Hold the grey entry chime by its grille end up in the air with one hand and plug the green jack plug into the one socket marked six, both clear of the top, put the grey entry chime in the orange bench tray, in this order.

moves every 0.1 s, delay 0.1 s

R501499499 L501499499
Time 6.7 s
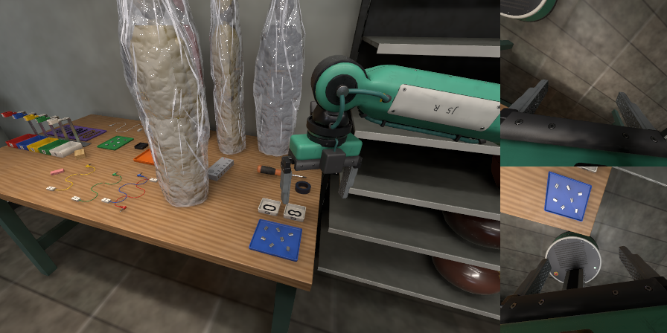C532 R532569335500600500599500515110e621528315 L353580290500600500401500485110e342540199

B500501499
B500505496
B501511492
B502516487
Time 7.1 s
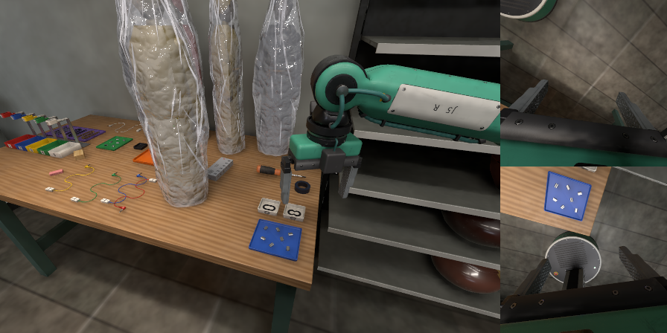C532 R532569335500600500599500515110e621528316 L352579290500600500401500485110e342540199

B502521483
B503526479
B504532475
B504536471
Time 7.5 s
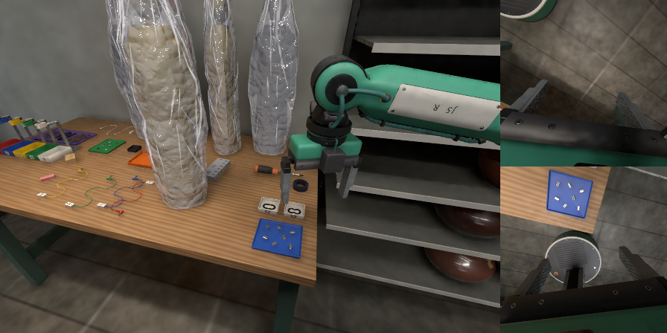C532 R532569336500600500599500515110e622528317 L353579290500600500401500485110e343540198

B504541467
B505546463
B506550460
B507553457
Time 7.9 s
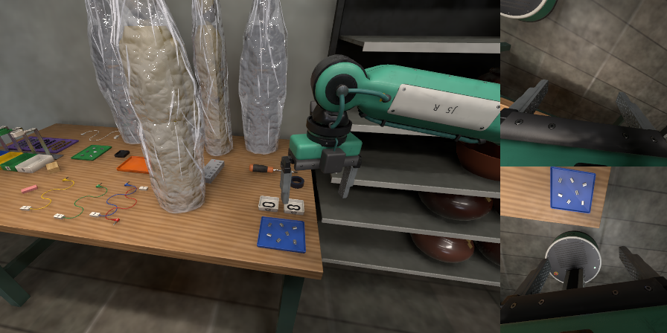C532 R532569336500600500599500515110e622528317 L353579290500600500401500485110e344540197

B508558453
B508561451
B509565448
B509567446
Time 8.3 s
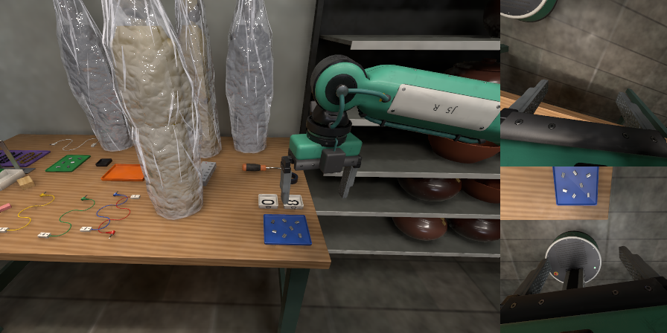C532 R532569336500600500599500515110e622528318 L353579290500600500401500485110e345540196

B509570445
B510572442
B511574440
B511575439
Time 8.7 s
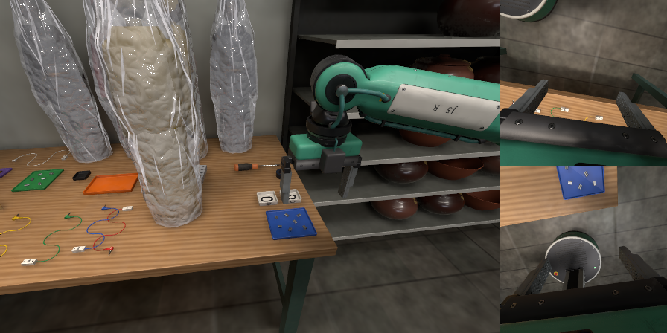C532 R532569336500600500599500515110e623528319 L353580290500600500401500485110e346541196

R501500500 B511577439
B511577438
B511578437
B511577438
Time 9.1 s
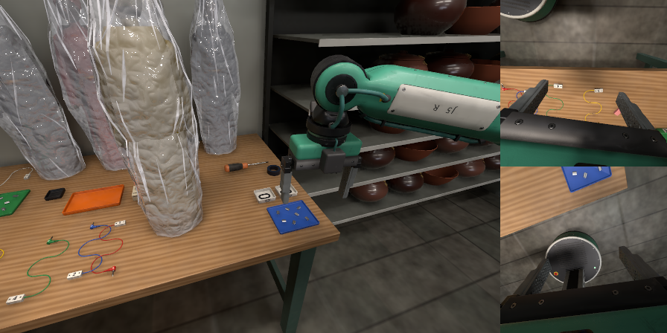C532 R532569336500600500599500515110e623528319 L353580290500600500401500485110e346540196

B511577439
B511576439
B511575439
B510572442
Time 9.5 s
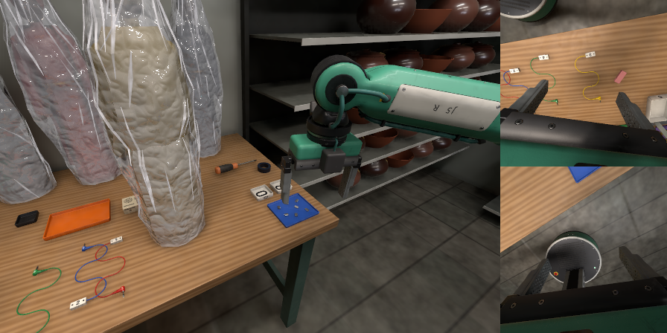C532 R532569336500600500599500515110e623528318 L353580290500600500401500485110e346541196

B510571443
B509568445
B509567446
B508564448
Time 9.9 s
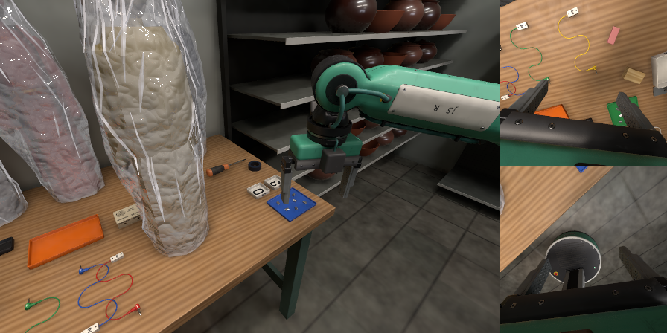C532 R532569336500600500599500515110e623528318 L353580290500600500401500485110e346541197

B508561451
B507556455
B507554457
B506548461
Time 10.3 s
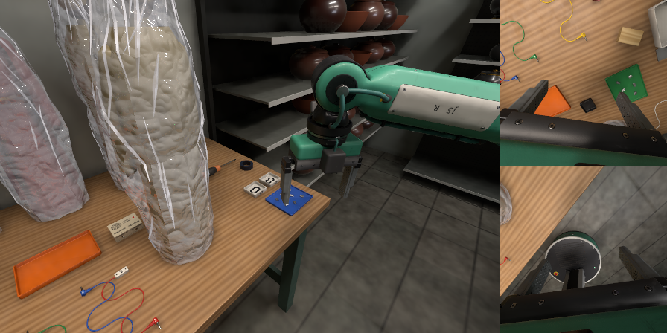C532 R532569336500600500599500515110e623528317 L353580290500600500401500485110e345540197

B505544465
B505540468
B504535472
B503530476
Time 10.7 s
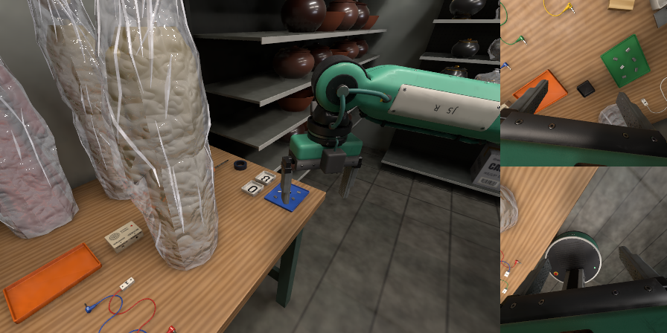C532 R532569336500600500599500515110e623528317 L353580290500600500401500485110e344540198

B503525480
B502520484
B501514489
B501509492
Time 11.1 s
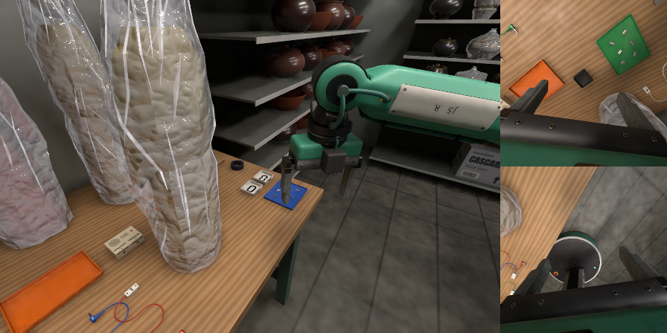C532 R532569335500600500599500515110e622528316 L353580290500600500401500485110e343540198

hold
hold
hold
hold
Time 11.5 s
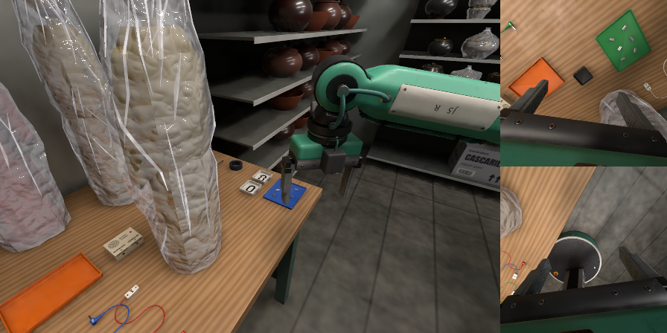C532 R532569335500600500599500515110e621528315 L353580290500600500401500485110e342540199

hold
hold
hold
hold
L507499504501507499468
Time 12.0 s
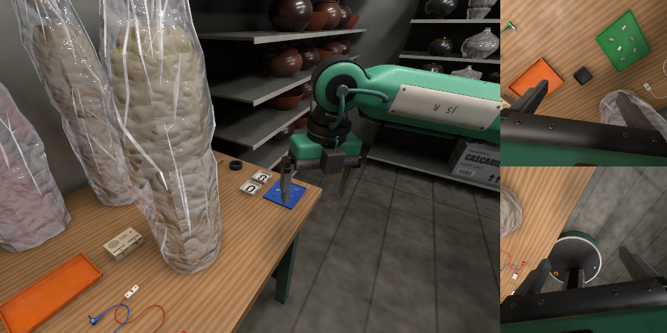C532 R532569335500600500599500515110e621528315 L353580290500600500401500485110e342540199

L513499511501514499500
L520500518501522498500
L524500522501527497500
L527500523502529497500
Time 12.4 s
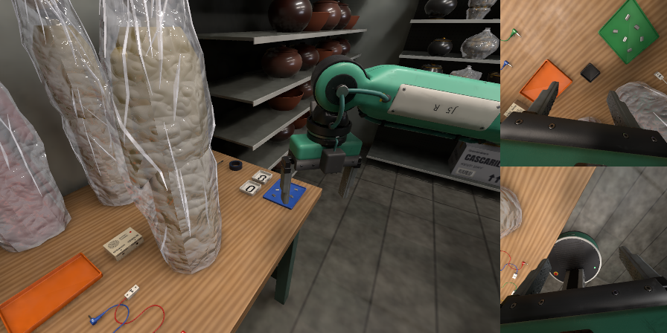C532 R532569336500600500599500515110e621528315 L357580294502600501400502504078e339548206

L527500523502530497500e497548548
L527499523502530497500e501533547
L528499523502530497500e502518540
L528501523502530497500e503508536
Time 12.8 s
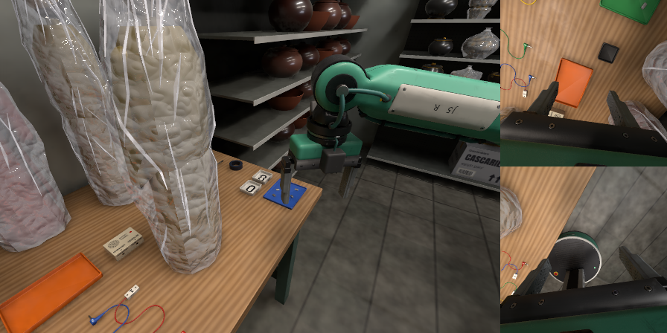C532 R532569335500600500599500515110e621528315 L368580304507600501411506545078e338566224

L528502523502530497500e503502532
L527505524502530496500e504498531
L527508523502530496500e505498530
L527512523502530497500e505498528
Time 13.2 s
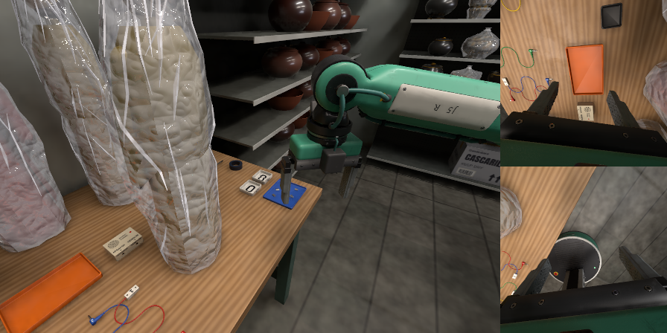C532 R532569335500600500599500515110e621528315 L379581314512599499439508579078e339567238

L527516523503530497500
L526519523503530497500
L526522522502530496500e509507528
L526524522502530497500e510506528
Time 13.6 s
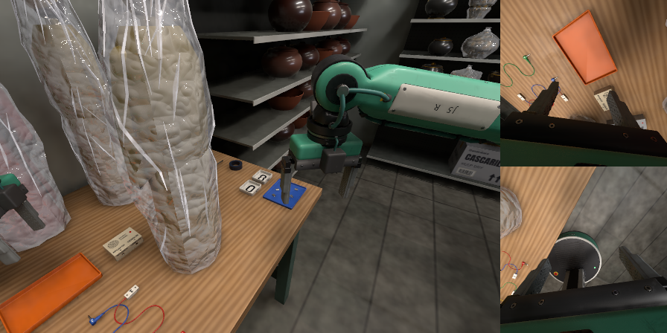C532 R532569335500600500599500515110e621528315 L390588325516599496479507598078e342569250

L526525522503529497500e512509529
L527526522502530497500
L526526523502530496500
L525525522502529497500
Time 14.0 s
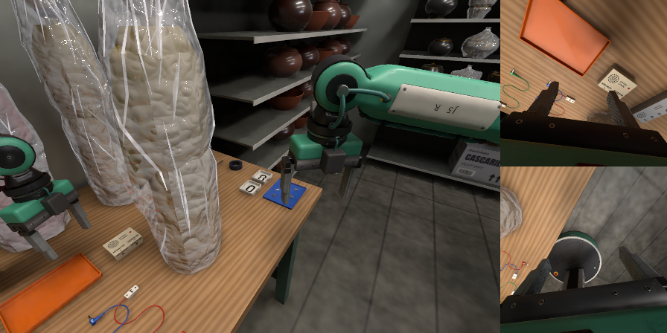C532 R532569335500600500599500515110e621528315 L400599334518598491523505597078e347572262

L524524520503528497500
L520519517502523498500
L514514512502517498500
L508506506501509499500
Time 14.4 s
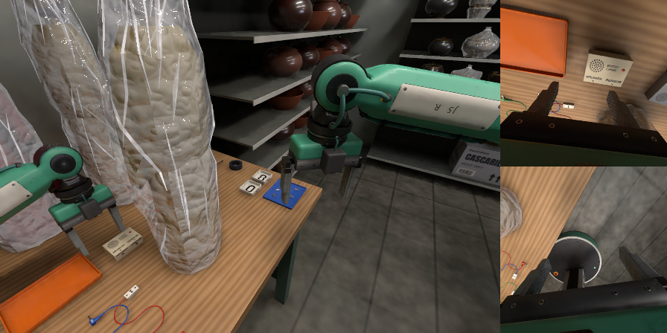C532 R532569335500600500599500515110e621528315 L410609343518597486559501581078e354578274

hold
hold
hold
hold
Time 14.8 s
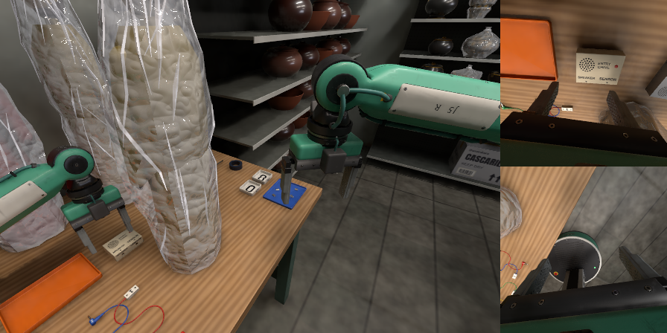C532 R532569335500600500599500515110e621528315 L412611345517597485565500576078e356579276

hold
hold
L500498498
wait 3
L508501507
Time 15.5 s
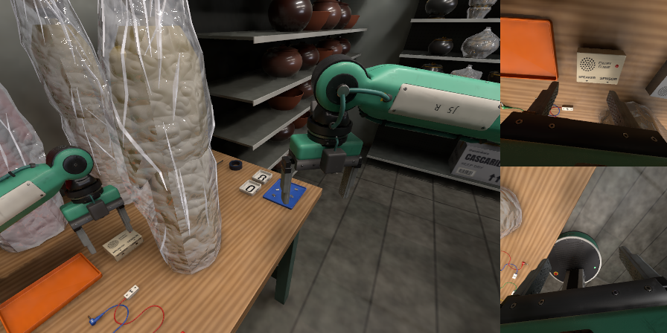C532 R532569335500600500599500515110e621528315 L412611345517597485565500576078e356579276

L516502516e512495519
L523503523500501500500e516488526
L525503527
L526503527501501500500
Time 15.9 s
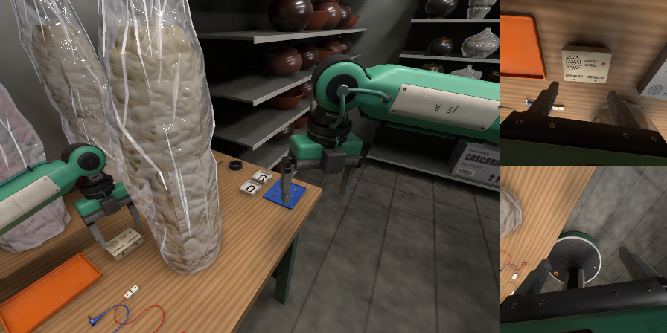C532 R532569335500600500599500515110e621528315 L417612351517597485565500576078e360577282

L526503528
L525502528
L525501528
L525500528
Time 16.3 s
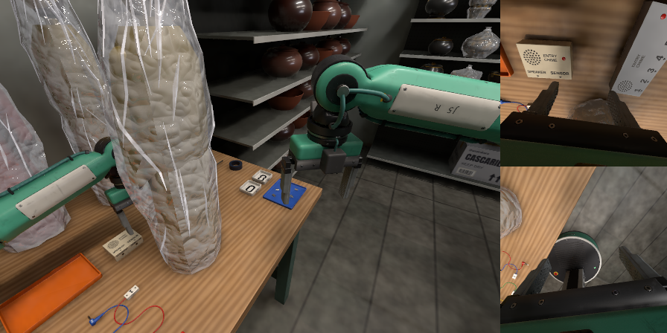C532 R532569335500600500599500515110e621528315 L428613363517597485566500575078e370577293

L525500528
L521500524
L516499519
L509498510
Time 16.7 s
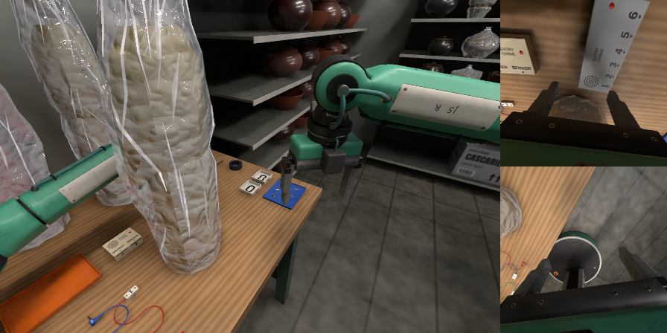C532 R532569335500600500599500515110e621528314 L437614374517597485566500575078e382576303

hold
L500499499
hold
L500501499
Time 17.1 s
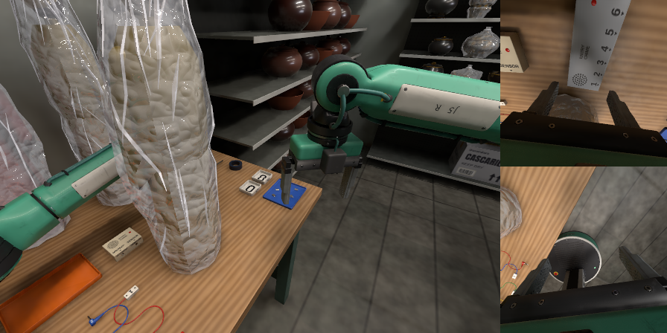C532 R532569335500600500599500515110e621528314 L440613377517597485566500575078e385576305

L499508500500500501500
L499515500
L501520499
L502520497
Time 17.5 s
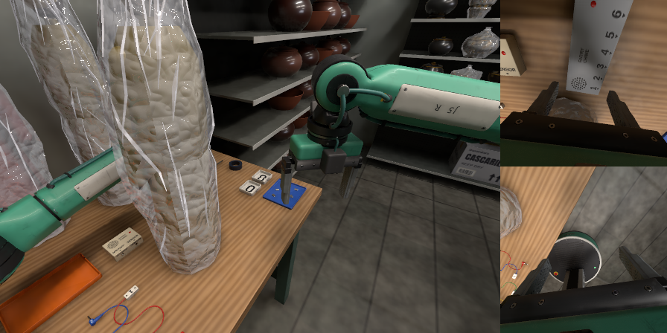C532 R532569335500600500599500515110e621528314 L440617377516598485566500575078e386577305

L503518496e501507499
L502514496
L501507498
hold
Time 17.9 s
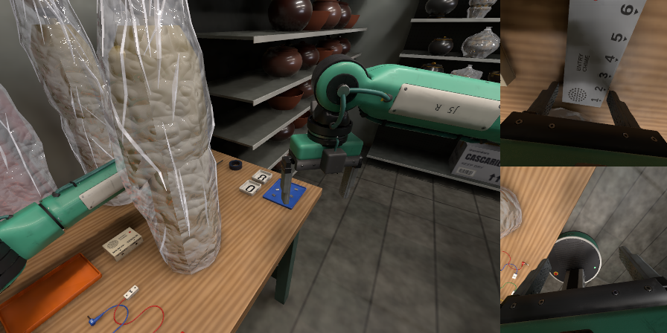C532 R532569335500600500599500515110e621528314 L441625376516598485566500575078e385580304

hold
L500499499
L500499499500501500460
L500499499500501500460
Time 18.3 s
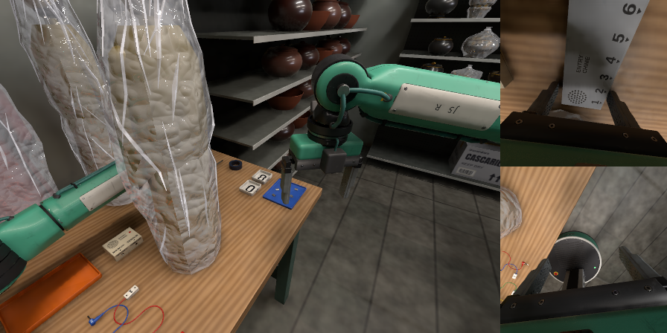C532 R532569335500600500599500515110e621528314 L441625376516598485566500575074e385580304

L500499499500500500460
L500499499500500500490
L500499499500500500490
L500499499500500500490
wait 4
L499487500
L497475499
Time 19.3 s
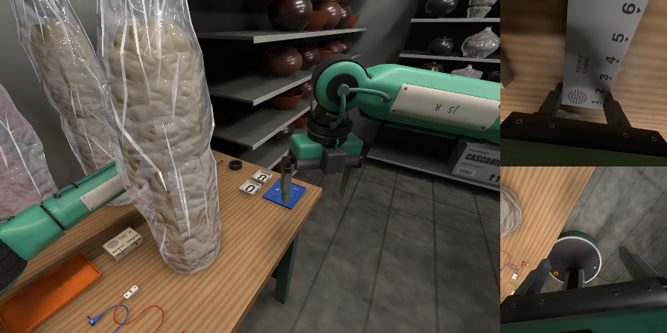C532 R532569335500600500599500515110e621528314 L441625377516598485567500575060e386580304

L492467495
L486469487
L475478475
L467488465
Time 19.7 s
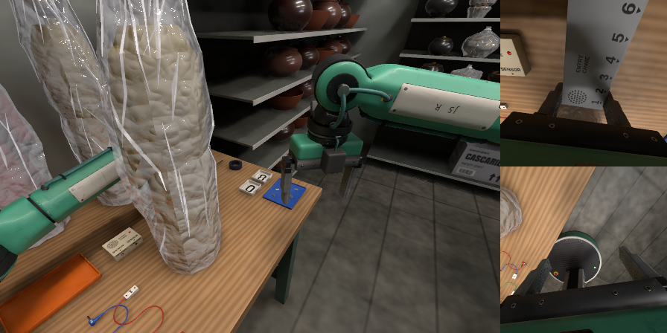C532 R532569335500600500599500515110e621528314 L438614374516598485567500575060e382576303

L462494458e459500465
L462493457e461497464
L463491457
L464490458500501500500
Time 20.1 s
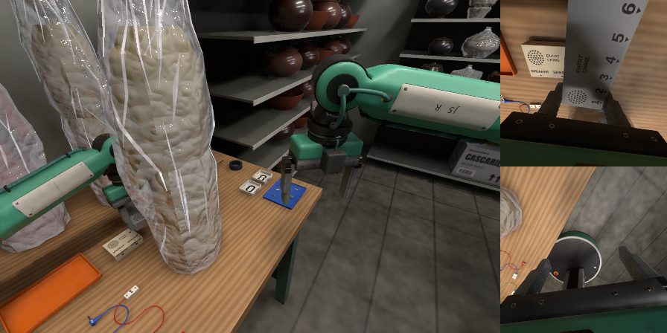C532 R532569335500600500599500515110e621528314 L424611359516598486566500575060e366576290

L466485459500505500500
L468479459499510500500e472479464
L477472464499516500500e480470475
L484466469500521500500e486468482
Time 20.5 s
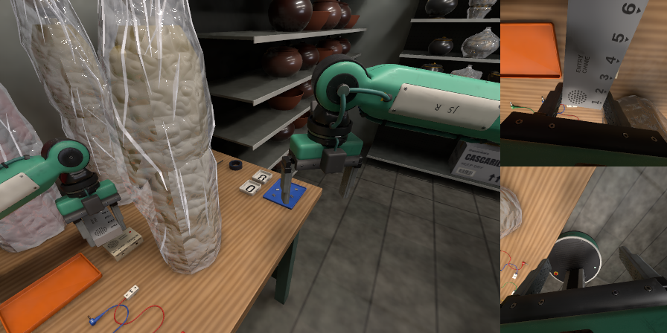C532 R532569335500600500599500515110e622528315 L410605342515598485571500570060e353572274

L489464474500524500500e491468488
Re500501501 L489464475499525501500e493467489
L489464476499524501500e495467489
L490464476500524500500e495469487
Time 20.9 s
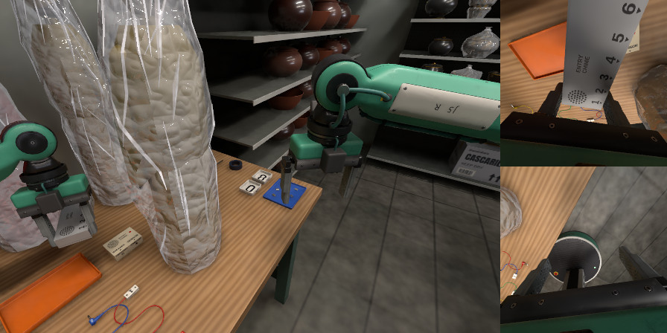C532 R532568335500600500599500515110e621528315 L404591331510598480590500544060e348558267

L490464476500524500500e495471485
L490465477500523500500e496472485
L491471480500519500500e498476487
L494478485500514500500e499482490
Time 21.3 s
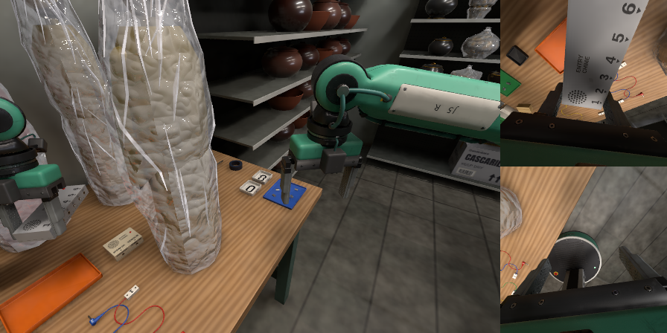C532 R532569335500600500599500515110e621528315 L399577321502598478599500511060e346546260

L497488492500508500500e500491496
L500495497e501497501
Le501499502
hold
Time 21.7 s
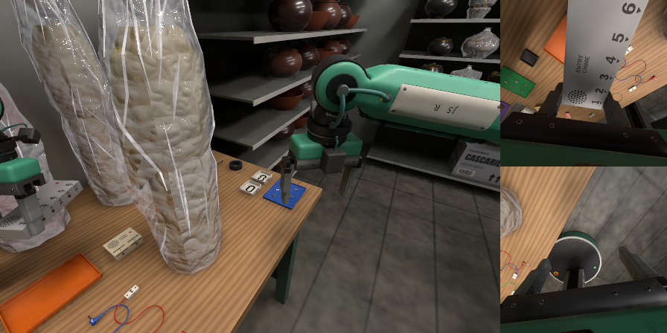C532 R532569335500600500599500515110e621528315 L398572317500597478600500497060e345541257

hold
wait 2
B498502502
B492509507
B483518515
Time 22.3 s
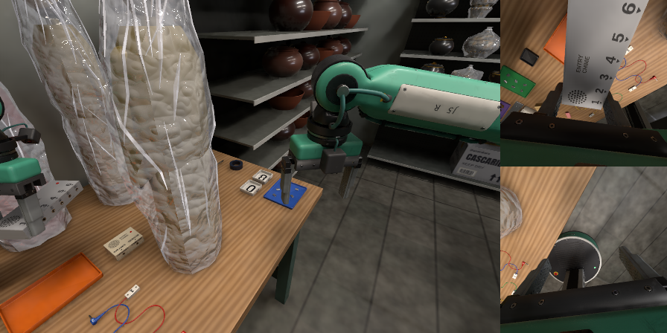C532 R532569335500600499599500515110e621528314 L398572317499597477600500497060e345541257

L497498496501500500500 B474528522
B466536529
B460542534
B455546538
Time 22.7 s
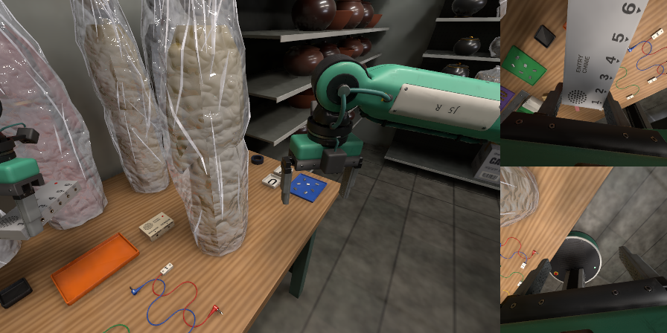C532 R532569335500600500599500515110e624528315 L397571316499597478600500497060e347541260

B454547539
L501499499 B455546539
B458543537
B462540534
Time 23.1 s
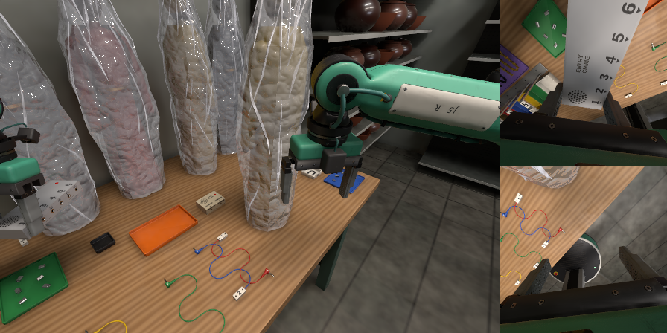C532 R532569335500600500599500515110e625528316 L398572317499598478600500497060e348541262

B469533527
B477525520
B485515513
hold
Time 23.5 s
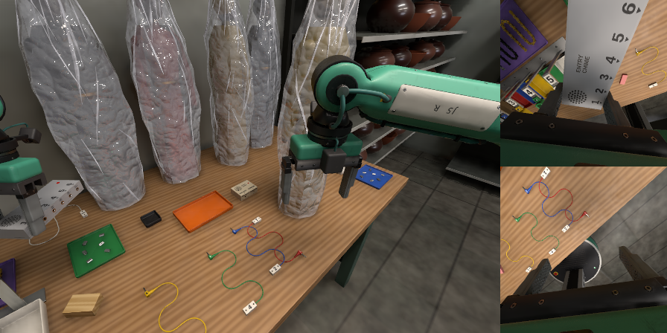C532 R532568336500600500599500515110e624528316 L398572318500598478600500497060e347541260

hold
hold
hold
hold
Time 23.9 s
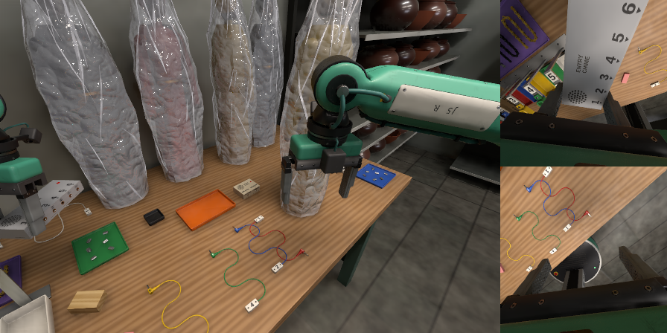C532 R532569335500600499599500515110e621528314 L398572317499597477600500497060e345541257

hold
hold
hold
hold
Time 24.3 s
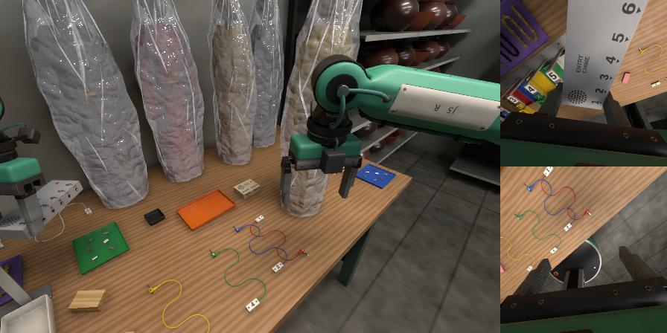C532 R532569335500600500599500515110e621528315 L398572317499598478600500497060e345541257

hold
R494504500500504500460
R487510502500508500460
R480516504500512500460
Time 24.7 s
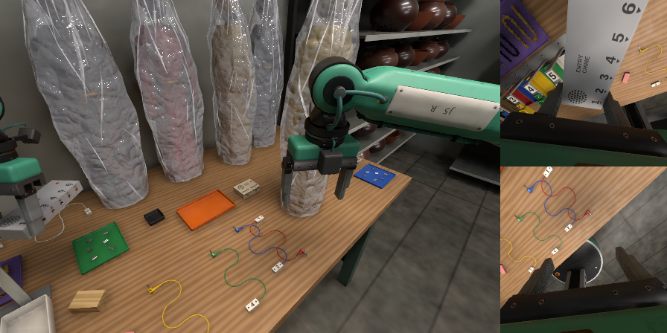C532 R530570336500600500599500511089e621528316 L398572317499598478600500497060e345541257

R475519505500515500460
R472522505500517500460
R471522505501518500500
R471523505501518500500e474499515
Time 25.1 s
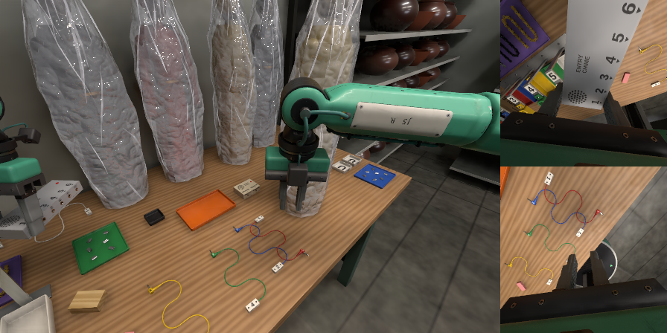C532 R520578338500600499599499489022e612529322 L398572317499597478600500497060e345541257

R471522505501518501500e472502515
R471522505501518501500e471504515
R471523505500518501500e470507515
R471522506500518501500e469507514
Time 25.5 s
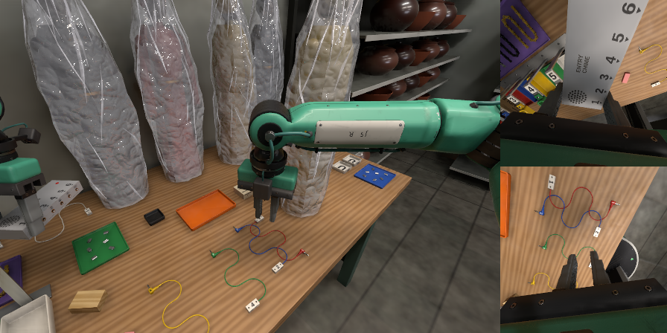C532 R507588340500600500593500464022e601529328 L398572317499598478600500497060e345541257

R471522506501518500500e469507513
R471522505501518500500e469507512
R471522505501517501500e471507510
R471523506500518501500
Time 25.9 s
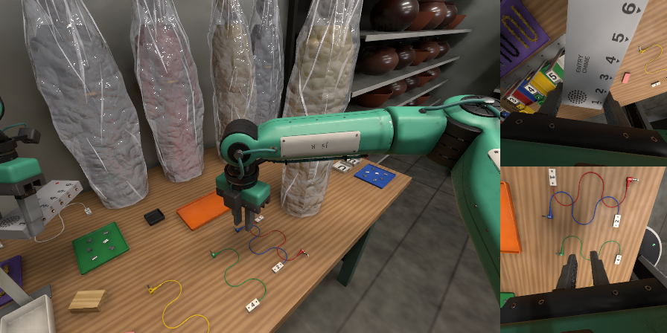C532 R495598343501600500581499441022e588532333 L398572317499597478600500497060e345541257

R472523505500518501500
R473527505501517500500
R476531504501515500500
R486530503501509501500
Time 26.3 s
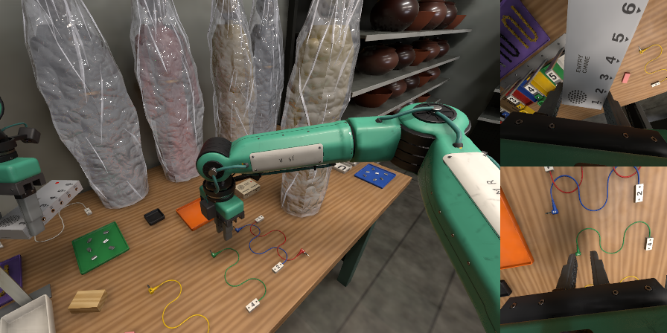C532 R483609345501600500563499423022e575536337 L398572317499598478600500497060e345541257

R495526501
R501515499
R501505499500500500500
R501499499
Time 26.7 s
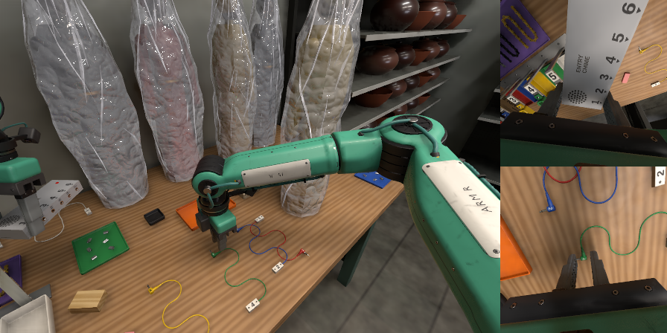C532 R480618346500600500559500419022e570542339 L398572317499597478600500497060e345541257

hold
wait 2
R502498499
R502498499
R502498499
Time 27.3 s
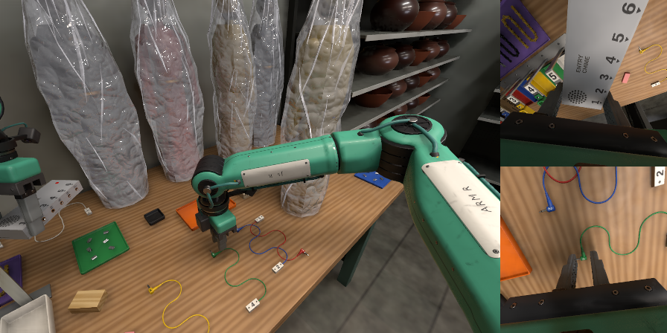C532 R480618346500600500559500419022e570541339 L398572317499597478600500497060e345541257

hold
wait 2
R499508500500499501500
R498517500500497501500
R498521500
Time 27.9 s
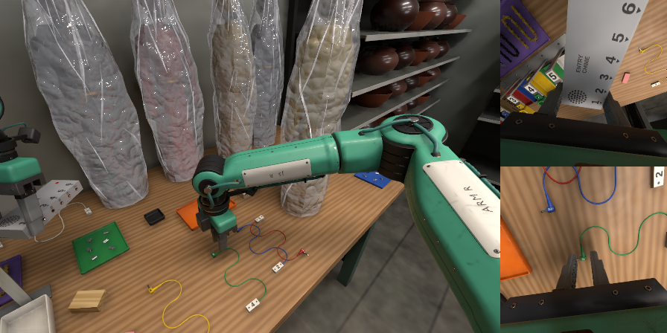C532 R480619346500600500559500419022e571542339 L398572317499598478600500497060e345541257

R499517500500498500500
R500513500
R501509499
R501505499
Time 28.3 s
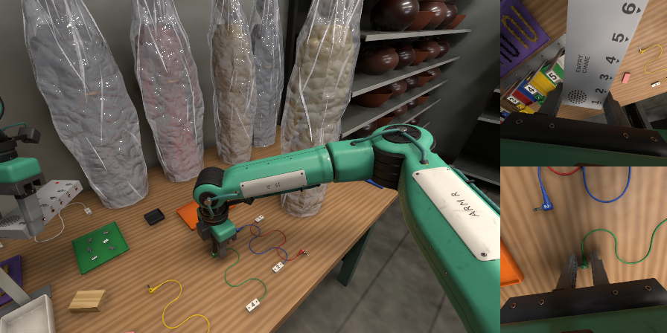C532 R479626346500600500562500421022e569547339 L398572317499597478600500497060e346541257

hold
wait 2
R501501499
R502502499500500500478
hold
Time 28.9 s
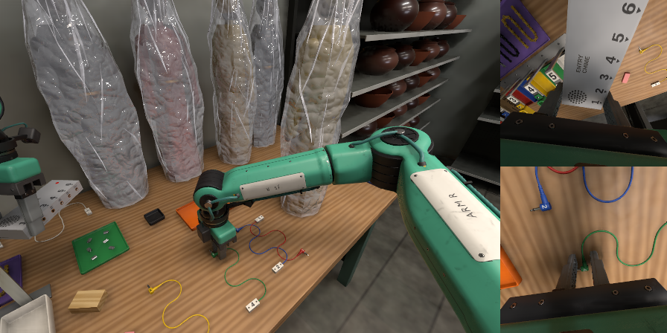C532 R479628346500600500562500421022e569547340 L398572317499598478600500497060e345541257

hold
hold
hold
hold
R502489499e500492499 L506494499500503500500e503492504
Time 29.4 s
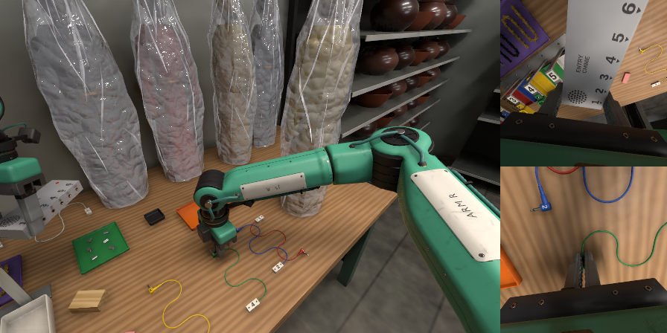C532 R479628346500600500562500421006e569548340 L398572317499597478600500497060e346541257

R502474498 L512488498500506500500e505484505
R504456494500499502500 L519482497501509500500e508476507
R507446489498498503500 L524478496501511500500e510476510
R509439485497497504500 L528474495500512500500e513475514
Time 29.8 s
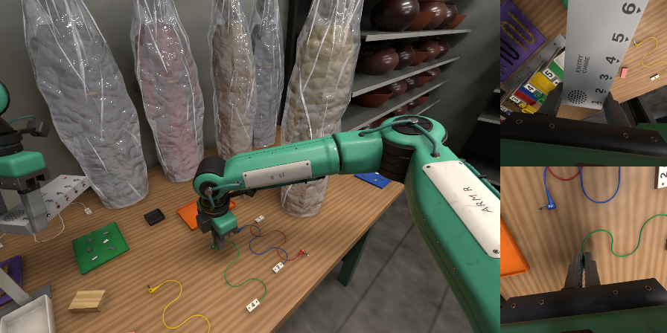C532 R480616345498600499562501422006e571542339 L403567316497598478599500488060e347535258

R511440482496496505500 L529474496500513500500e516473515
R511440480496495506500 L529474496500514500500e517474515
R512441479496495506500 L530473496500514500500e517478517
R512440480495495505500 L530473496500514500500e517481518
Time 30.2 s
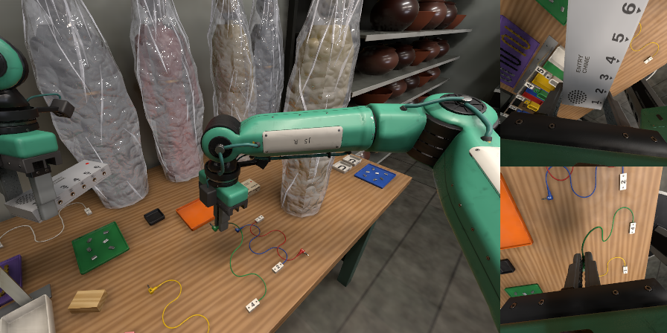C532 R484591338491599494567502426006e581531335 L414556315493597479595500469060e353524263

R512440480495495505500 L529473496500514500500e518482518
R512441480495495506500 L529474496500514500500e519483517
R512441480496495506500 L529474497500514500500e520483517
R511441480496495506500 L527476497500513500500e520481514
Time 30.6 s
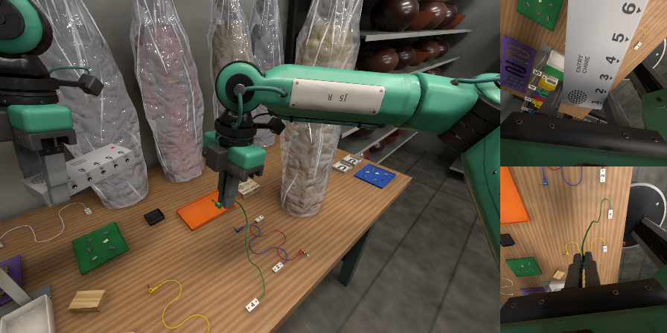C532 R489566330483598487572503430006e589523330 L426546314489597481586500450060e360516270

R507440481495494506500 L525478497501511500500e519480510
R492447489494493507500 L519483497501509500500e515484506
R474457497494493507500 L513487498500506500500e511489504
R458474505494494506500 L506493499500503499500e506495503
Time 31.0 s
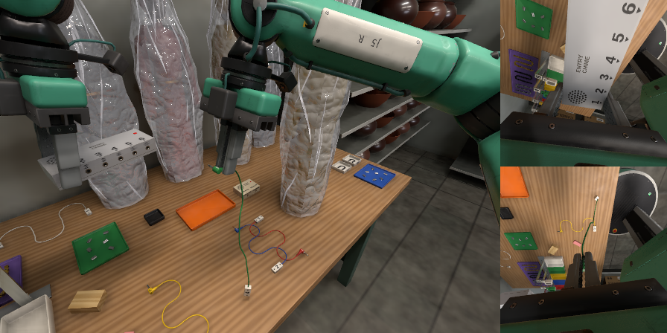C532 R488543325476595479577506437006e591517327 L435538313485597483578501437060e367508274

R453490507496495505500 L501497499500501499500e502499501
R460499503498497503500
R472500498 L501499498
R485499497
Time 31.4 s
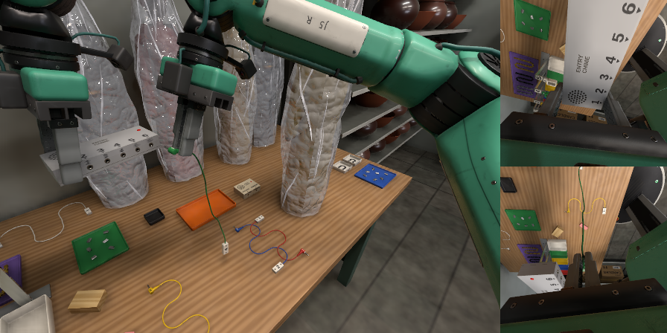C532 R472538326473592472581506441006e576516330 L436537313486597483577500436060e369507274

hold
hold
L501499500
hold
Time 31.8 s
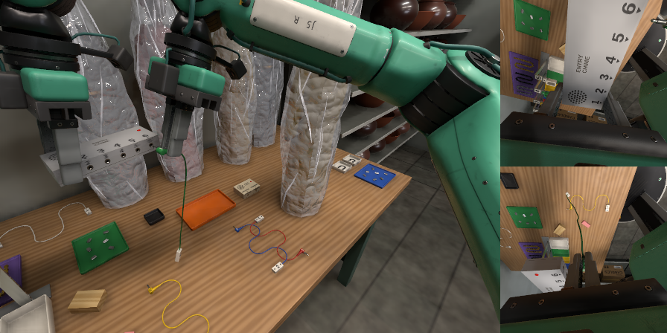C532 R469538326472592473581507441006e572516331 L436537313486597483577500436060e369507274

hold
hold
R501500498
hold
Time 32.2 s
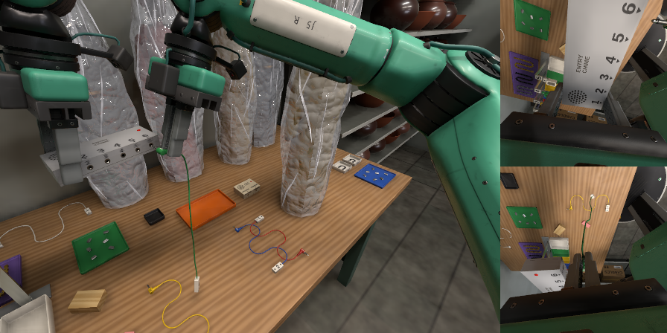C532 R469538326472592473581507441006e572516331 L436537313486597483577500436060e369507274

hold
hold
hold
hold
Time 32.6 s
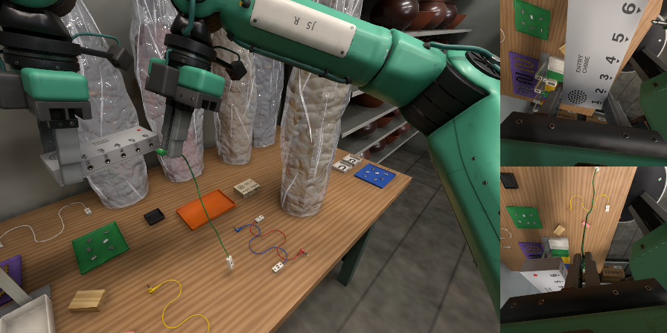C532 R469539326472592473581507441006e572516331 L436537313486597483577500436060e369507274

hold
hold
hold
hold
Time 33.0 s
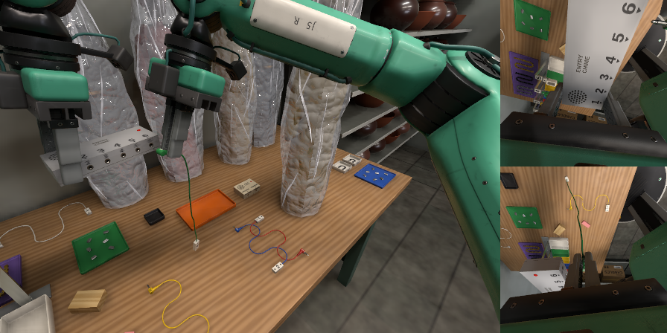C532 R469539326472592473581507441006e572516331 L436537313486597483577500436060e369507274

hold
hold
hold
hold
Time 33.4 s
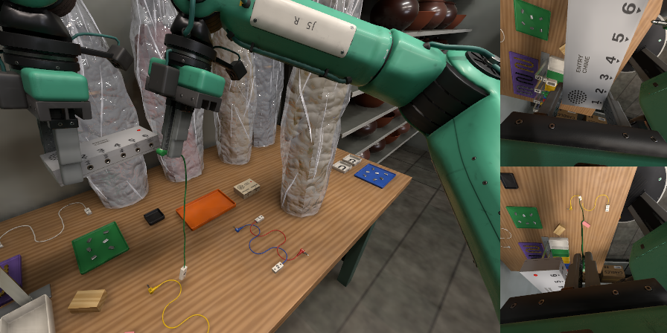C532 R469539326472592473581507441006e572516331 L436537313486597483577500436060e369507274

hold
hold
hold
hold
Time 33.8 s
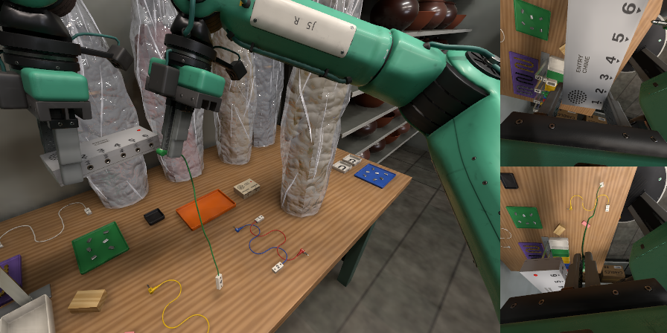C532 R469539326472592473581507441006e572516331 L436537313486597483577500436060e369507274

hold
hold
hold
hold
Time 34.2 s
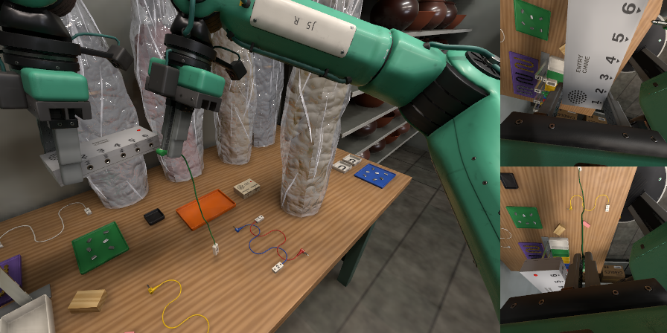C532 R469539326472592473581507441006e572516331 L436537313486597483577500436060e369507274

hold
hold
hold
hold
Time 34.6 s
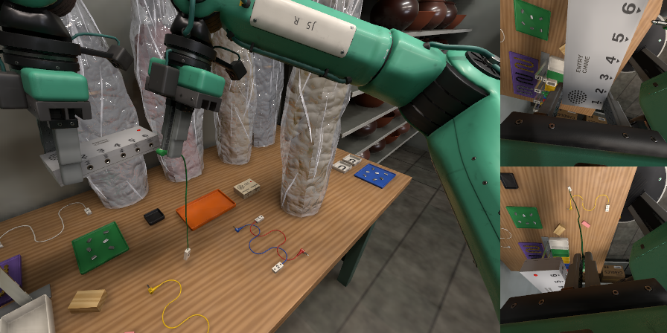C532 R469539326472592473581507441006e572516331 L436537313486597483577500436060e369507274

hold
hold
hold
hold
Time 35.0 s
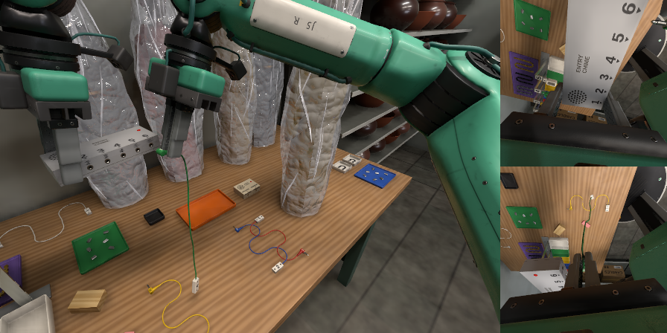C532 R469539326472592473581507441006e572516331 L436537313486597483577500436060e369507274

hold
hold
hold
hold
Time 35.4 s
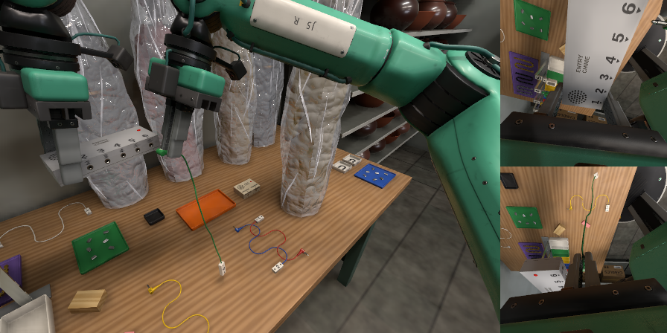C532 R469539326472592473581507441006e572516331 L436537313486597483577500436060e369507274

hold
hold
hold
hold
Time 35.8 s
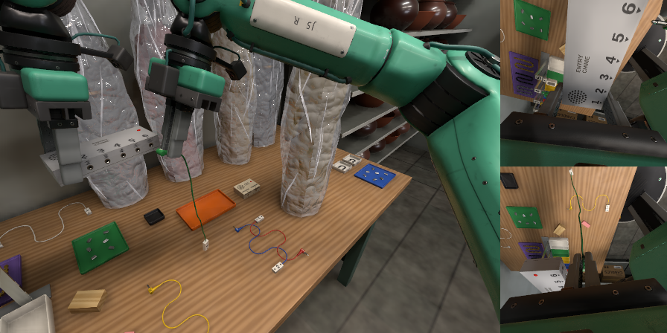C532 R469539326472592473581507441006e572516331 L436537313486597483577500436060e369507274

hold
hold
hold
hold
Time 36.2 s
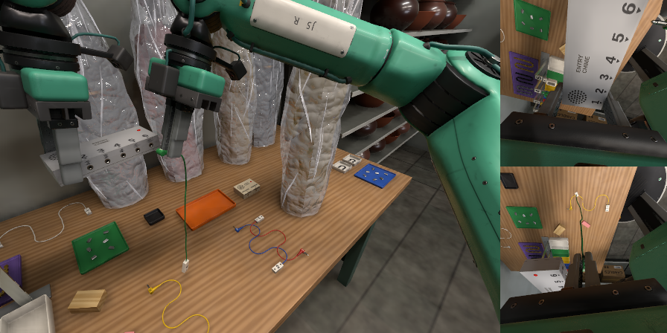C532 R469539326472592473581507441006e572516331 L436537313486597483577500436060e369507274

hold
hold
hold
hold
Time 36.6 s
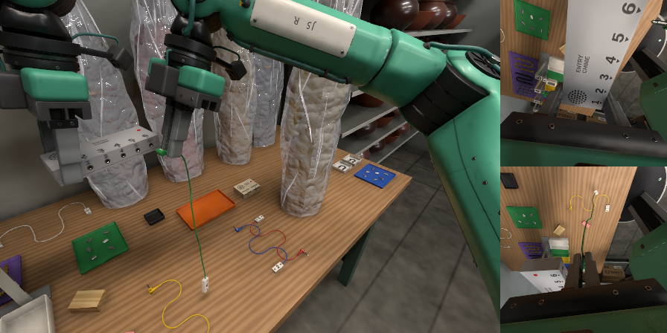C532 R469539326472592473581507441006e572516331 L436537313486597483577500436060e369507274

hold
hold
hold
hold
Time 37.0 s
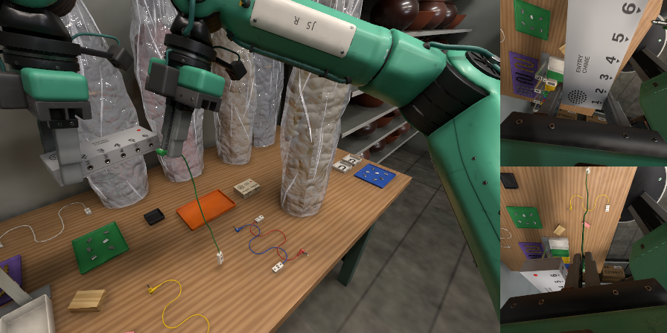C532 R469539326472592473581507441006e572516331 L436537313486597483577500436060e369507274

hold
hold
hold
hold
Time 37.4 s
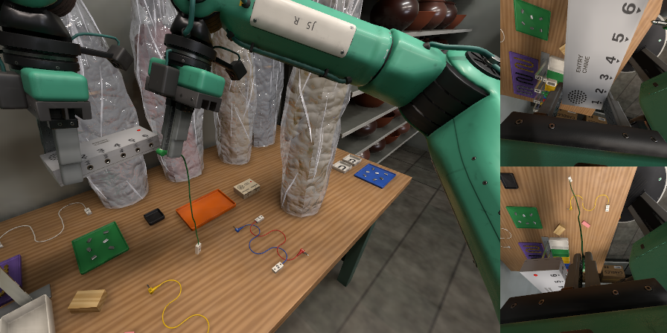C532 R469539326472592473581507441006e572516331 L436537313486597483577500436060e369507274

R500499501498501499500
R499499503497503498500
R499500504497503497500
R499500503497503497500
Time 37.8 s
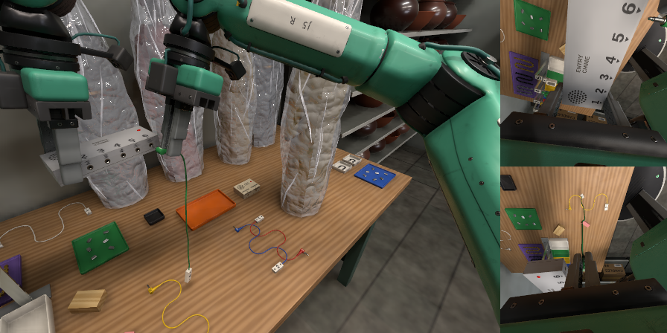C532 R468539327473592471579503439006e571516331 L436537313486597483577500436060e369507274

R500499502
R501499500
hold
hold
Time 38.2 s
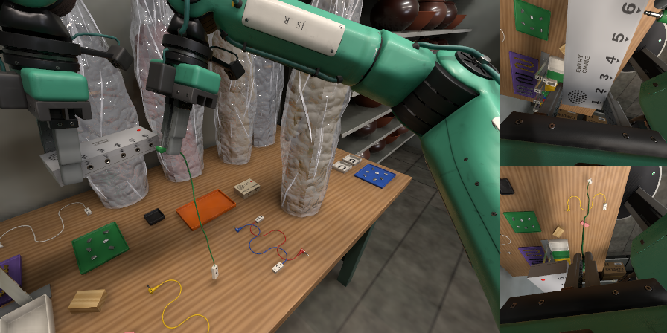C532 R468539328475592469578500437006e569516331 L436537313486597483577500436060e369507274

hold
hold
hold
hold
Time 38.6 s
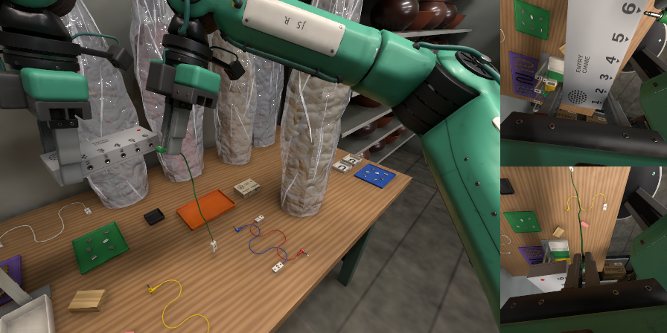C532 R468539328475592469578500437006e569516331 L436537313486597483577500436060e369507274

hold
hold
hold
hold
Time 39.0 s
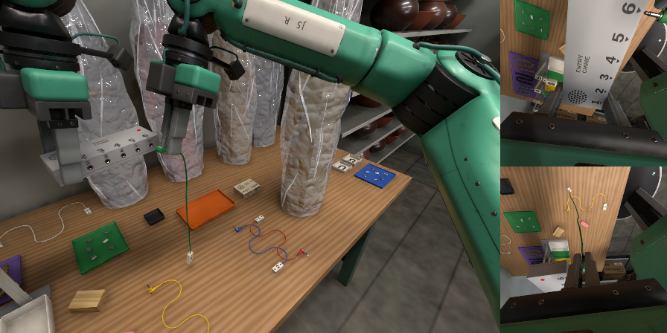C532 R468539328475592469578500437006e569516331 L436537313486597483577500436060e369507274

hold
hold
hold
hold
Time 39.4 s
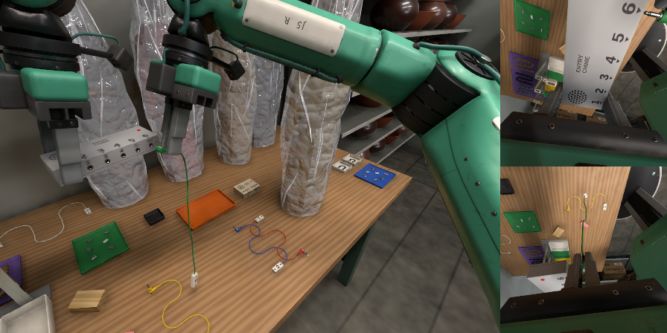C532 R468539328475592469578500437006e569516331 L436537313486597483577500436060e369507274

hold
hold
hold
hold
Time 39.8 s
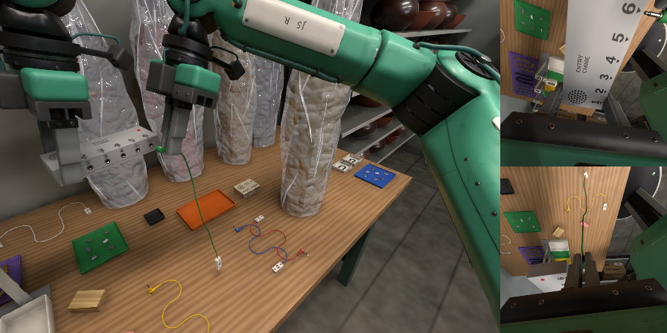C532 R468539328475592469578500437006e569516331 L436537313486597483577500436060e369507274

hold
hold
R500499500
R499500501
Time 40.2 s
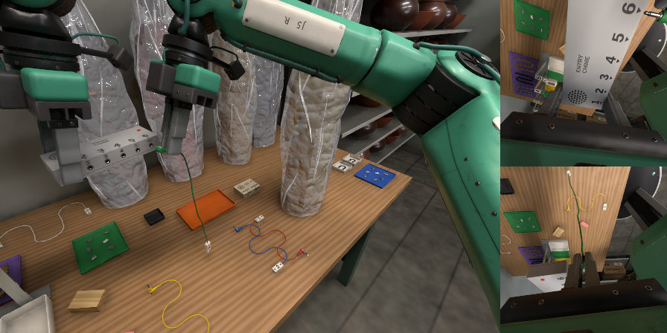C532 R468539328475592469578500437006e569516331 L436537313486597483577500436060e369507274

R498500502
R498500501
R498499501
R498499501
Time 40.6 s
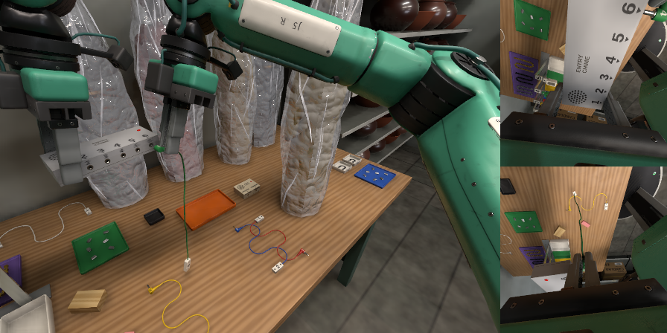C532 R467539329475592469578500437006e568516331 L436537313486597483577500436060e369507274

R498499501
R498499502
R498499502
R498499502
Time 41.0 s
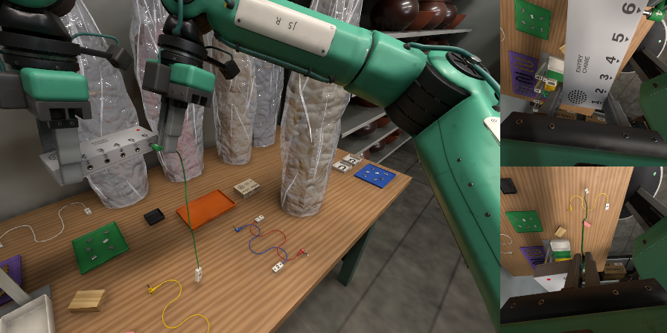C532 R466539330475592469578500438006e567516331 L436537313486597483577500437060e369507274

hold
hold
hold
hold
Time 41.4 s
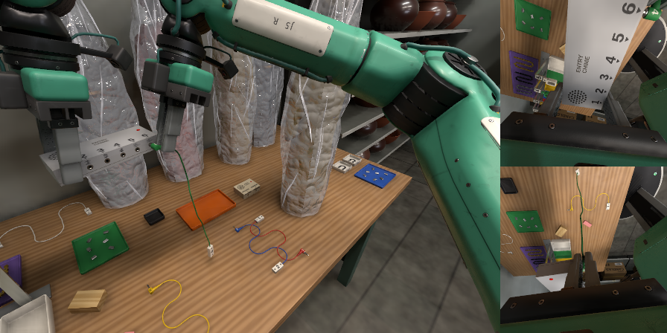C532 R465539331475592469578500438006e566516331 L436537313486597483577500437060e369507274

hold
hold
hold
hold
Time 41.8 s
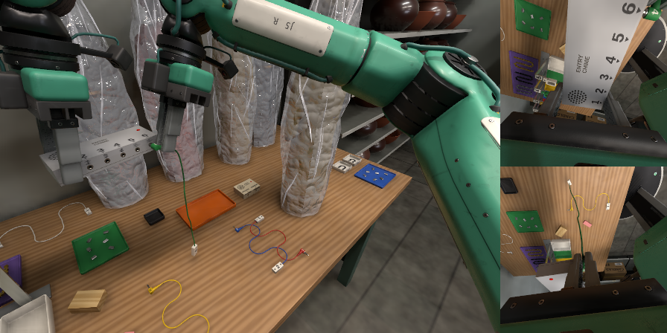C532 R465539331475592469578500438006e566516331 L436537313486597483577500437060e369507274

hold
hold
R500499499
hold
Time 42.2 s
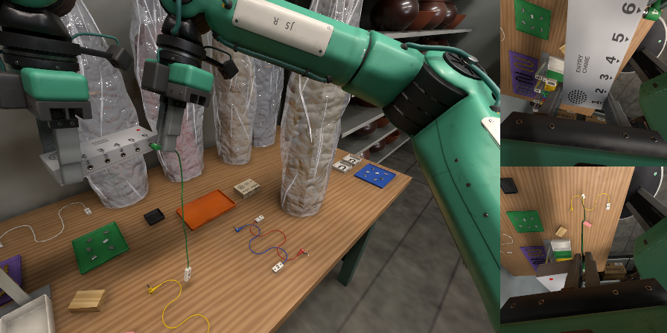C532 R465539331475592469578500438006e566516331 L436537313486597483577500437060e369507274

hold
hold
hold
hold
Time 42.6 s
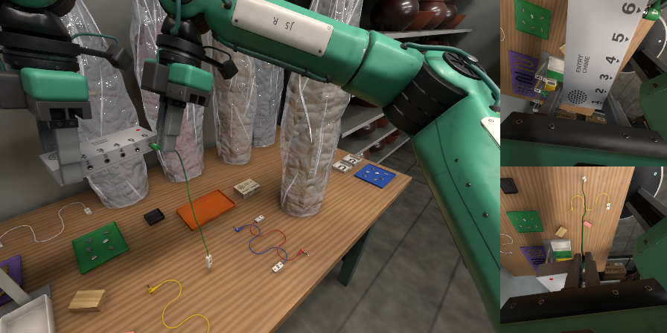C532 R465539331475592469578500438006e566516331 L436537313486597483577500437060e369507274

hold
hold
hold
hold
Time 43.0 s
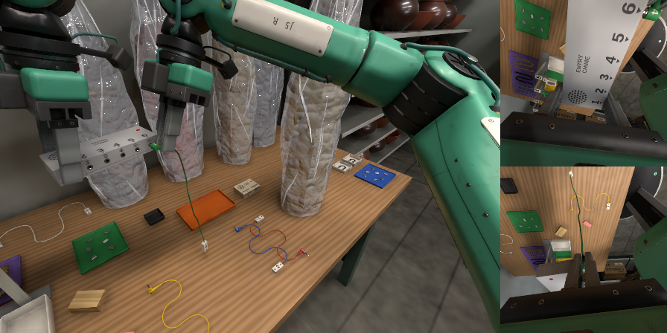C532 R465539331475592469578500438006e566516331 L436537313486597483577500437060e369507274

hold
hold
hold
R502499498
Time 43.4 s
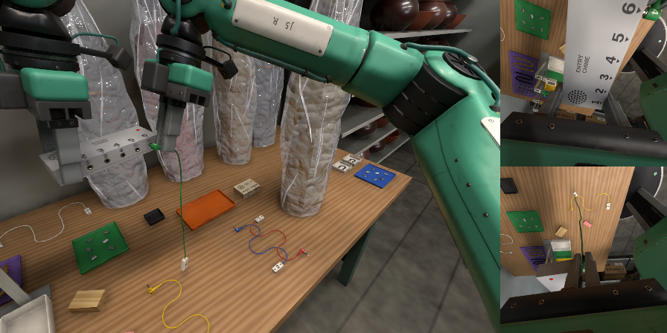C532 R465539331475592469578500438006e566516331 L436537313486597483577500437060e369507274

R503499497500500500510
R503499498500500500508
hold
R504499500
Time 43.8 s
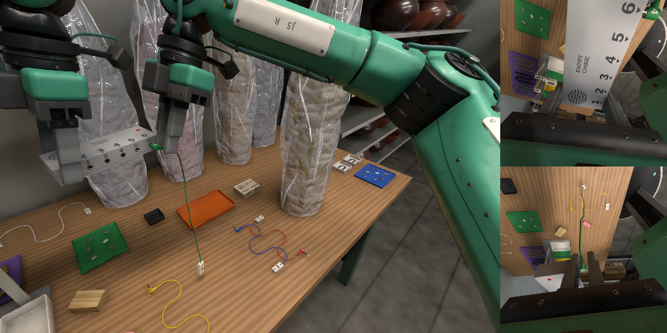C532 R466539330475592469578500438013e566516331 L436537313486597483577500436060e369507274

R507499501
R510497506
R511494509499500501500
R508489507494501505500e508505502
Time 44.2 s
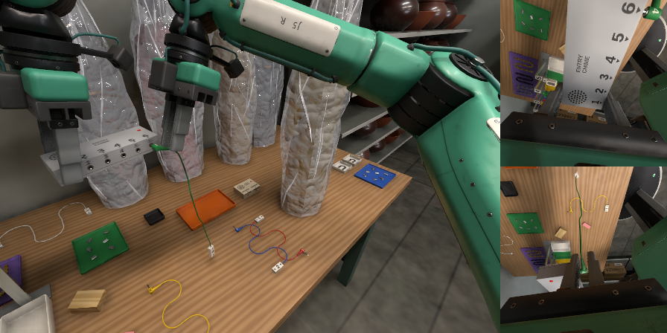C532 R468538332475592469578500437014e568517331 L436537313486597483577500436060e369507274

R503486502488501509540
R497489503485501512540
R491496508485501511540
R484499513491500507540
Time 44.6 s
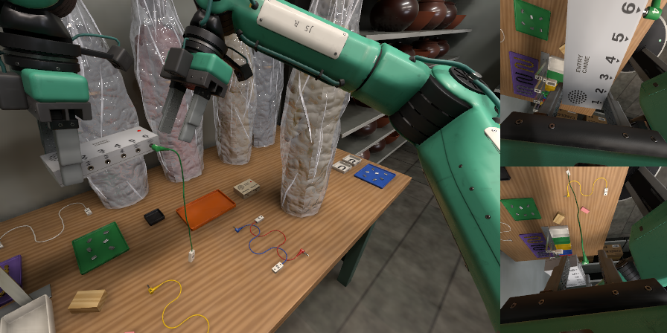C532 R468534335463581455577500436056e571521333 L436537313486597483577500436060e369507274

R481499514496500503536
R486499508
R495500501
R497502494
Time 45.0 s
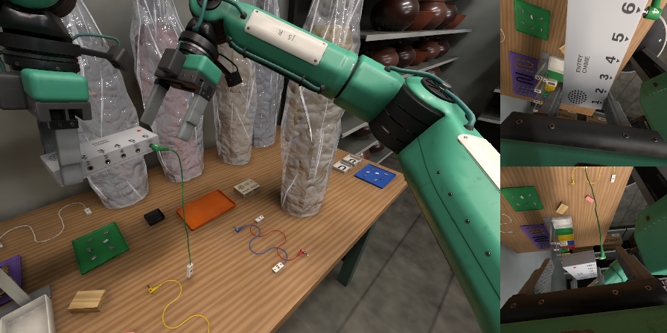C532 R462534339460576450577499436100e565525335 L436537313486597483577500436060e369507274

R493505489
R489508484
R488508483
R491506487
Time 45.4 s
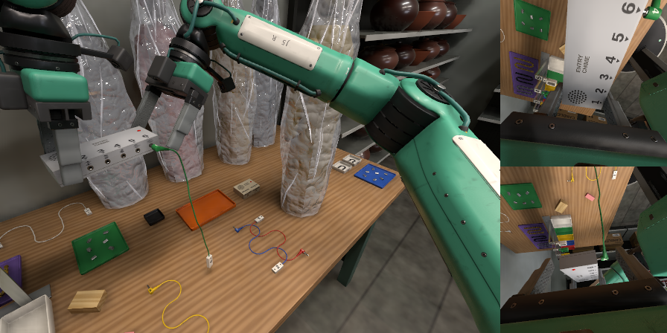C532 R458537335460577450577499436100e564526335 L436537313486597483577500436060e369507274

R496502493500500500460
R500500497500500500460
R501499499501500500460
R501499500500500500460
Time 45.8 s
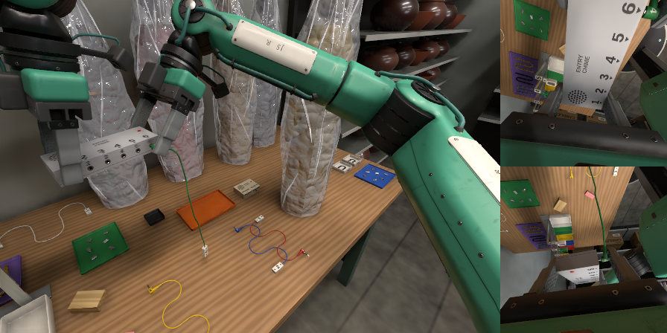C532 R456538333459577450577499436073e563527335 L436537313486597483576500435059e369507274

R501499500500499500460
R500499500500499500460
R500499500500500500460
hold
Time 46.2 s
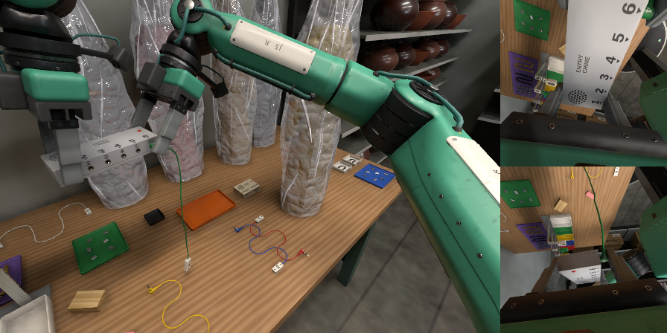C532 R456538333460577450577499436072e562527335 L436537313486597483577500436060e369507274

R501499500500500501522
hold
R502499499
hold
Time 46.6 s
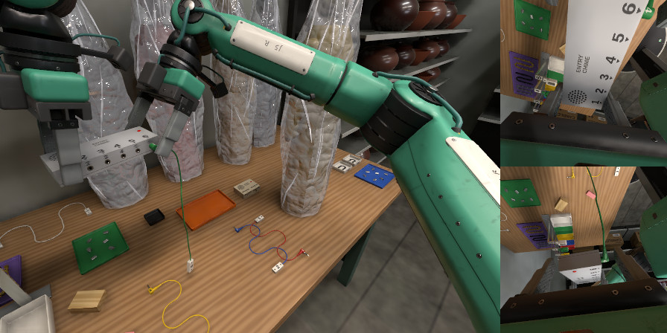C532 R456538333459576450577500437094e562527335 L436537313485597483577500436060e369507274

hold
hold
hold
hold
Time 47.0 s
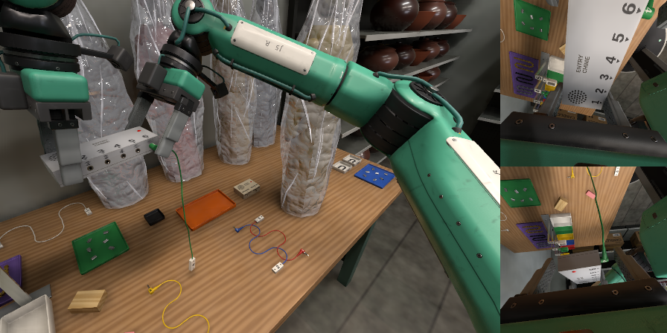C532 R456538333459576450577500436094e562527336 L436537313486597483577500436060e369507274

hold
hold
hold
hold
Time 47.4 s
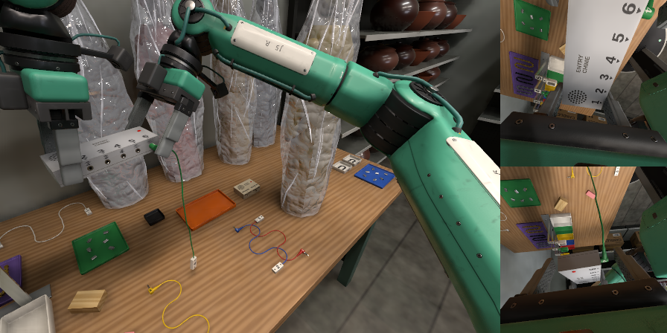C532 R456539333459576450577500436094e562527336 L436537313486597483577500436060e369507274

hold
hold
hold
hold
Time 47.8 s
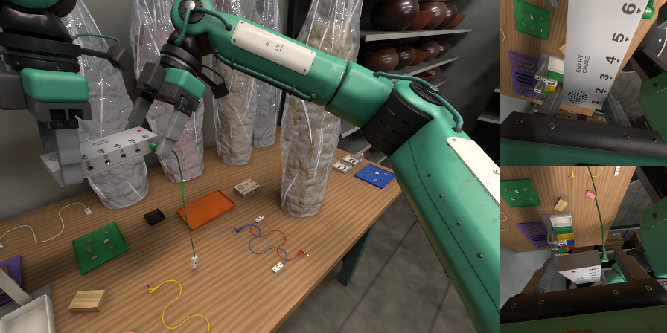C532 R456538333459576450577500436094e562527336 L436537313486597483577500436060e369507274

hold
hold
hold
hold
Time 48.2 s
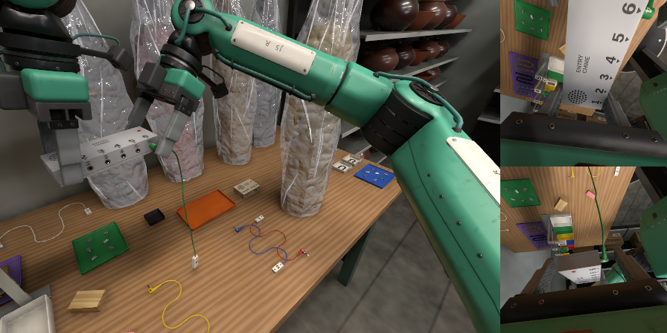C532 R456538333459576450577500436094e562527336 L436537313486597483577500436060e369507274

hold
R510494509502500498500
R521489518504499497500e506489496
R538487518507498495500
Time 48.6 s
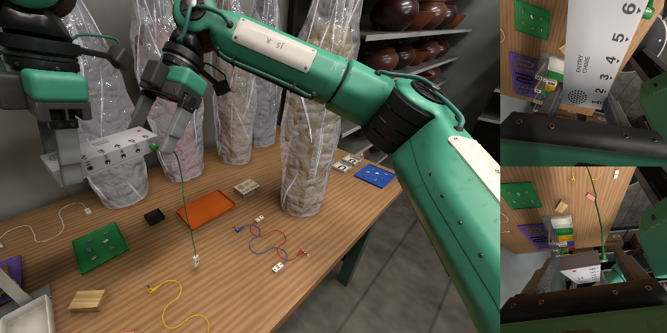C532 R458537336461578451577499437094e562526335 L436537313486597483577500436060e369507274

R551491509510498493500 L503500498500499500500
R558495496512498492500 L507505496500493500500
R559499485512497492500 L512511492501485500500
R558501480511497491500e546490486 L516518489501477500500e501498500
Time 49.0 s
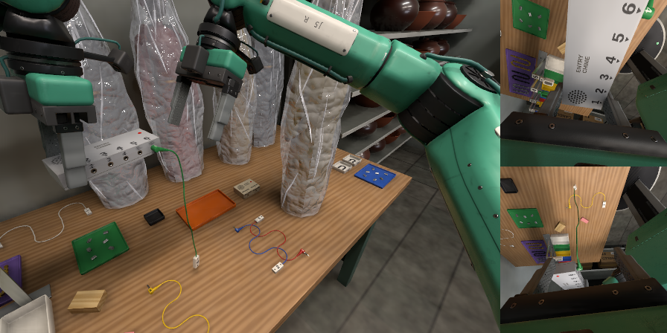C532 R478534338470587462579501439094e574521332 L438539312487597482581500441060e369507274

R557502480511497491500e544490484 L520523487500472500500e501497499
R558502479512497491500e545492482 L522525488500469500500e502498500
R558501479511497492500e543496481 L522525492501469499500e502499502
R558501479511497492500e542497480 L522525497501470499500e503499503
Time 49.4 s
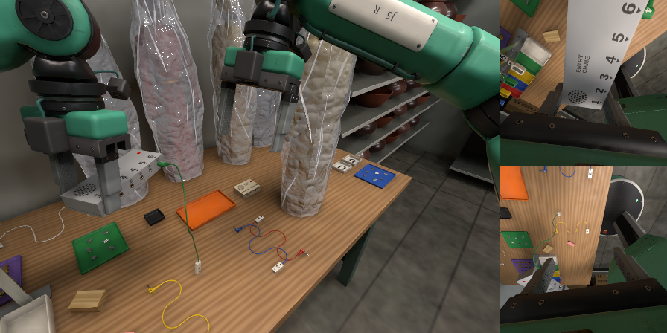C532 R502536330482595477582501442094e594517326 L446549308494597478598501478060e369506274

R557501480511497491500e541496476 L522525501500470500500e506499506
R556501480511497491500e542490469 L522524507500469500500e508499508
R555500480511497491500e541490466 L521524511501469500500e509499509
R546499483509498493500e535490467 L521524514501469500500e510498511
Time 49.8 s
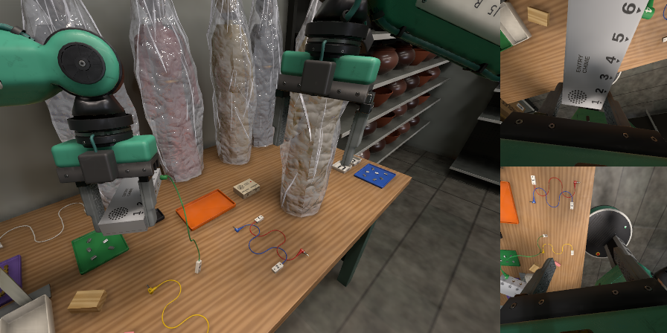C532 R525536322494599492584501446094e612514315 L455560310505597477597500522060e371505276

R534500487506499495500e525494474 L521525517501469500500e512498512
R517500493503499497500 L519524522501470500500e513499513
R506500497 L517525525501470500500e514500514
L514524530501469500500e515500515
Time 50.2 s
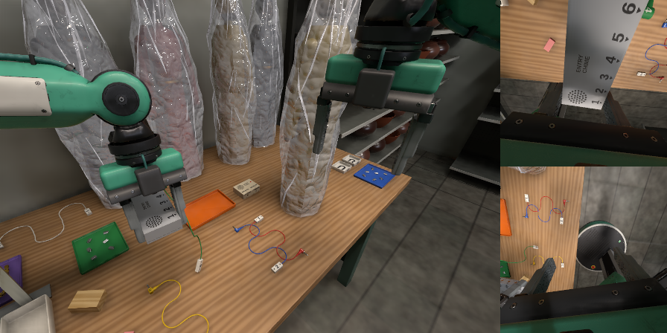C532 R537536318500600500585500447094e623512304 L463570318513597482578501562060e376504281

R499499499 L512524534501469500500e516500516
L511524539501469500500e518502518
L509524543501469500500e520503519
L507524546501469500500e522504519
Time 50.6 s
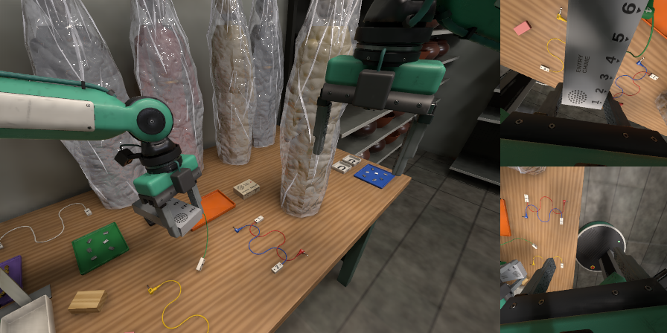C532 R537537318500600500585500448094e623512304 L468581333520597489544501590060e383504287

L506523548501469500500e523505520
L503523549501469501500e523509521
L500522550501469501500e517518523
L497522551501470500500
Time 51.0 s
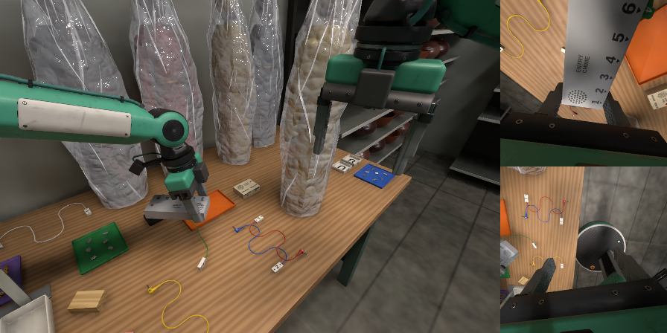C532 R537536318500600500585500447094e623511304 L470591353522597499500501600060e391506295

L495522553501470500500
L493521553501470501500e519525523
L493520552501471501500
L496521549501475500500
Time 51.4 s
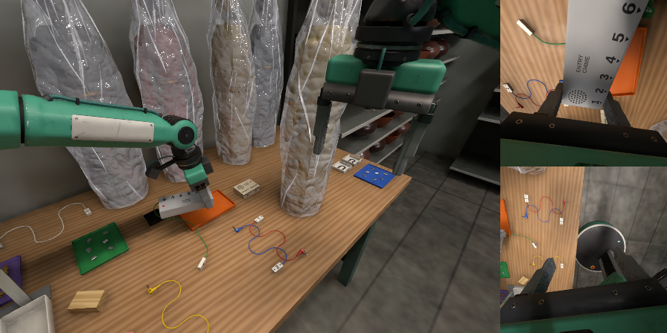C532 R537537318500600500585500447094e623511304 L468601376520598508458501591060e398515304

L501521545501480500500
L509522537501486501500e527533522
L515521530501492501500
L517520523
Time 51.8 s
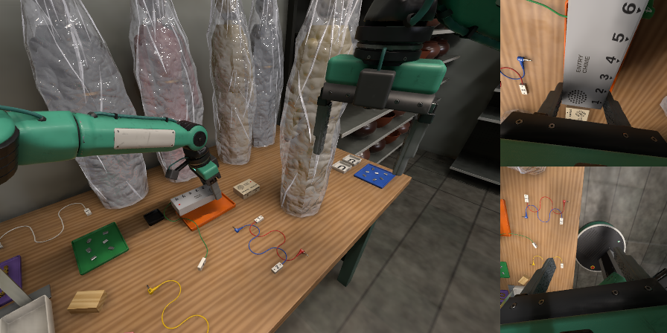C532 R537537318500600500585500448094e623512304 L470611393517598513436501577060e408527313

L516515516
L509508508
hold
L499498499
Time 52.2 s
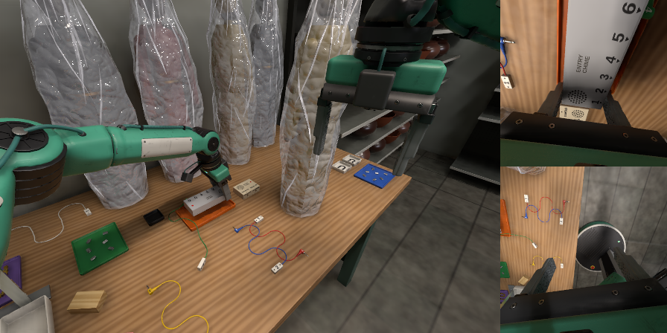C532 R537537318500600500585500447094e623512303 L475617400517598514435500576060e416536317

L499498498500500500500
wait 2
L499498499
R498499499 L498498499
hold
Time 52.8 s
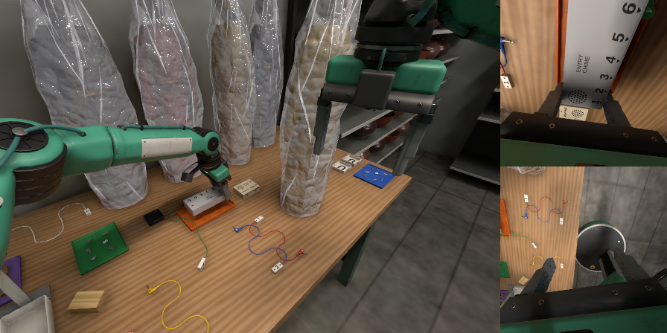C532 R537537318500600500585500447094e623512304 L475617400517597514435500576060e417536317

hold
R499499498
hold
L498504500
L496513502
L496518503
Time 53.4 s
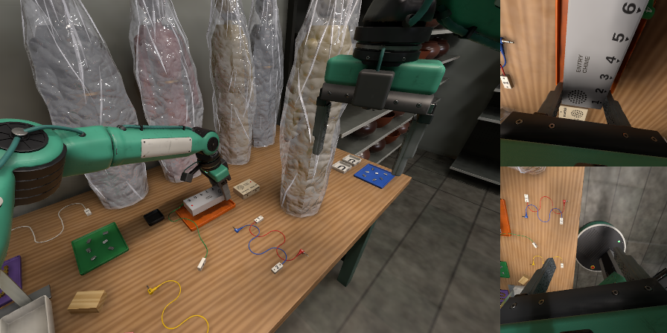C532 R537537318500600500585500447094e623511304 L475617400517597514435500576060e416537318

L498517501e507512504
L499510500
hold
hold
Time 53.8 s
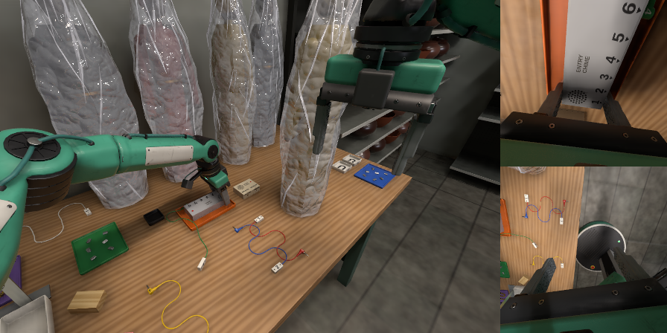C532 R537536318500600500585500447094e623511304 L474624401517598514435500576060e418540318

hold
L500500498500499500512
hold
hold
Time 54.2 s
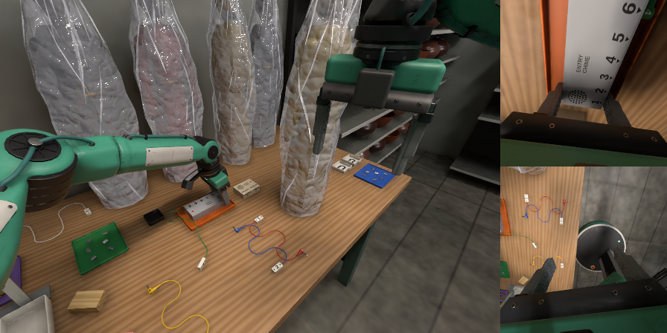C532 R537536318500600500585500447094e623511304 L474624401517597514434500575070e418540319

L499499499
L499497499
L499487499
L498474499
L494461496
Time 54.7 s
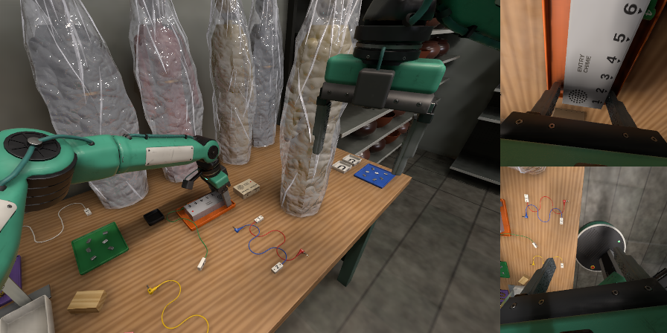C532 R537536318500600500585500447094e623511304 L474623401517598514434500575072e418540318

L488454490e487473491
L477457483e477469486
L468464476
L463470473
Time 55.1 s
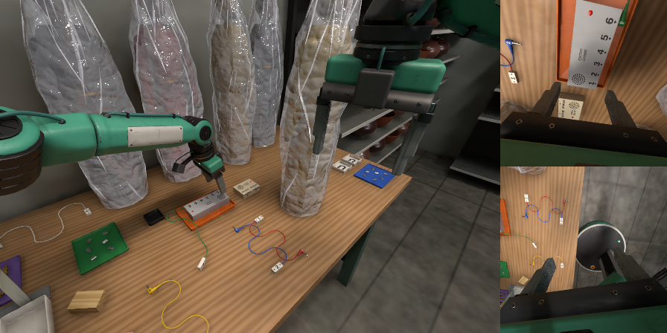C532 R537536318500600500585500447094e623511304 L470606398517597515434500575072e411528314

L464473473
L471478478e474485482
L479484484
L489491491
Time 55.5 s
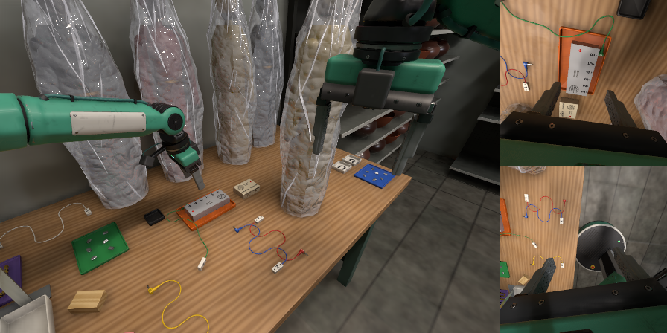C532 R537536318500600500585500447094e623511304 L456595388517597515434500575072e396519305

hold
hold
hold
hold
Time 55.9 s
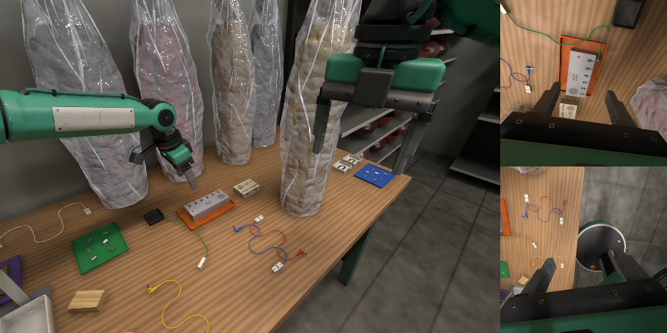C532 R537536318500600500585500447094e623511304 L453593385517597515434500575072e393517302

hold
hold
hold
hold
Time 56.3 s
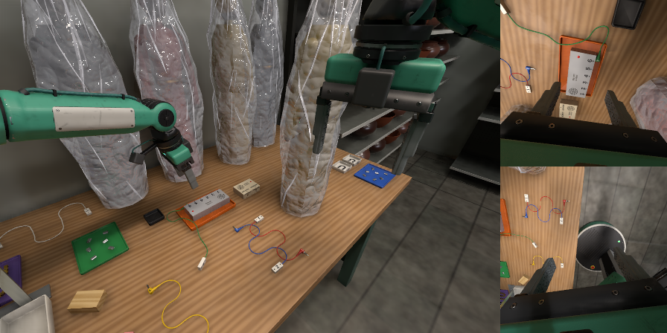C532 R537536318500600500585500447094e623511304 L453593385517597514434500575072e393518302

hold
hold
hold
hold
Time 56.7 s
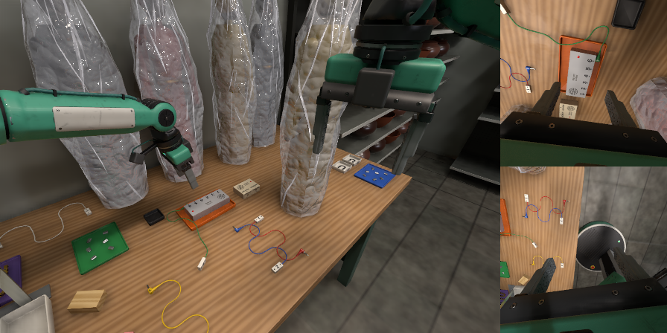C532 R537536318500600500585500447094e623511304 L453593385517597514434500575072e393518302

done
